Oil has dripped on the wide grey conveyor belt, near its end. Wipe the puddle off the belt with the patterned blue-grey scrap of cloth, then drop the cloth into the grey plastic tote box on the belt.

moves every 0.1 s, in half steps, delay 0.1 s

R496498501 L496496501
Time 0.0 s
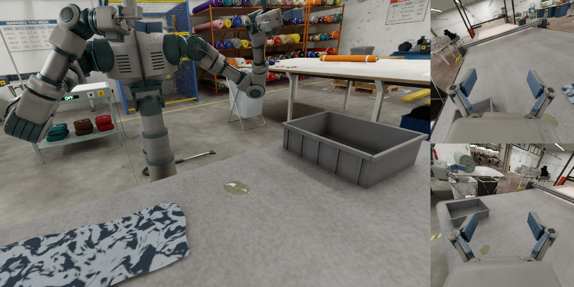C524 R464485407597508478480479404096e364542402 L555487435524507403406529479096e548552529

L488506491502502499500
R496496501 L475522477504506501500
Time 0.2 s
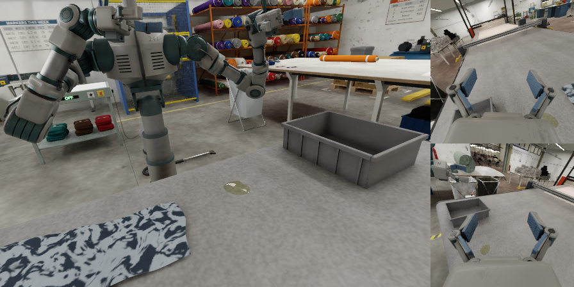C524 R464485407597508478480479404096e364542402 L554488435523507403406529479096e548552529

L458538460509512501500
L444552446513514502500
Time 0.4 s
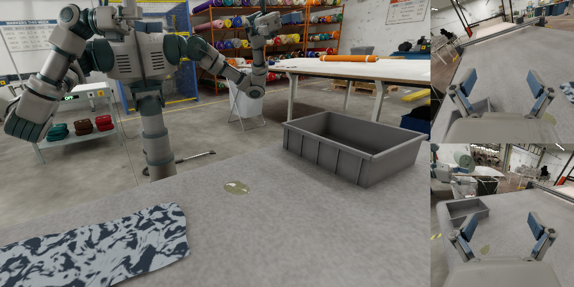C524 R464485407597508478480479404096e364542402 L551491431520509403406529483096e547552528

L438558440513514502500
L435560436511516502500
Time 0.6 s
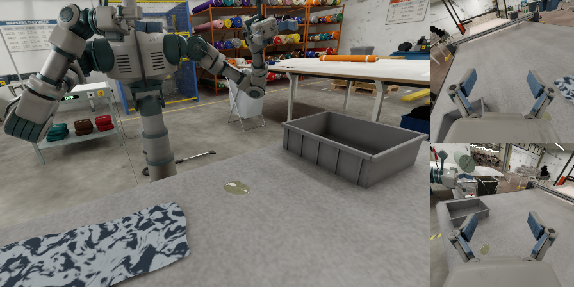C524 R464485407597508478480479404096e364542402 L545498424515515402405529489096e548551528

L433560437511516502500
L431560440513516502500
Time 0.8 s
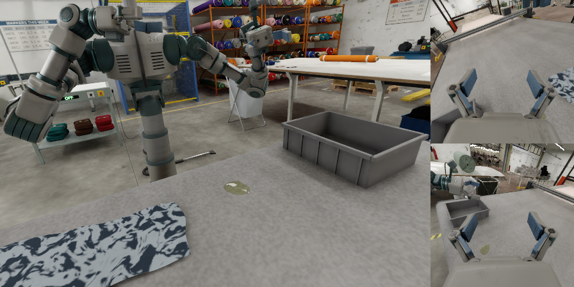C524 R464485407597508478480479404096e364542402 L538505417509519402404528496096e549551525

L428560443513516502500
L427558444511514502500
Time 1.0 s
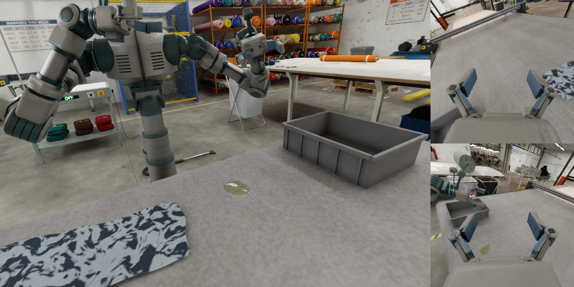C524 R464485407597508478480479404096e364542402 L531512410504524403404528503096e550550522

L425558444511514500500
L423556447511514500500
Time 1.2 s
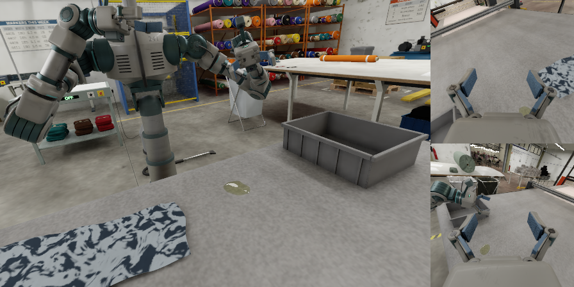C524 R464485407597508478480479404096e364542402 L524519404499528404404527509096e550551516

L420556450511514502500
L418556451511514502500
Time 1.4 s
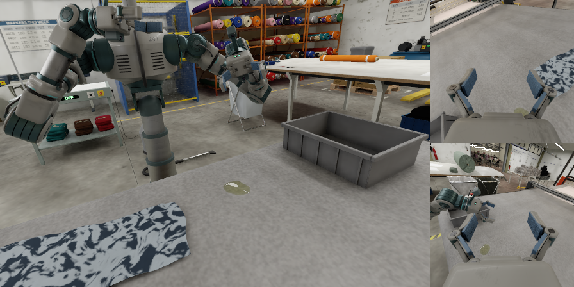C524 R464485407597508478480479404096e364542402 L516525398494532405405526515096e548554509

L417556453511514500500
L416556456511514500500
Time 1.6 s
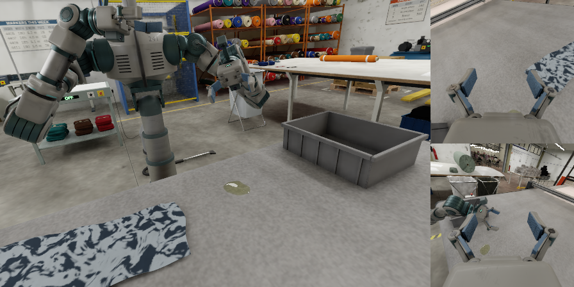C524 R464485407597508478480479404096e364542402 L507532392489536407405525520096e544558502

L414554457511514502500
L411554460511512502500
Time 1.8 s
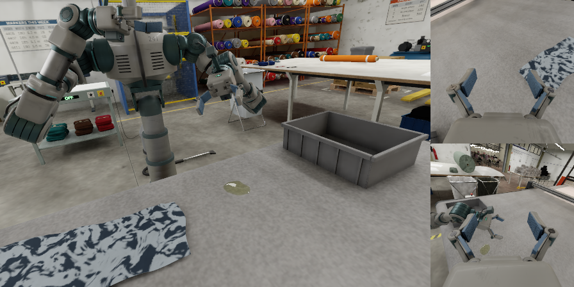C524 R464485407597508478480479404096e364542402 L498538387485540410406523526096e540561495

L412554462510512503500
L412552462510514503500
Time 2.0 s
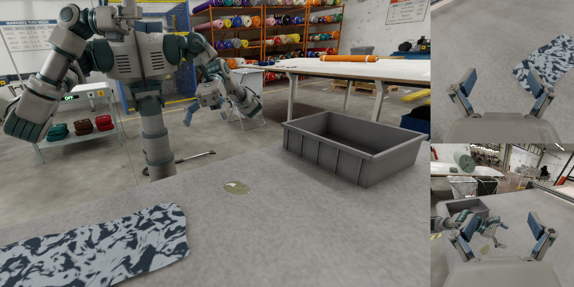C524 R464485407597508478480479404096e364542402 L489545382480543412407521531096e534564489

L411552464511514502500
L411554464511514500500
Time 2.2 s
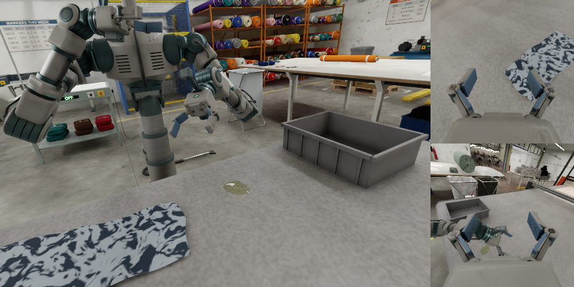C524 R464485407597508478480479404096e364542402 L480551378475546415409519537096e529567484

L411554464511514500500
L411554466511514502500
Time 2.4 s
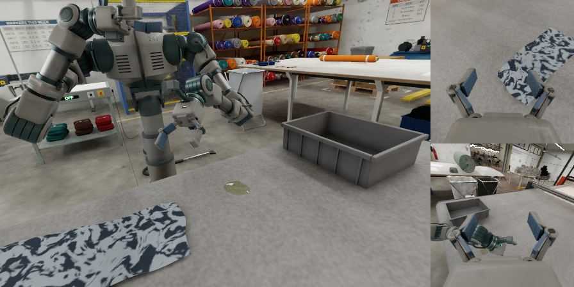C524 R464485406597508478480479404096e364542402 L470557374471550418411517542096e523568479

L412554468511512502500
L413556470511512502500
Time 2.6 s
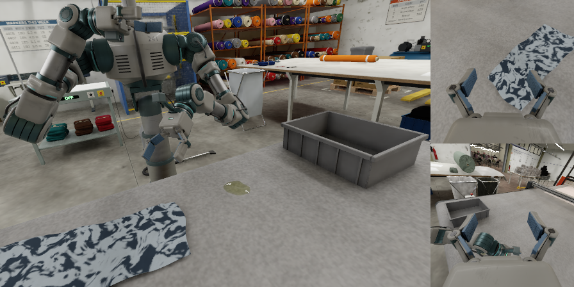C524 R464485406597508478480479404096e364542402 L461564370467553422413514547096e517569474

L413556470511514500500
L414558469509514501500
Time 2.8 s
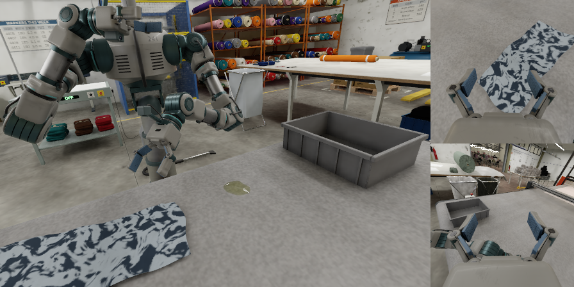C524 R464485406597508478480479404096e364542402 L451570366463556426415512552096e511570470

L416560469510512503500
L418562472510512503500
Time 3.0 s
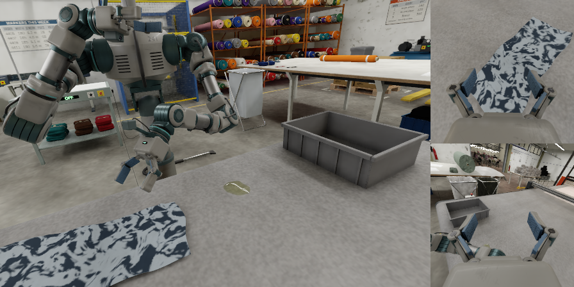C524 R464485406597508478480479404096e364542402 L442577362459559430418510556096e506570466

L420564472509512501500
L422566473509510501500
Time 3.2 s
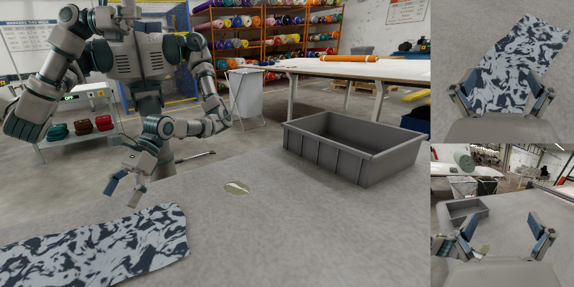C524 R464485406597508478480479404096e364542402 L433584359455561434421507560096e499569462

L425568474509510501500
L429568475507508502500
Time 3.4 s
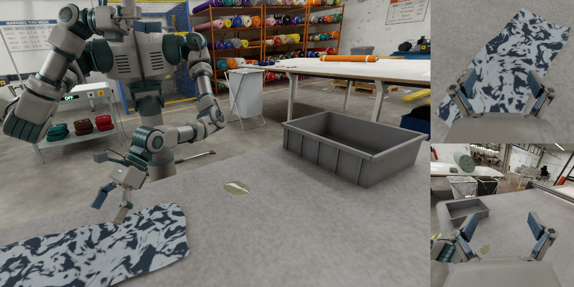C524 R464485406597508478480479404096e364542402 L425592355453563439423504564096e492568458

L439564477507506502500
L449556482504506501500
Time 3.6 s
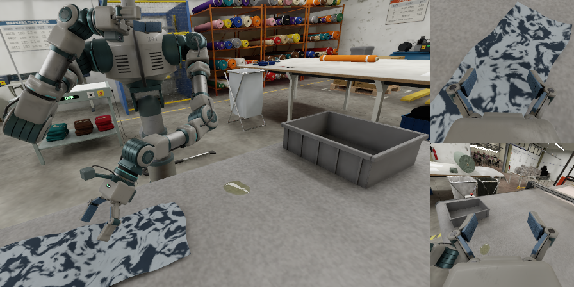C524 R464485406597508478480479404096e364542402 L417600352451565442425502566096e485566454

L462542488503504501500
L474530492
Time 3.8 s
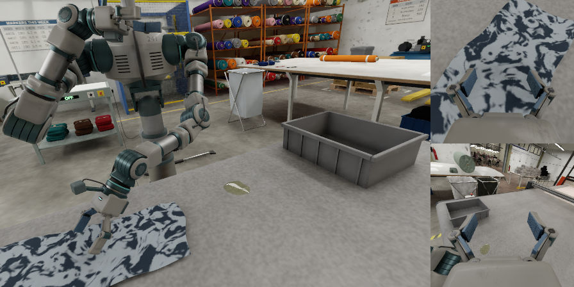C524 R464485406597508478480479404096e364542402 L412607350449566444426501568096e479563451

L487516498
L496502501500500500500
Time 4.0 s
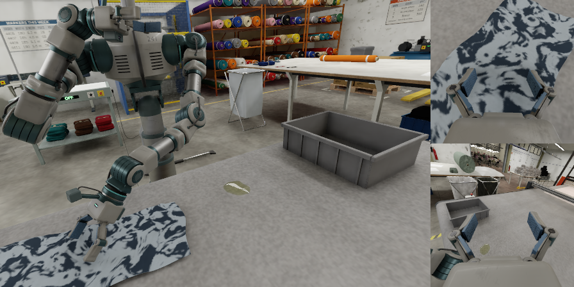C524 R464485406597508478480479404096e364542402 L409610349449566445427500568096e474561449

hold
hold
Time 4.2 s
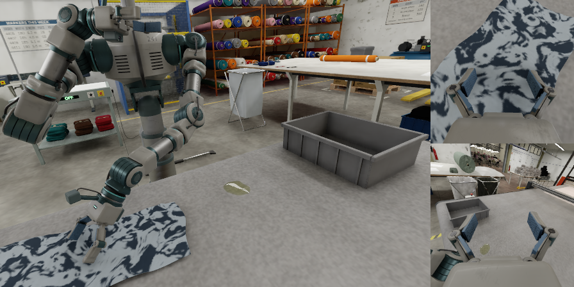C524 R464485406597508478480479404096e364542402 L409610349449566445427500568096e473561449

hold
hold
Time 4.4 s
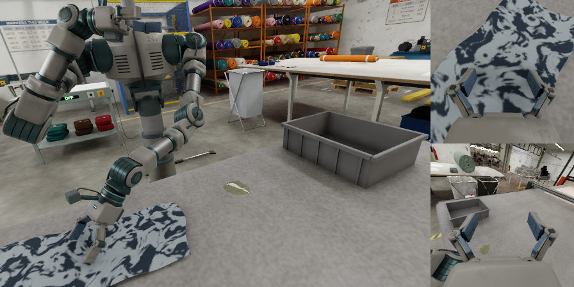C524 R464485406597508478480479404096e364542402 L409610349449566445427500568096e473561449

hold
L502494506
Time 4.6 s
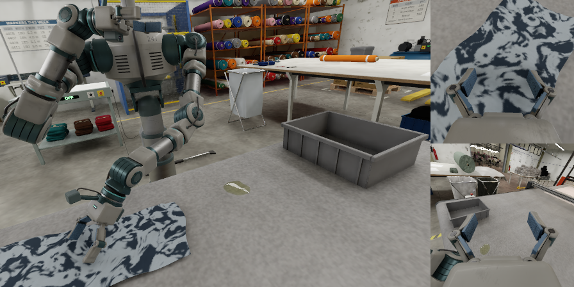C524 R464485406597508478480479404096e364542402 L409610349449566445427500568096e473561449

L502492506
hold
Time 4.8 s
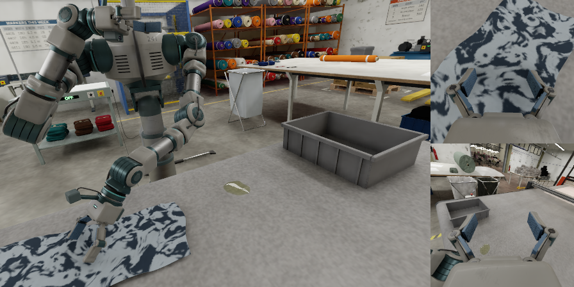C524 R464485406597508478480479404096e364542402 L409610349449566445427500568096e474561449

hold
hold
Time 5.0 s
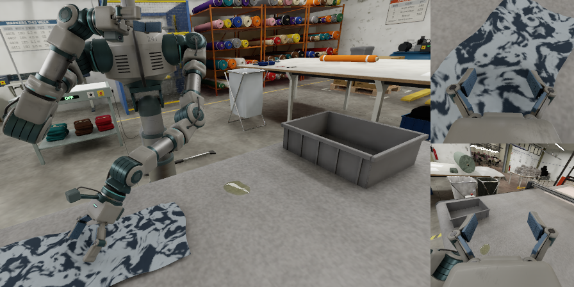C524 R464485406597508478480479404096e364542402 L409610349449566445427500568096e474561449

L501500504
L501504504
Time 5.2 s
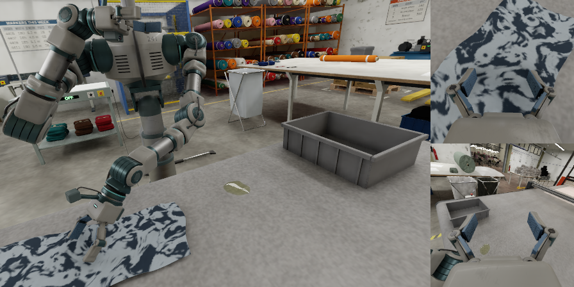C524 R464485406597508478480479404096e364542402 L409610349449566445427500568096e474561449

L501508504
L501508504
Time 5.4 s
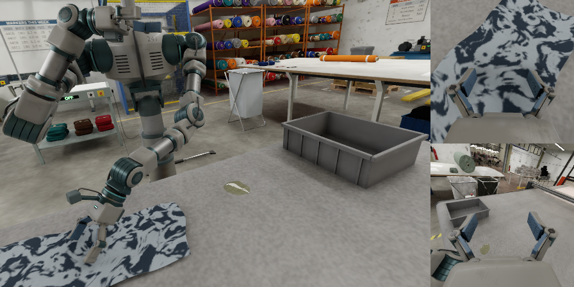C524 R464485406597508478480479404096e364542402 L409611349449566445427500568096e473561449

L501506504
L501506504
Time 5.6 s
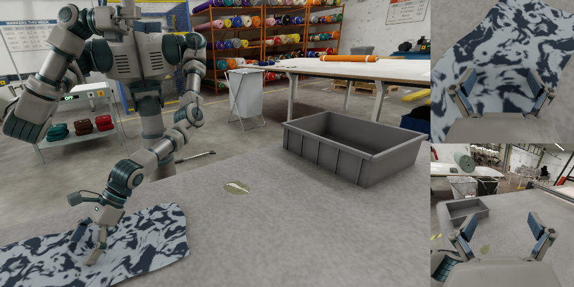C524 R464485406597508478480479404096e364542402 L409612349449566445427500568096e473561449

L501508504
L501496504
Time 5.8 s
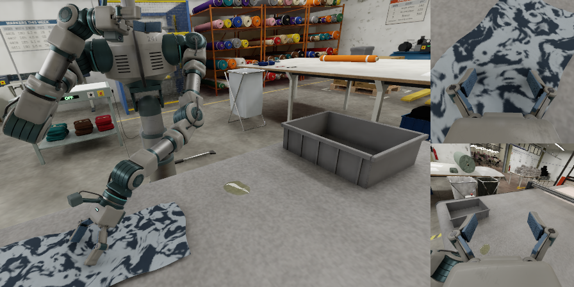C524 R464485407597508478480479404096e364542402 L409612349449565444427500568096e473561449

hold
hold
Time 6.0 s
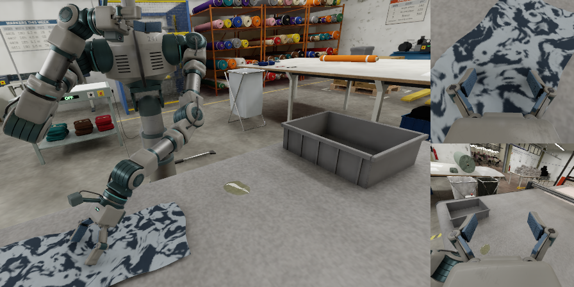C524 R464485407597508478480479404096e364542402 L409612349449566444427500568096e473561449

hold
hold
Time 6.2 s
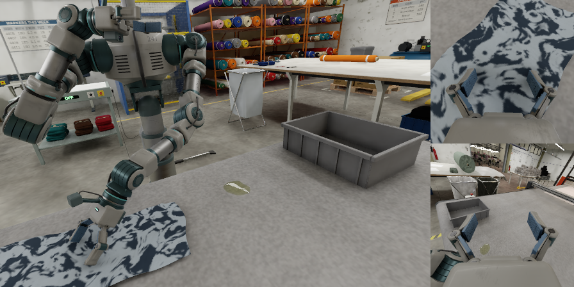C524 R464485406597508478480479404096e364542402 L409612349449566445426500568096e473561449

hold
L501496504500500500493
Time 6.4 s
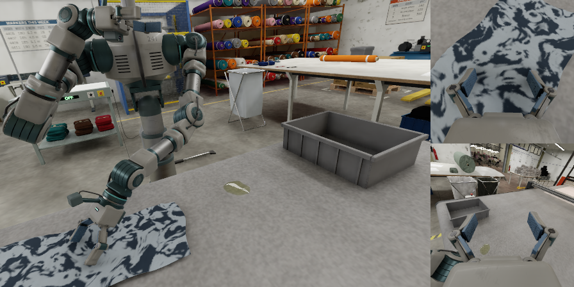C524 R464485406597508478480479404096e364542402 L409612349449566444427500568096e473561449

L501498504
L501498504500502500490
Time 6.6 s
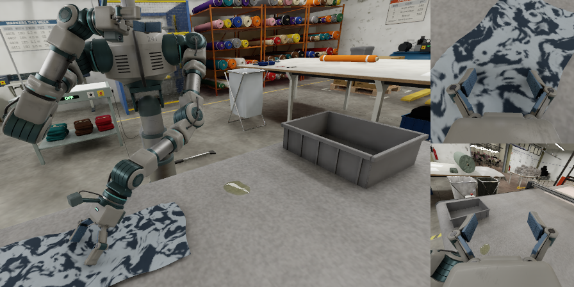C524 R464485406597508478480479404096e364542402 L409612349449566444426500568094e473561449

L502500506501502502490
L504502505503500501490
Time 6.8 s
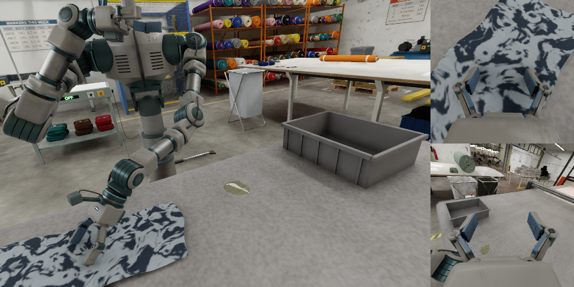C524 R464485407597508478480479404096e364542402 L409612349449565445427501568085e473561449

L505502507502500499490
L503502509502500499490
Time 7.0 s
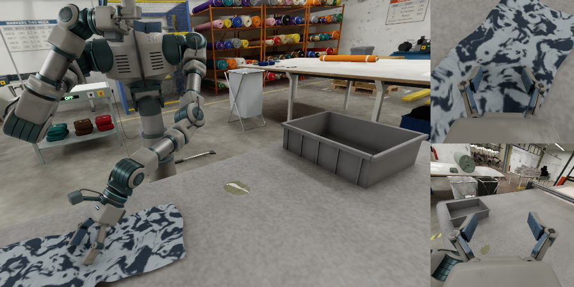C524 R464485407597508478480479404096e364542402 L410611349449565444427501568076e473561449

L503502509502500499490
L505504507502500499490
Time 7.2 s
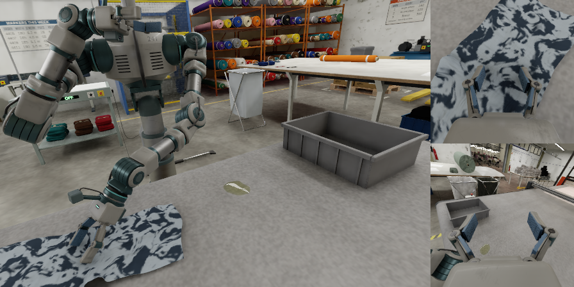C524 R464485407597508478480479404096e364542402 L410611349449565444427501568066e474561450

L506504506502500499490
L506504506502500499490
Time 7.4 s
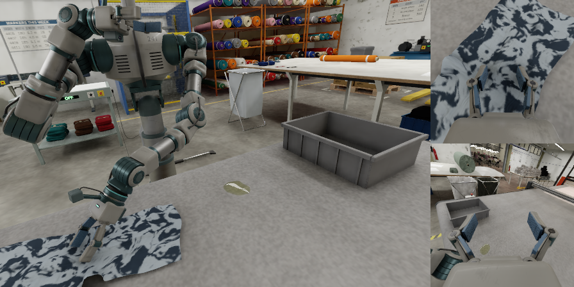C524 R464485407597508478480479404096e364542402 L410610350449565444427501568056e475562450

L505506507502500499490
L505506509502500499490
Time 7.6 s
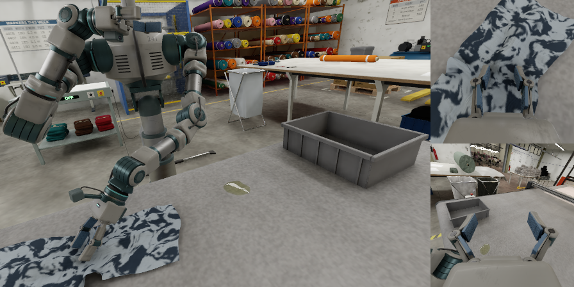C524 R464485407597508478480479404096e364542402 L410610350449565444427501568047e475562450

L505506509502500499490
L505506507502500499490
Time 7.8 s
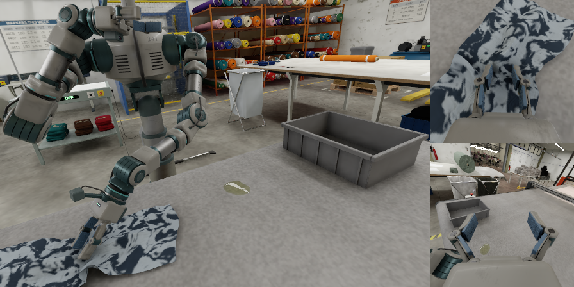C524 R464485407597508478480479404096e364542402 L410610350448565444427501568037e476562450

L505506507502500499490
L506506506502500499490
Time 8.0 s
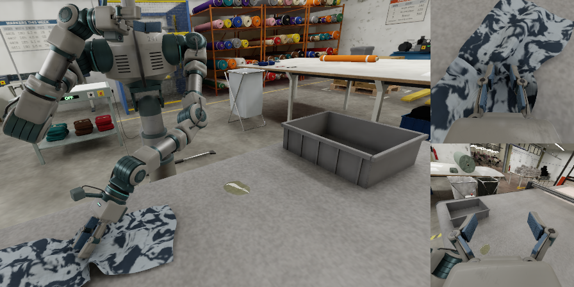C524 R464485407597508478480479404096e364542402 L410610351448565444427500568028e476563451

L506506506502500499490
L506506504502498499490
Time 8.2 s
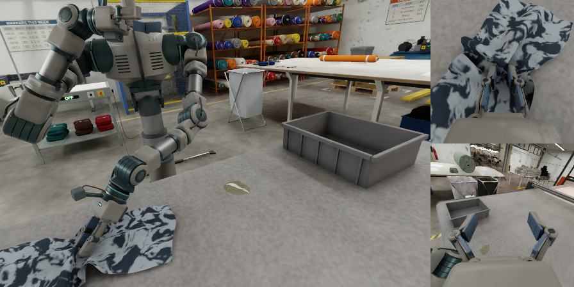C524 R464485407597508478480479404096e364542402 L411610351448565445427500569020e476563451

L504506505502498499491
L502506506502500499493
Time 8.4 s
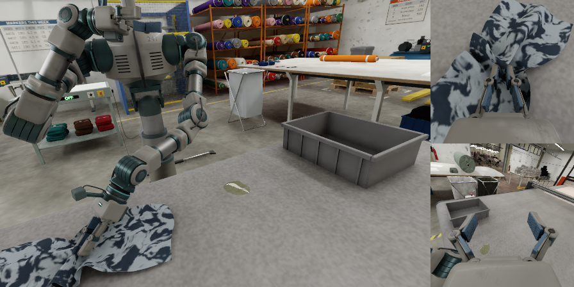C524 R464485407597508478480479404096e364542402 L411610351448565444427500568011e476563451

hold
hold
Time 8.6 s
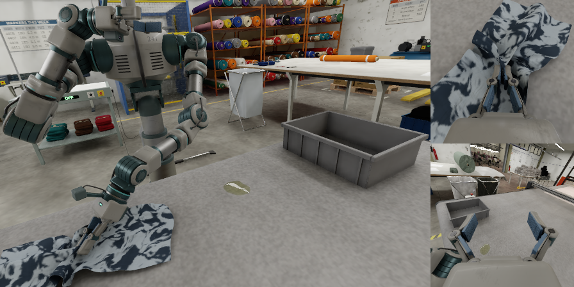C524 R464485407597508478480479404096e364542402 L411610351448565444427500568004e476563451

hold
hold
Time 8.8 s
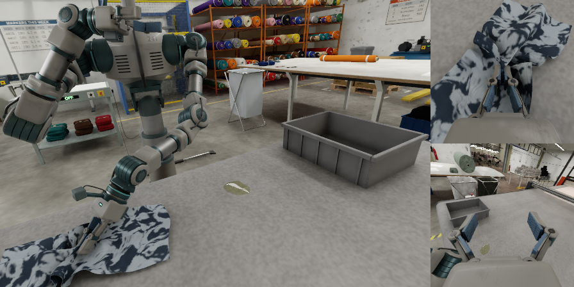C524 R464485407597508478480479404096e364542402 L411610351448565444427500568004e476563451

hold
hold
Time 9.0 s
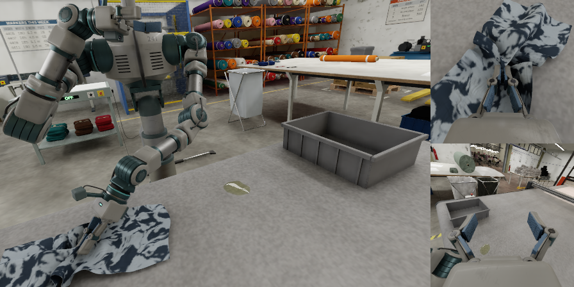C524 R464485407597508478480479404096e364542402 L411610351448565444427500568004e476563451

hold
hold
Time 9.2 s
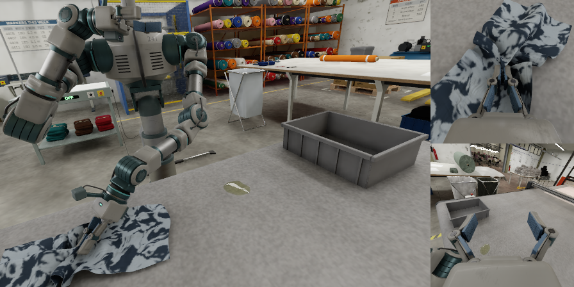C524 R464485407597508478480479404096e364542402 L411610351448565444427500568004e476563451

hold
L512478510502496499500
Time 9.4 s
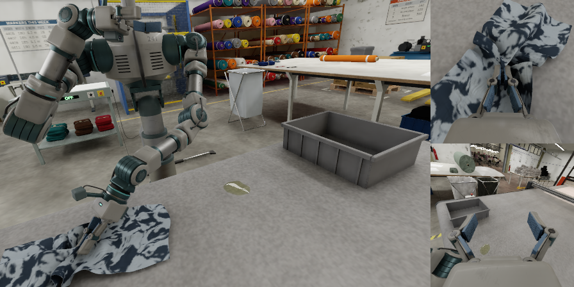C524 R464485407597508478480479404096e364542402 L411610351448565444427500568004e476563451

L525456521504494499500
L541432532504492499495
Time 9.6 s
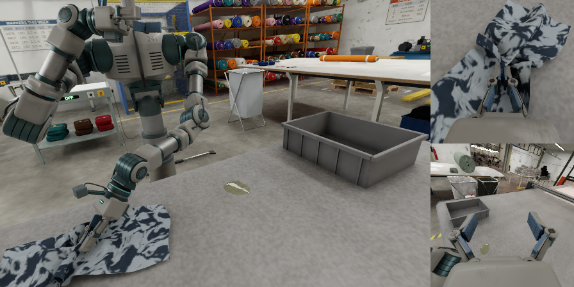C524 R463485406597508478480479404096e364542402 L413607352450566444426500567003e478564452

L557424545504488499500
L570430553504488499500
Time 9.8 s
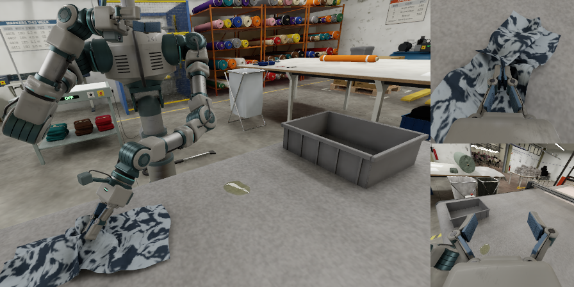C524 R463485406597508478480479404096e364542402 L418600356452567443423500564002e484566454

L580446558506488498500
L588466562506488498500
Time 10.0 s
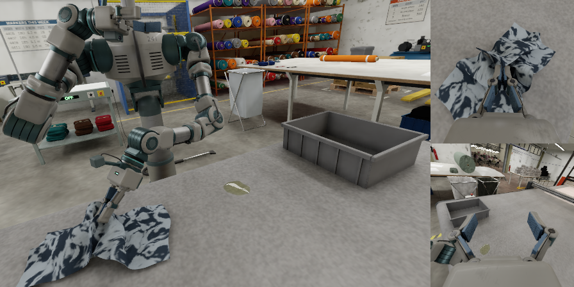C524 R464485406597507478480479404096e364542402 L425593362455568442420499560002e491569459

L590484566503486497500
L590498567503486497500e560522566
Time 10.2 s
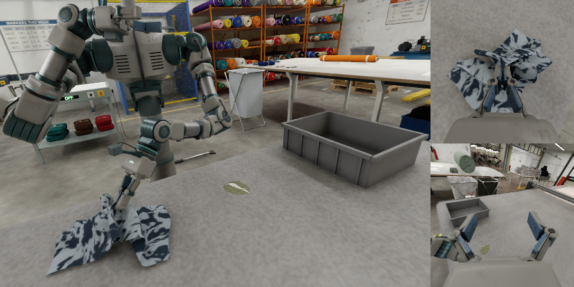C524 R464485406597508478480479404096e364542402 L435590369459569441417499556002e499571464

L590508567504488499500e557518571
L592516567506488498500
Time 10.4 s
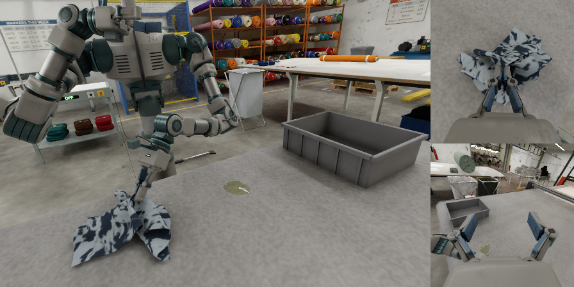C524 R464485406597508478480479404096e364542402 L445591376463570440415499552002e506573471

L592520567506486498500
L588526566504486499500
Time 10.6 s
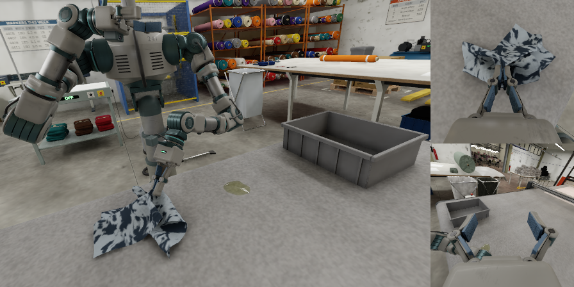C524 R464485406597508478480479404096e364542402 L455593383466572439412499548002e513575480

L587530564503486497500
L587536564505486496500
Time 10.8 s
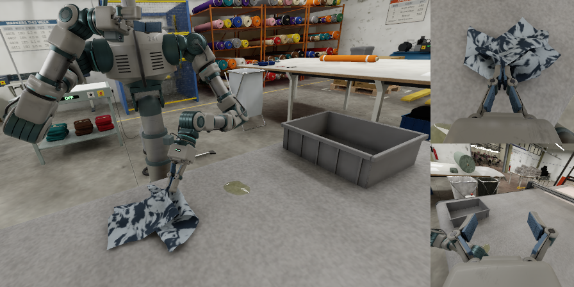C524 R464485406597508478480479404096e364542402 L464596390469573439410499544002e519575489

L584540563506488498500
L585540559504488499500
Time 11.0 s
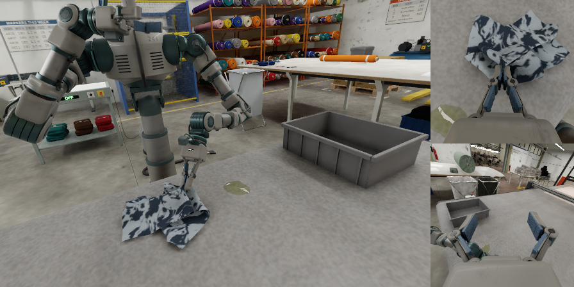C524 R464485407597508478480479404096e364542402 L474601397473574439408499539002e524574498

L589536553503488497500
L596528542503490497500
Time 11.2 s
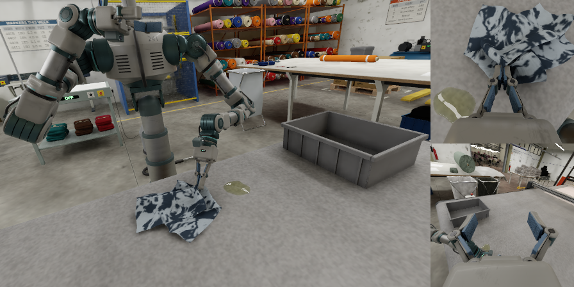C524 R464485407597508478480479404096e364542402 L483605404476575438406499535002e530572507

L601520532
L605512520
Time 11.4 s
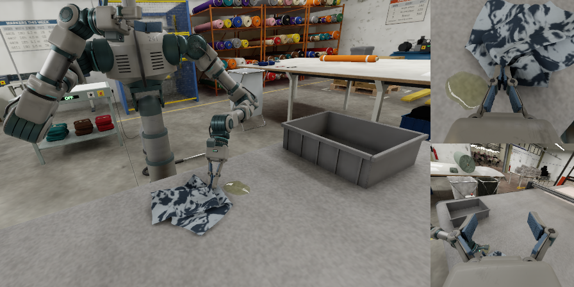C524 R464485407597508478480479404096e364542402 L494608408479576438405500532002e535568514

L606506511500498500500
L600506506
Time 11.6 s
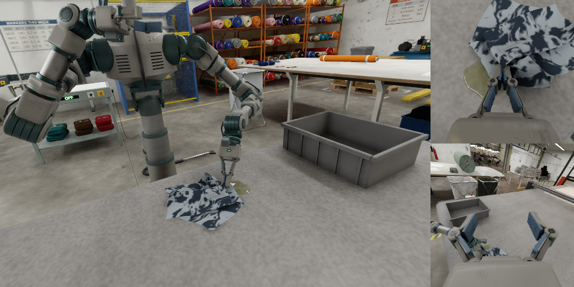C524 R464485407597508478480479404096e364542402 L506609409478575438405499532002e541562518

L591506505
L578504504
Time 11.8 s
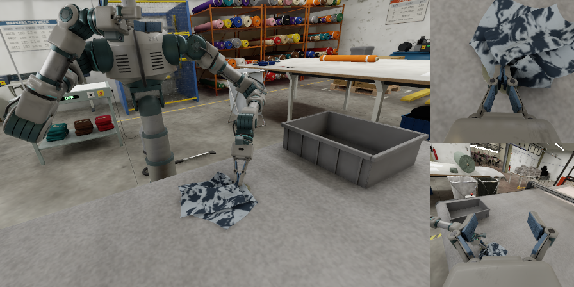C524 R464485407597508478480479404096e364542402 L516609410478575438405499532002e546556520

L565504504
L550506503
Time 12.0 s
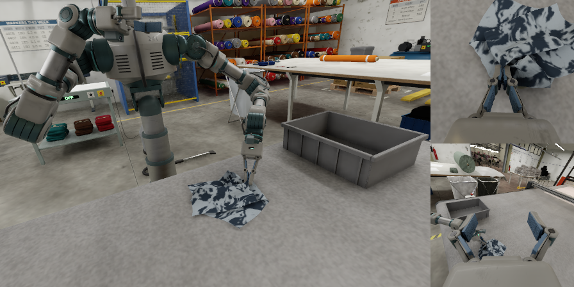C524 R464485407597508478480479404096e364542402 L524609410478575438405499532002e549552521

L535506502
L518506502
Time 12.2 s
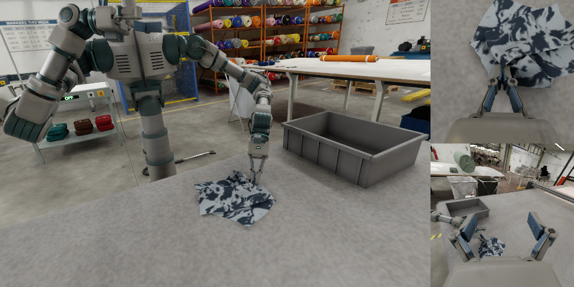C524 R464485407597508478480479404096e364542402 L529609410478575438405499532002e551549521

hold
L501506502
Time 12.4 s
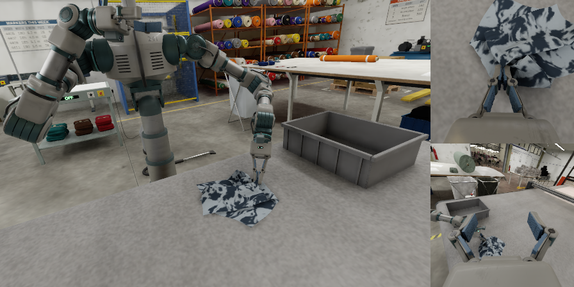C524 R464485407597508478480479404096e364542402 L530609410478575438405499532002e551548521

hold
L504506499
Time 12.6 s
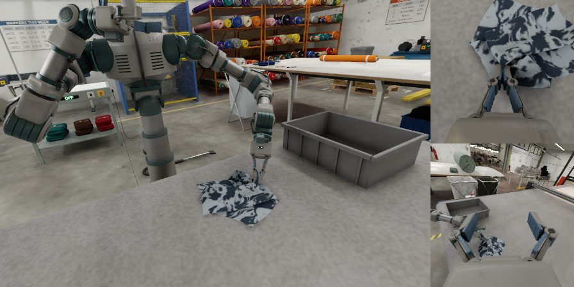C524 R464485407597508478480479404096e364542402 L530609410479575438405499532002e551548521

L522506479
L544506463
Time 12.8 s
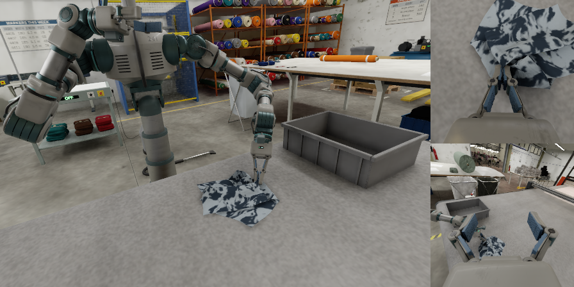C524 R464485407597508478480479404096e364542402 L531609410479575438405499532002e551548521

L563504475
L572504504
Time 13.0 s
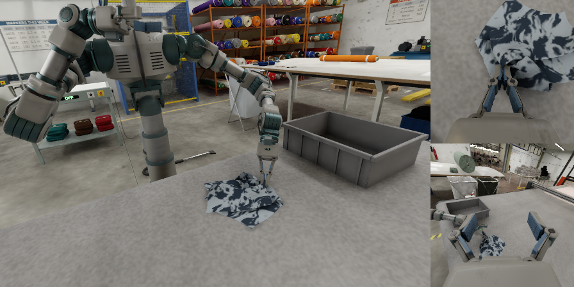C524 R464485407597508478480479404096e364542402 L537609406478575438405499532002e551549518

L551504541
L517504564
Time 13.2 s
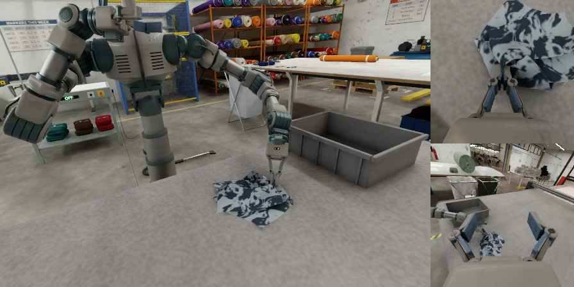C524 R464485406597508478480479404096e364542402 L545609407479575438405499531002e552547517

L465504563
L424504549
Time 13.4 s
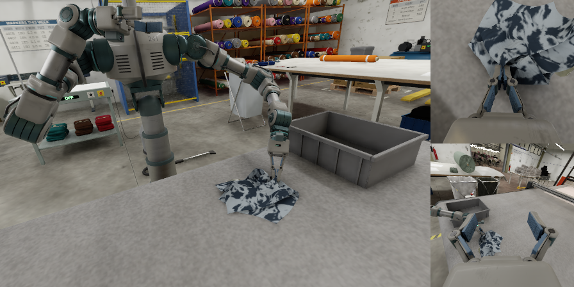C524 R464485407597508478480479404096e364542402 L546609414480575437405500531002e554543523

L399504528
L392504507
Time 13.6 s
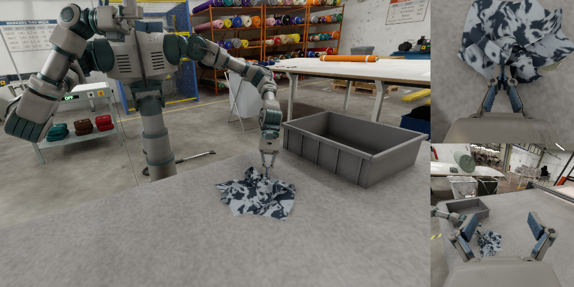C524 R465485407597508478480479404096e364542402 L537609418480575437405501531002e555541527

L393504486
L402504465
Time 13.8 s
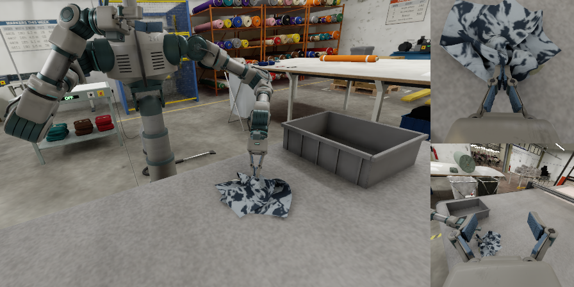C524 R464485407597508478480479404096e364542402 L527609418480576438405500531002e553544527

L434504441
L475504424
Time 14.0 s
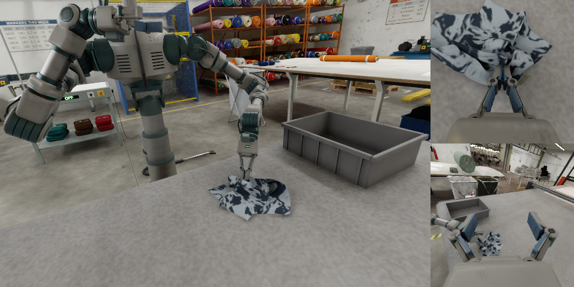C524 R464485407597508478480479404096e364542402 L518609413480576438405500531002e549552524

L520502427
L559502440
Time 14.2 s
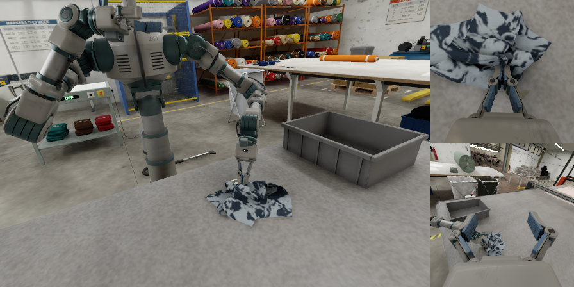C524 R464485407597508478480479404096e364542402 L518609405479576438405499531002e546557518

L585502463
L596502489
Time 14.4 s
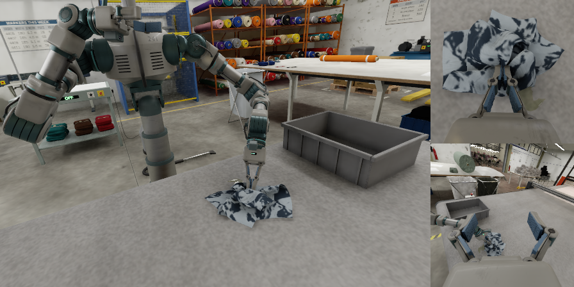C524 R464485406597508478480479404096e364542402 L525609399478576438405499532002e546556512

L595502515
L586502537
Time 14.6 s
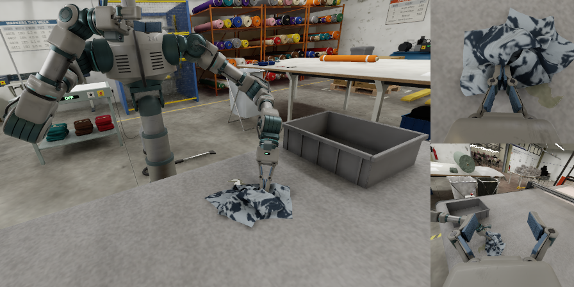C524 R464485406597508478480479404096e364542402 L536609399479576438405499532002e548553511

L565504562
L537504578
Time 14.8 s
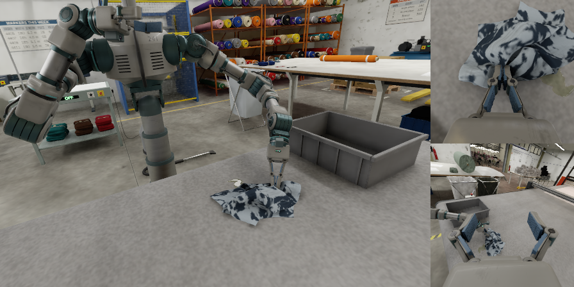C524 R464485406597508478480479404096e364542402 L545609403479575438405499531002e551550514

L487504575
L440504562
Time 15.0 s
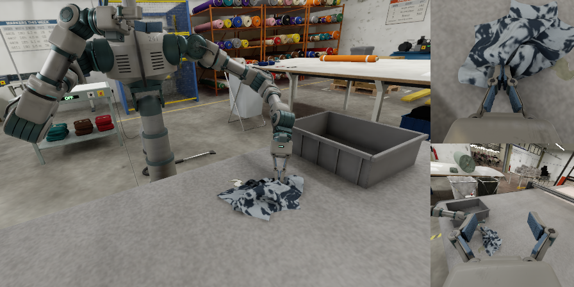C524 R464485407597508478480479404096e364542402 L548609412480575437405500531002e553545520

L409504541
L394504519
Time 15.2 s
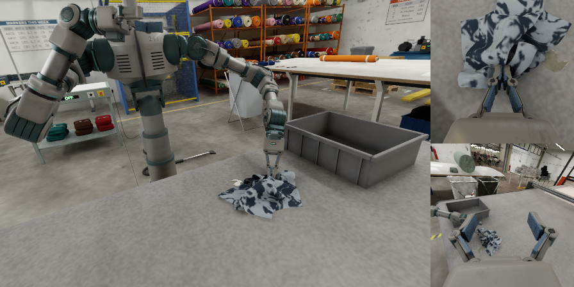C524 R465485407597508478480479404096e364542402 L541609417480575437405501531002e555541526

L389504498
L393504481
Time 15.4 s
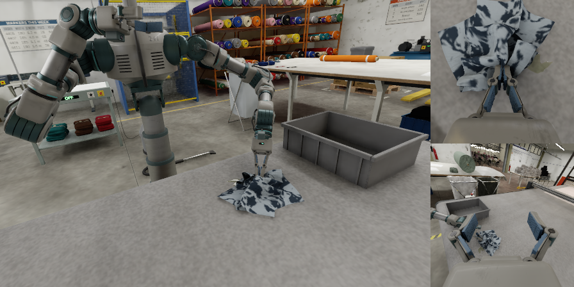C524 R464485407597508478480479404096e364542402 L530609418480576438405500531002e553543528

L412504457
L440504439
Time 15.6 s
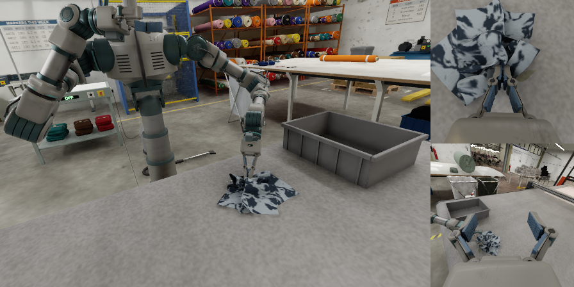C524 R464485407597508478480479404096e364542402 L521609415480576438405500531002e550549526

L490504431
L538502435
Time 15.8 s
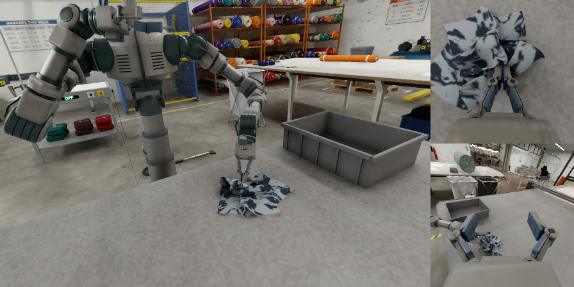C524 R464485407597508478480479404096e364542402 L516609408479576438405500531002e546556521

L572502457
L589502483
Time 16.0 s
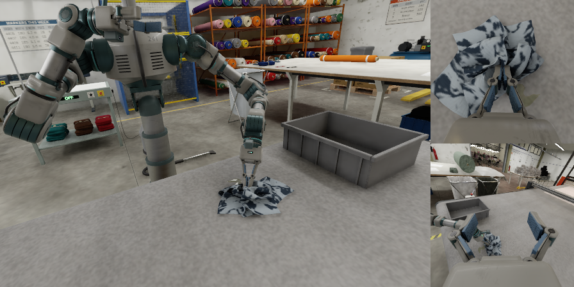C524 R464485406597508478480479404096e364542402 L523609402479576438405499532002e546557515

L595502510
L588502532
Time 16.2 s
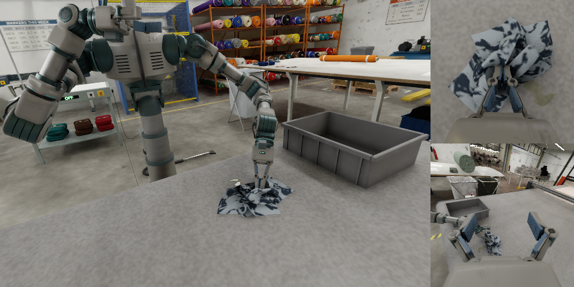C524 R464485406597508478480479404096e364542402 L533609401479576438405499532002e548554513

L559504553
L520504567
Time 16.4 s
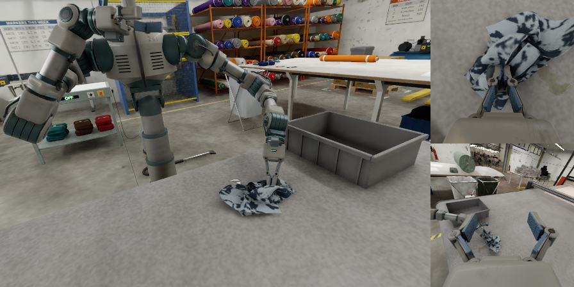C524 R464485407597508478480479404096e364542402 L542609405479575438405499531002e551550516

L466504559
L419504540
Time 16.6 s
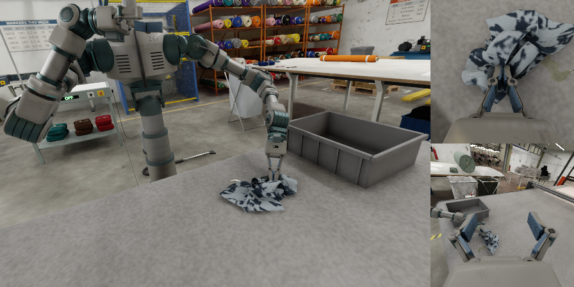C524 R465485407597508478480479404096e364542402 L543609412480575437405500531002e553546521

L391504522
L381504511
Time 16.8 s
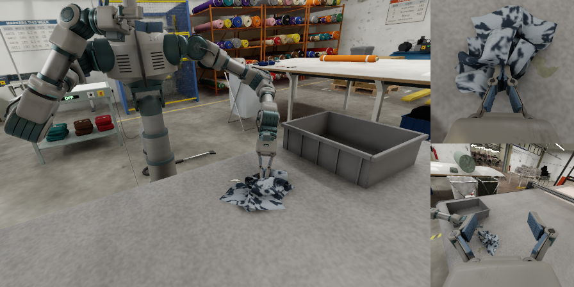C524 R465485407597508478480479404096e364542402 L534609415480575438405500531002e553545525

L380504503
L380504498
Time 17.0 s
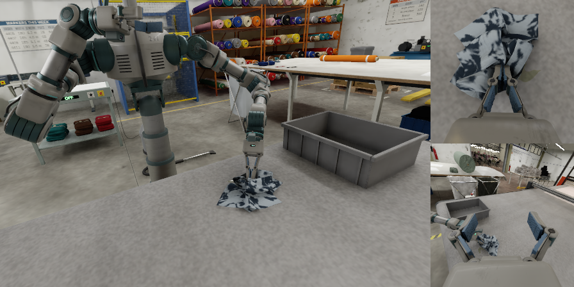C524 R464485407597508478480479404096e364542402 L522609416480576438405500531002e550549526

L380504492
L384504484
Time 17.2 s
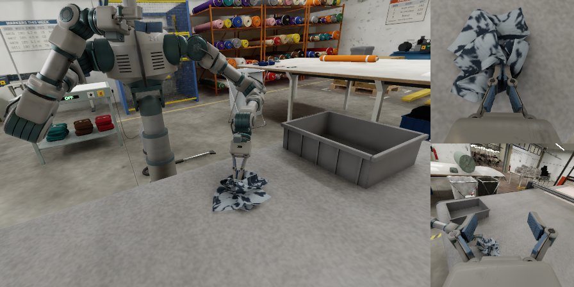C524 R464485407597508478480479404096e364542402 L510609415480576438405500531002e545555525

L392504473
L409502465
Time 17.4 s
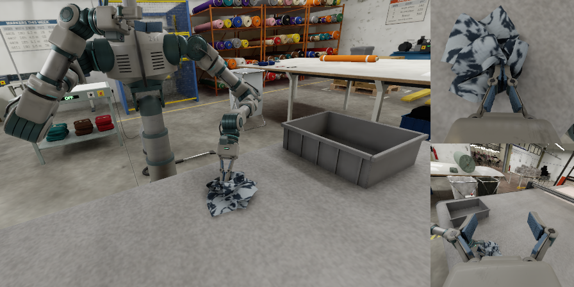C524 R464485407597508478480479404096e364542402 L499609413480576438405500531002e539563523

L442502474
L473502491
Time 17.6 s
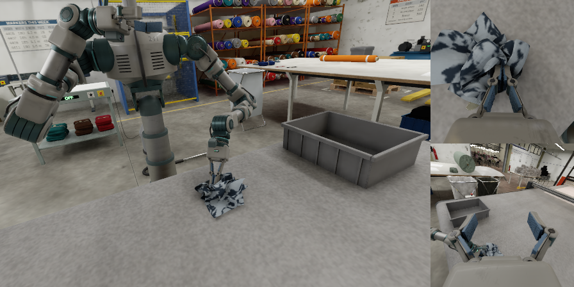C524 R464485407597508478480479404096e364542402 L491609409480576438405500531002e533569518

hold
hold
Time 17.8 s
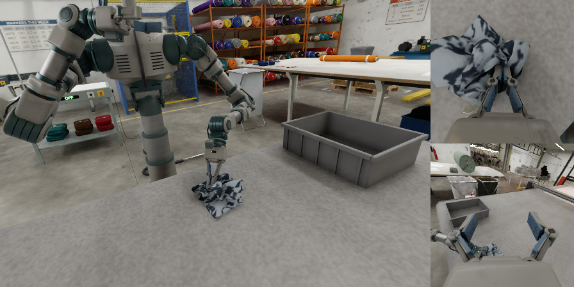C524 R464485407597508478480479404096e364542402 L490609409480576438405500531002e532570516

hold
hold
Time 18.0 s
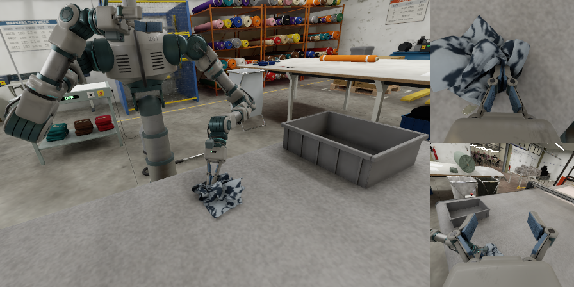C524 R464485407597508478480479404096e364542402 L490609409479576438405500531002e532570516

hold
L498502505
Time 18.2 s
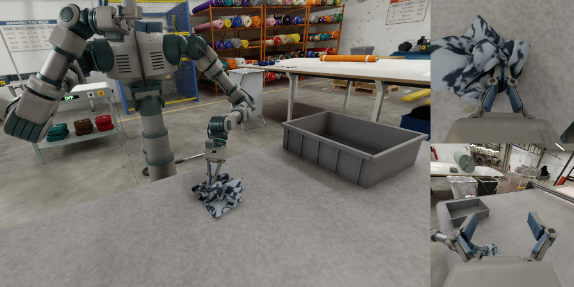C524 R464485407597508478480479404096e364542402 L490609409479576438405500531002e532570516

L525504521
L555504540
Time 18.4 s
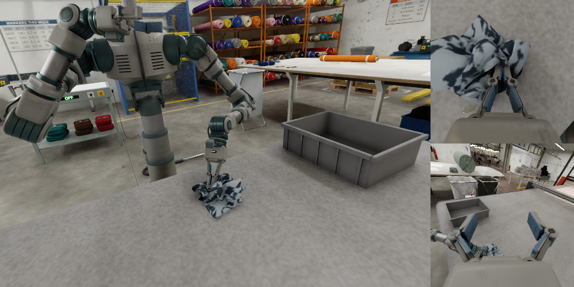C524 R464485407597508478480479404096e364542402 L491609410479575438405499531002e532570517

L573502548
L578502546
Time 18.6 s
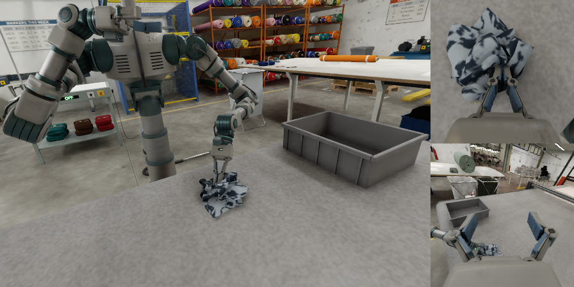C524 R464485406597508478480479404096e364542402 L498609414479575438405499532002e536566521

L582504538
L586504531
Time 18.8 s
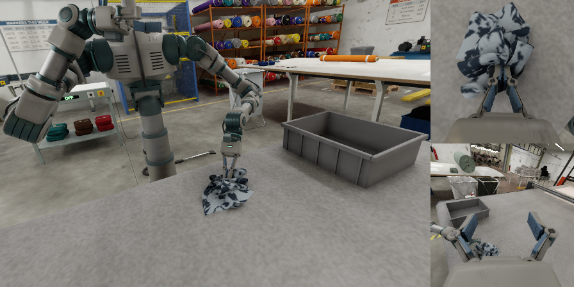C524 R464485407597508478480479404096e364542402 L506609419479575438405499532002e542559527

L587504528
L586504526
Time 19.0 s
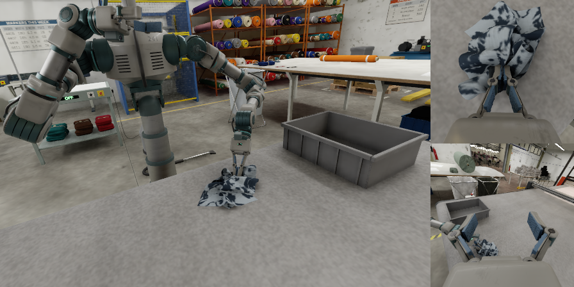C524 R464485407597508478480479404096e364542402 L516609422478575438405499532002e547552530

L582504534
L574504541
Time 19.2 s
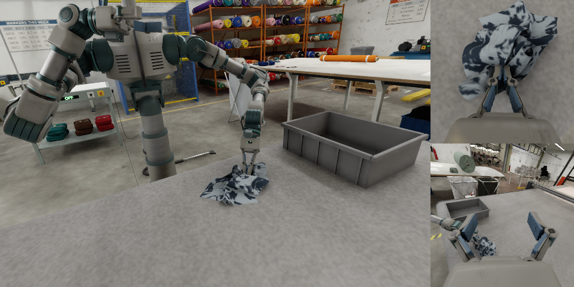C524 R464485407597508478480479404096e364542402 L525609424478575438405499532002e551544532

L542504551
L504504554
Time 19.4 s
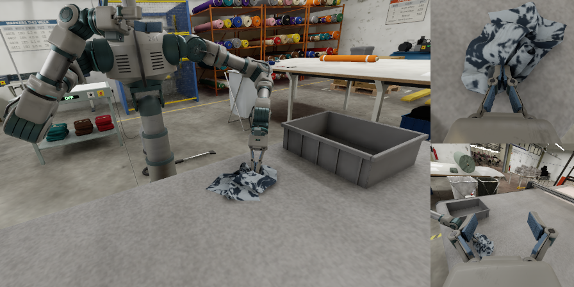C524 R464485407597508478480479404096e364542402 L532609429479575438405499532002e555536534

L459504534
L425504510
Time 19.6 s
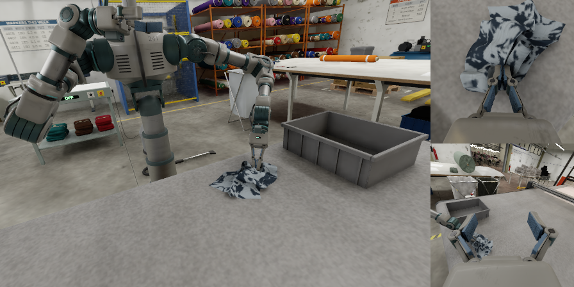C524 R465485407597508478480479404096e364542402 L532609434479575438405500532002e557530536

L409504490
L406504476
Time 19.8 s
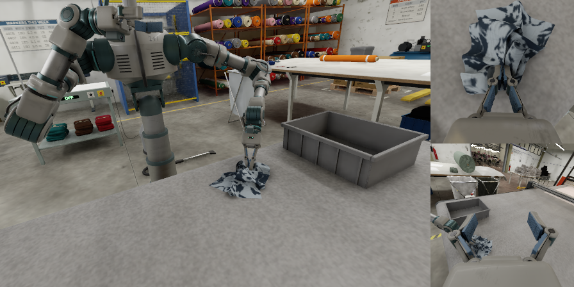C524 R465485407597508478480479404096e364542402 L524609433479576438405500532002e554535538

L407504466
L409502459
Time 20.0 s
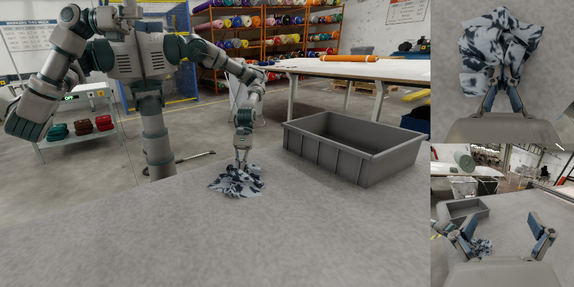C524 R464485407597508478480479404096e364542402 L515609430480576438405500531002e549545538

L409502454
L410502452
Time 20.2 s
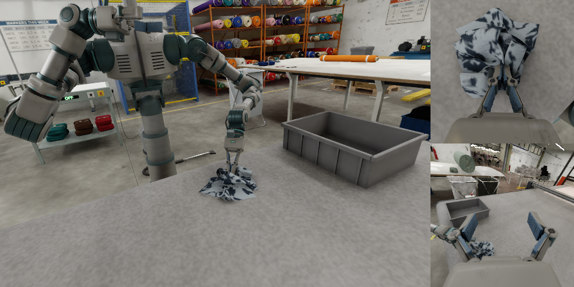C524 R464485407597508478480479404096e364542402 L506609426480576438405500531002e544554535

L412502451
L412502451
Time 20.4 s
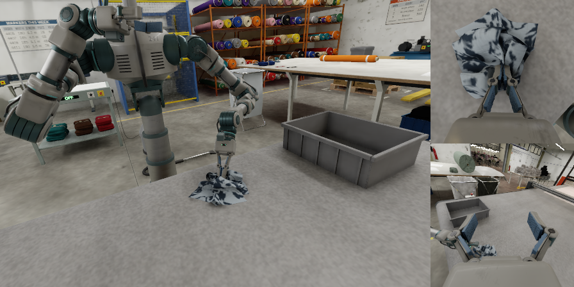C524 R464485407597508478480479404096e364542402 L497609421480576438405500531002e538563530

L412502451
L417500453
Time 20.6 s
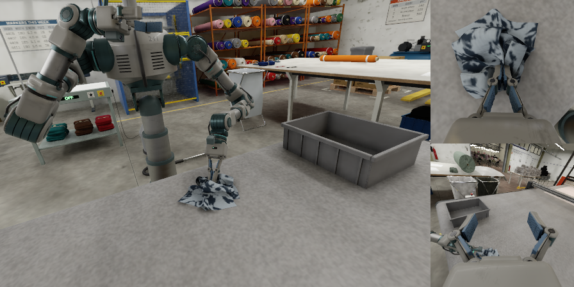C524 R464485407597508478480479404096e364542402 L489609415480576438405500531002e531570524

L447500470
L474500488
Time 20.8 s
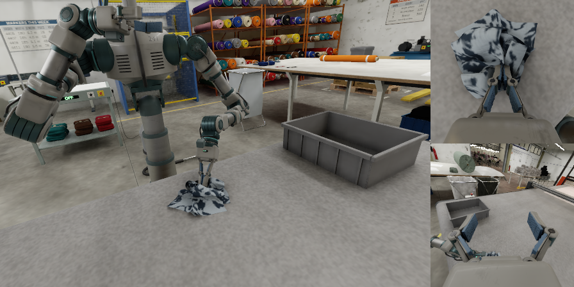C524 R464485407597508478480479404096e364542402 L482609411480576438405500531002e525575518

hold
hold
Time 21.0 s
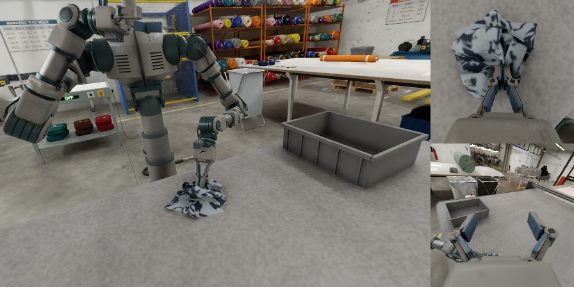C524 R464485406597508478480479404096e364542402 L481609410480576438405500531002e523576517

hold
L513480502500496500500
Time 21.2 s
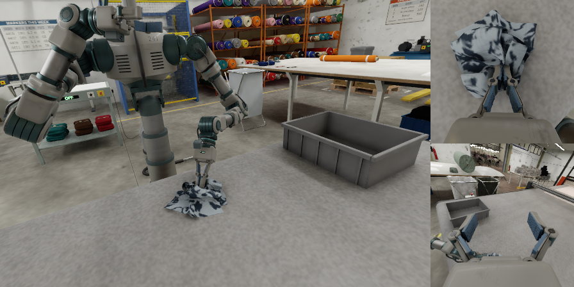C524 R464485407597508478480479404096e364542402 L481609410479576438405500531002e523576517

L533460503500492500500
L551440505499486498500
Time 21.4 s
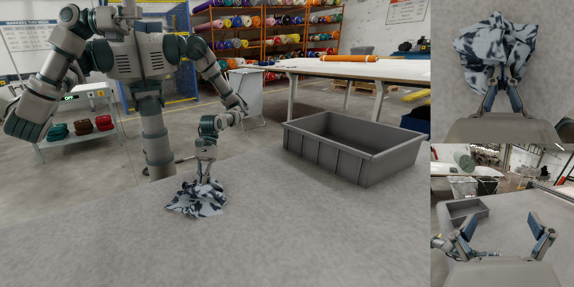C524 R464485406597508478480479404096e364542402 L483607410481576438404500529002e524576517

L564426507499482498500
L571420508497482499500
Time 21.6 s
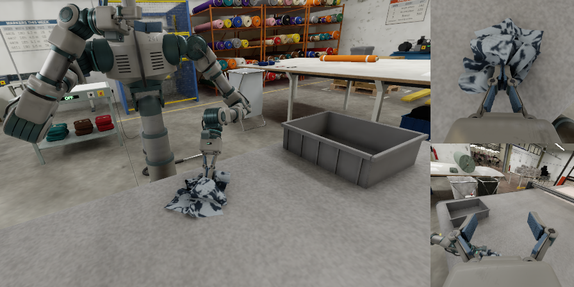C524 R464485406597508478480479404096e364542402 L490600411485576436403500524002e527574518

L571418508497482499500
L572418510498482501500
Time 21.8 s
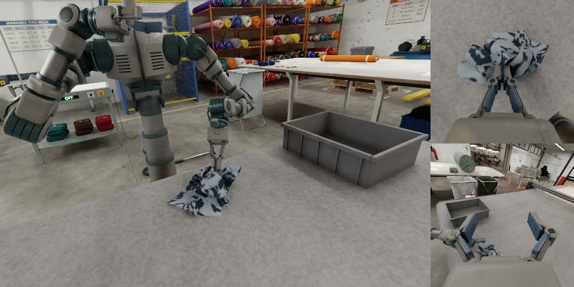C524 R464485407597508478480479404096e364542402 L498591412489575435402500517002e531571519

L572418510498482501500
L571420513499482498500
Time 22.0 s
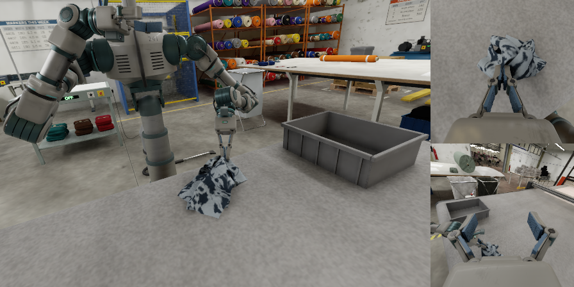C524 R464485407597508478480479404096e364542402 L506582413493575434401500511002e536567520

L569420515499482498500
L570418517497482499500
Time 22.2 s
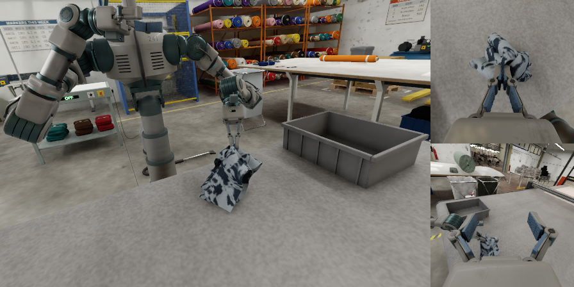C524 R464485407597508478480479404096e364542402 L514574414498575433400501504002e540563520

L571418519497482499500
L570420524499480498500
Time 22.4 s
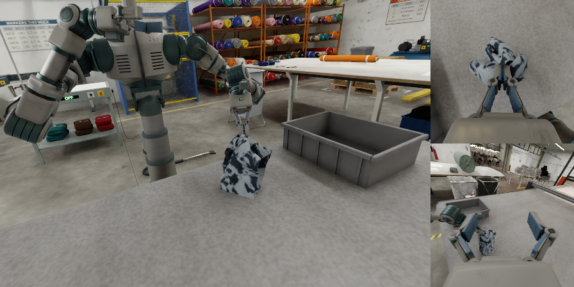C524 R464485407597508478480479404096e364542402 L522565416502574433400501497002e544558522

L569422526499480498500
L570422528497482499500
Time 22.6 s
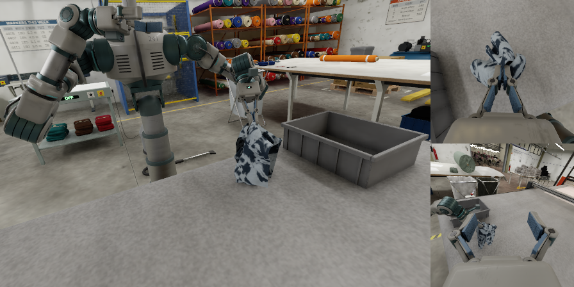C524 R464485407597508478480479404096e364542402 L530556419507574433401501490002e548553523

L568422531497482499500
L568424535499482498500
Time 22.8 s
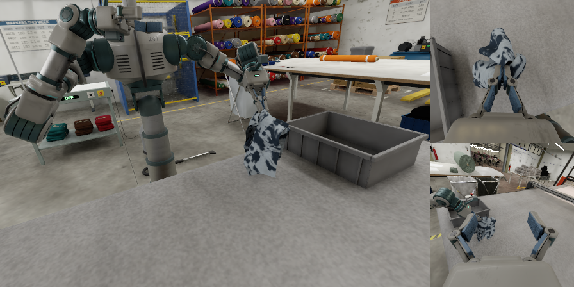C524 R464485407597508478480479404096e364542402 L538548422512573433401501483002e550549525

L569424537499480498500
L571428538499480498500
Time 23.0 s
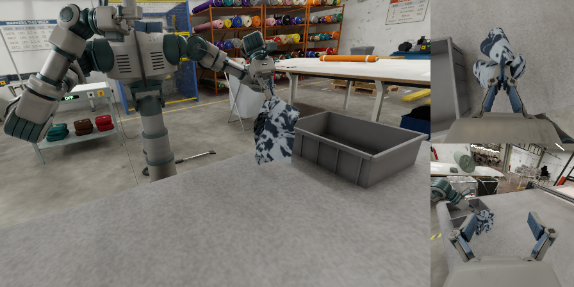C524 R464485407597508478480479404096e364542402 L545540426517573433403501477002e553545527

L576434539500480500500
L580440539499482498500
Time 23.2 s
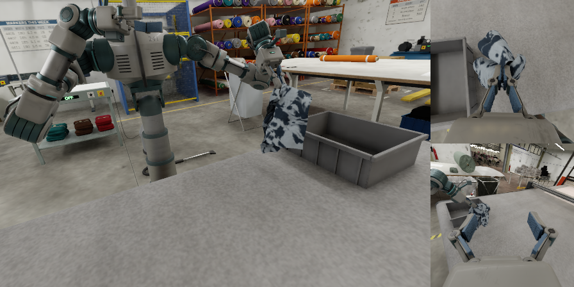C524 R464485407597508478480479404096e364542402 L553532430521572434405501470002e554542528

L584446540499482498500
L589454540497480499500
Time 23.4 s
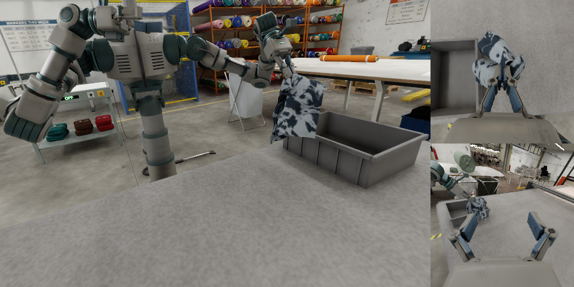C524 R464485407597508478480479404096e364542402 L563526434526572435407501464002e555540529

L593460541497480499500
L597470539499480498500
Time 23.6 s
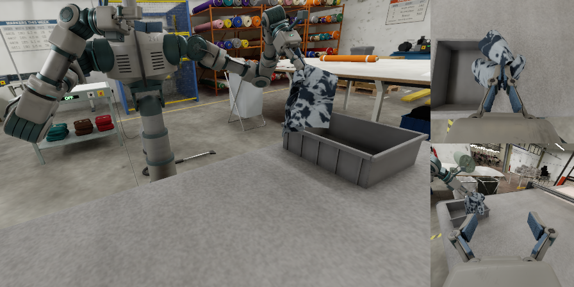C524 R464485407597508478480479404096e364542402 L573521439530571437410500457002e555539530

L599480539499480498500
L600490536499480498500
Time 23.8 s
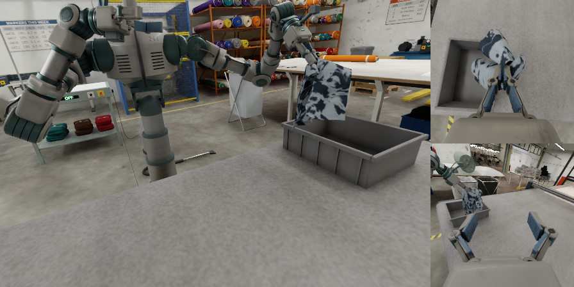C524 R464485407597508478480479404096e364542402 L584518443534571438413500451002e555538530

L602498535499480498500
L600510536499480498500
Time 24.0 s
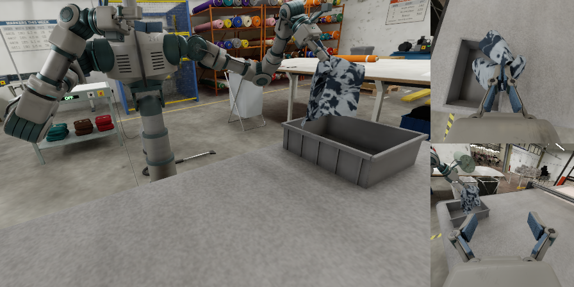C524 R464485407597508478480479404096e364542402 L595517447538571441416500446002e555537531

L598526535499480496500
L588548532499482496500
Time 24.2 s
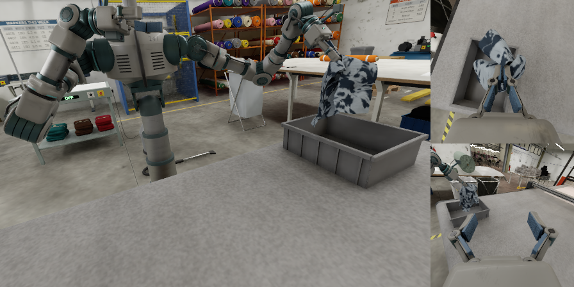C524 R464485407597508478480479404096e364542402 L606519451542570443420499440002e555537531

L576566528499486498500
L557584522
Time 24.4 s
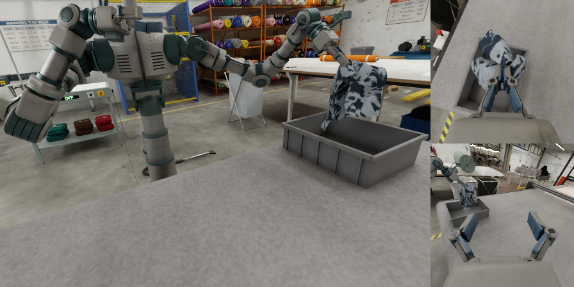C524 R464485407597508478480479404096e364542402 L615525454546570445424499436002e554539532

L537598514501496497500
L519606510
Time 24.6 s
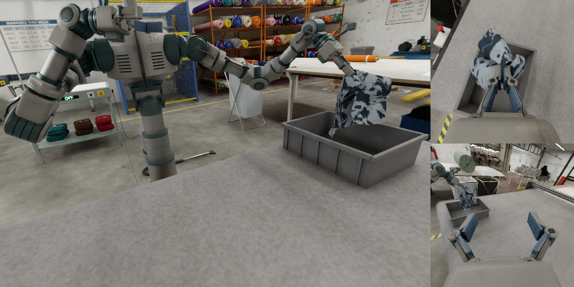C524 R464485407597508478480479404096e364542402 L621534456547570446425499434002e552543532

L506608506
L499608503e461554499
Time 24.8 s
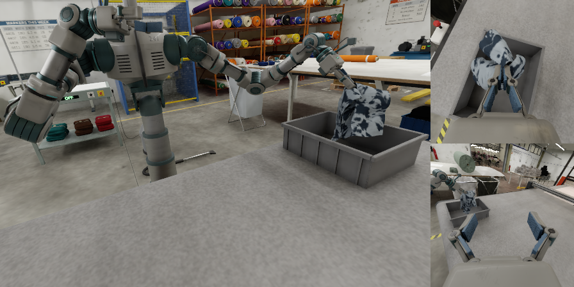C524 R464485407597508478480479404096e363542402 L623546456547569446425500434002e549548533

L496608501
L494606502
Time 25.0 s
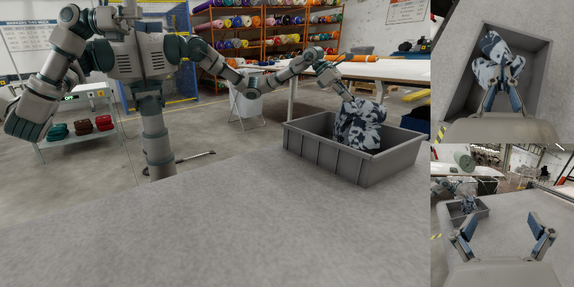C524 R464485407597508478480479404096e363542402 L624559456547570446425500434002e544554534

L494602502
L495592504
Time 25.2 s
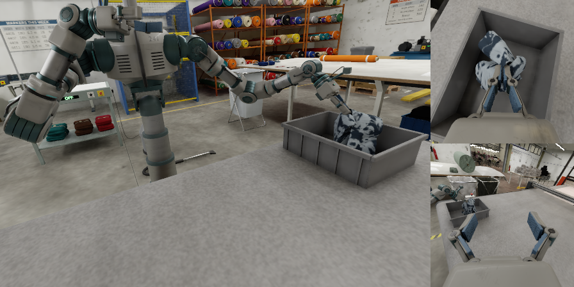C524 R464485407597508478480479404096e363542402 L623571456548570446425500434002e540559534

L497578503
L496560501
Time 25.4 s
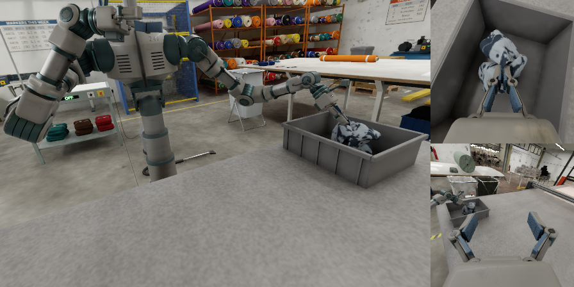C524 R464485407597508478480479404096e363542402 L623581456548570446425500434002e537562534

L496540501
L496518501
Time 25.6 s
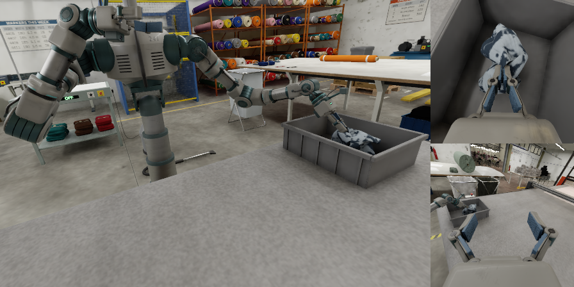C524 R464485407597508478480479404096e363542402 L623587456548570446425500434002e535564534

hold
hold
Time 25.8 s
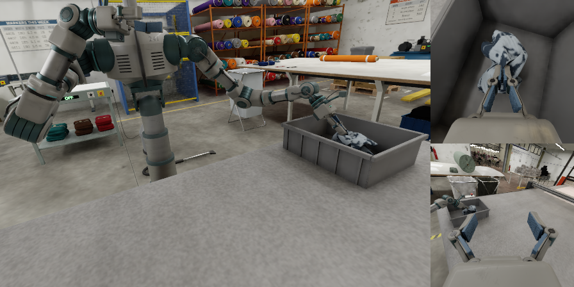C524 R464485407597508478480479404096e363542402 L623589456548569446425500434002e534565534

hold
hold
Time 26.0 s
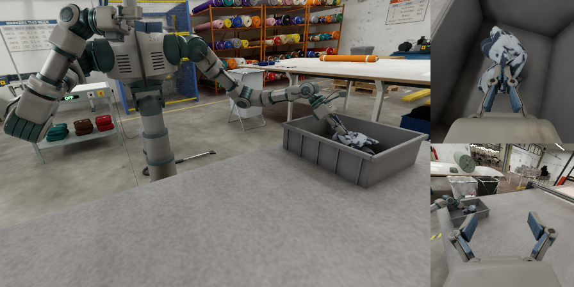C524 R464485407597508478480479404096e363542402 L623589456548570446425500434002e534565534

hold
L496494499
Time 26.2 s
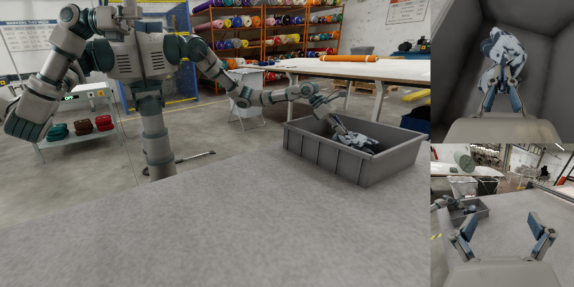C524 R464485407597508478480479404096e363542402 L623589456548570446425500434002e534565534

L494494500
hold
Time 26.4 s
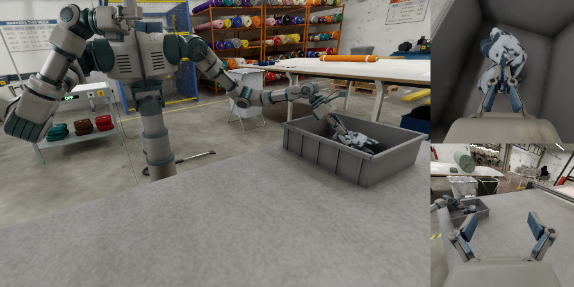C524 R464485407597508478480479404096e363542402 L623589456548569446425500434002e534565534

hold
hold
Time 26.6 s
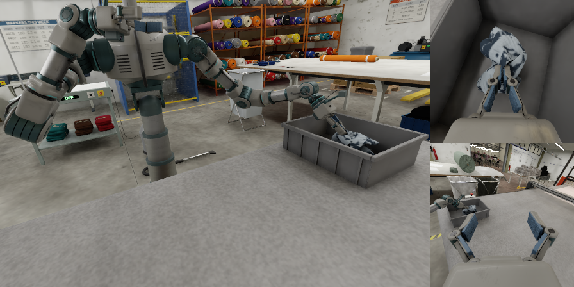C524 R464485407597508478480479404096e364542402 L623589456548570446425500434002e534565534

hold
hold
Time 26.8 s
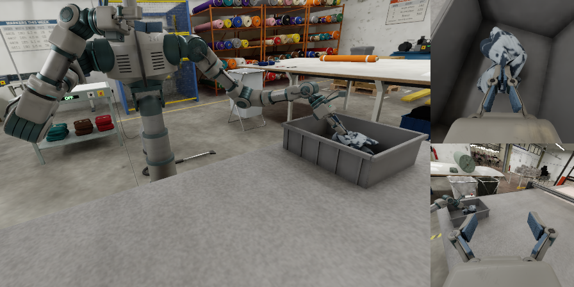C524 R464485407597508478480479404096e364542402 L623589456548570446425500434002e534565534

L498494501500498500540
L498492501500498500540
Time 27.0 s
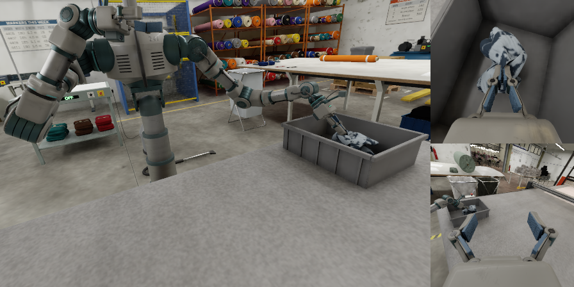C524 R464485407597508478480479404096e364542402 L623589456548570446425500434002e534565534

L496488501500500500540
L496480501500500500540
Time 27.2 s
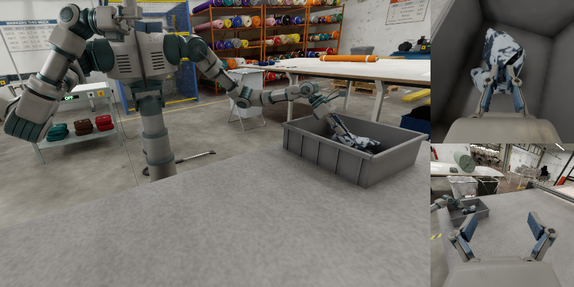C524 R464485407597508478480479404096e364542402 L623588456548570447426500433024e534565534

L496468501500500500540
L495454504500500500540e508494497
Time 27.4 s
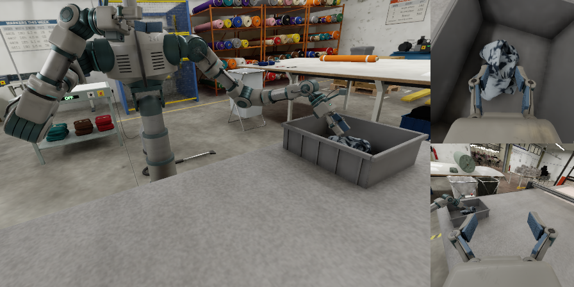C524 R464485407597508478480479404096e364542402 L623586456548570447426500433063e534565534

L484440508500500500523
L470428511
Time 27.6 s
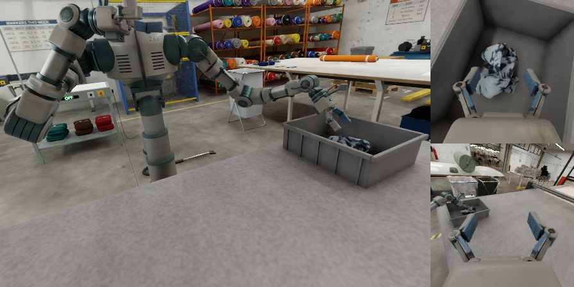C524 R464485407597508478480479404096e364542402 L622581457548570447426500433093e535564534

L456422518
L442424523
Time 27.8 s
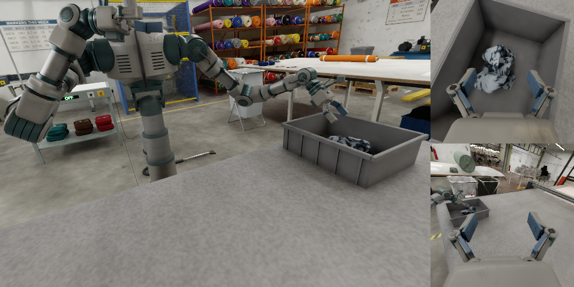C524 R464485407597508478480479404096e364542402 L618573458548570447426500433096e535563536

L442434523
L447444519
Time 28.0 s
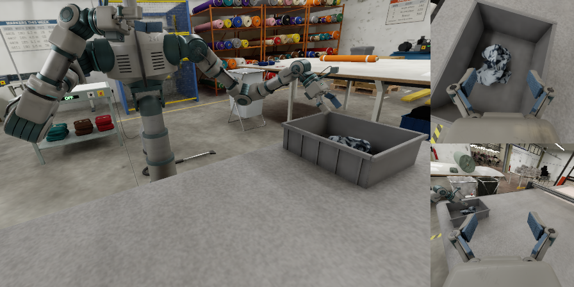C524 R464485407597508478480479404096e364542402 L612565460548569447426500433096e534562539

L459458515
L470472511
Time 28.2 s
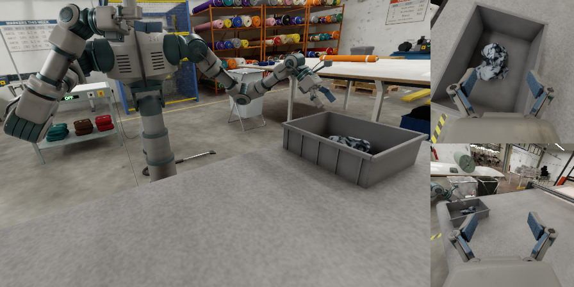C524 R464485407597508478480479404096e363542402 L607560462548569447426500433096e533562542

L483484506
hold
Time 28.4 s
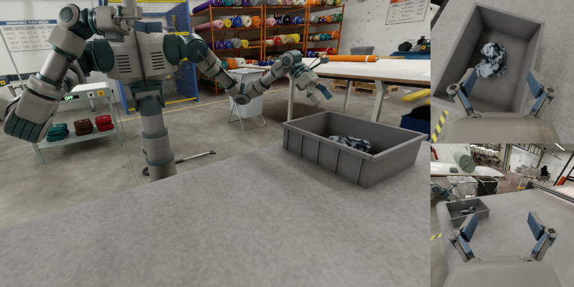C524 R464485407597508478480479404096e364542402 L604558463548570447426500433096e533562543

L499496503
hold
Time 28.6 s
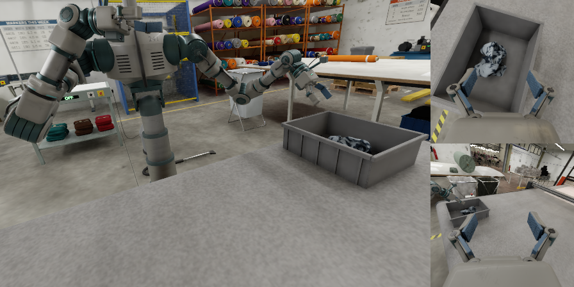C524 R464485407597508478480479404096e364542402 L604557463548570447426500433096e533562543

hold
hold
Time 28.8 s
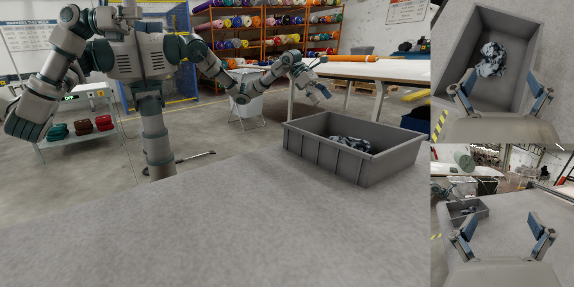C524 R464485407597508478480479404096e364542402 L604557463548570447426500433096e533562543

hold
hold
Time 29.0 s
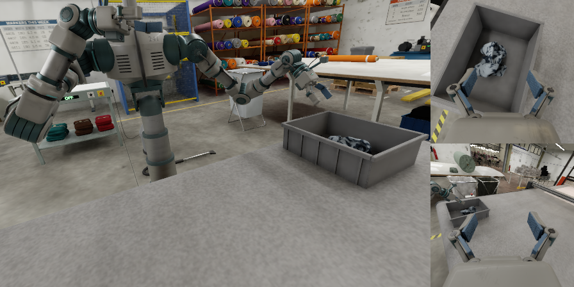C524 R464485407597508478480479404096e364542402 L604557463548570447426500433096e533562543

hold
hold
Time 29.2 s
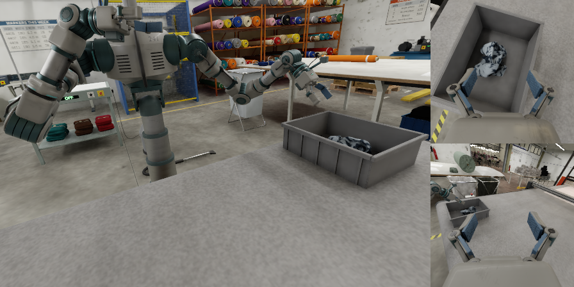C524 R464485407597508478480479404096e364542402 L604557463548570447426500433096e533562543

hold
hold
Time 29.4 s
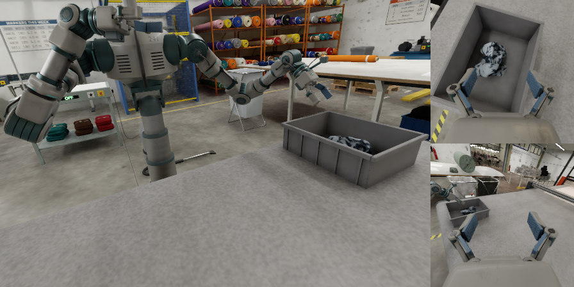C524 R464485407597508478480479404096e364542402 L604557463548570447426500433096e533562543

hold
hold
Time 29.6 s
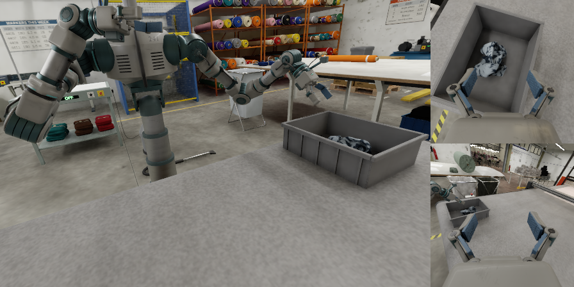C524 R464485407597508478480479404096e364542402 L604557463548570447426500433096e533562543

hold
hold
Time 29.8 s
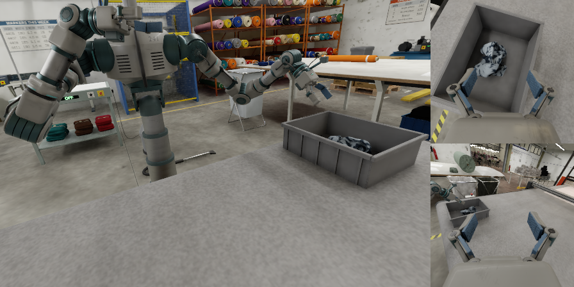C524 R464485407597508478480479404096e364542402 L604557463548570447426500433096e533562543

hold
hold
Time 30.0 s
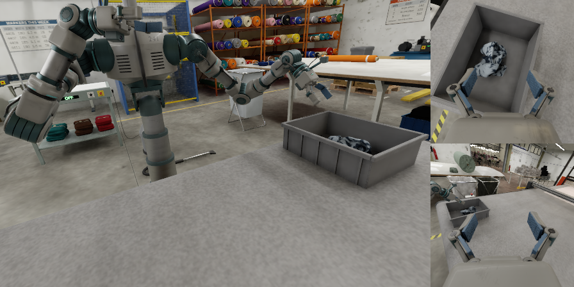C524 R464485407597508478480479404096e364542402 L604557463548570447426500433096e533562543

done
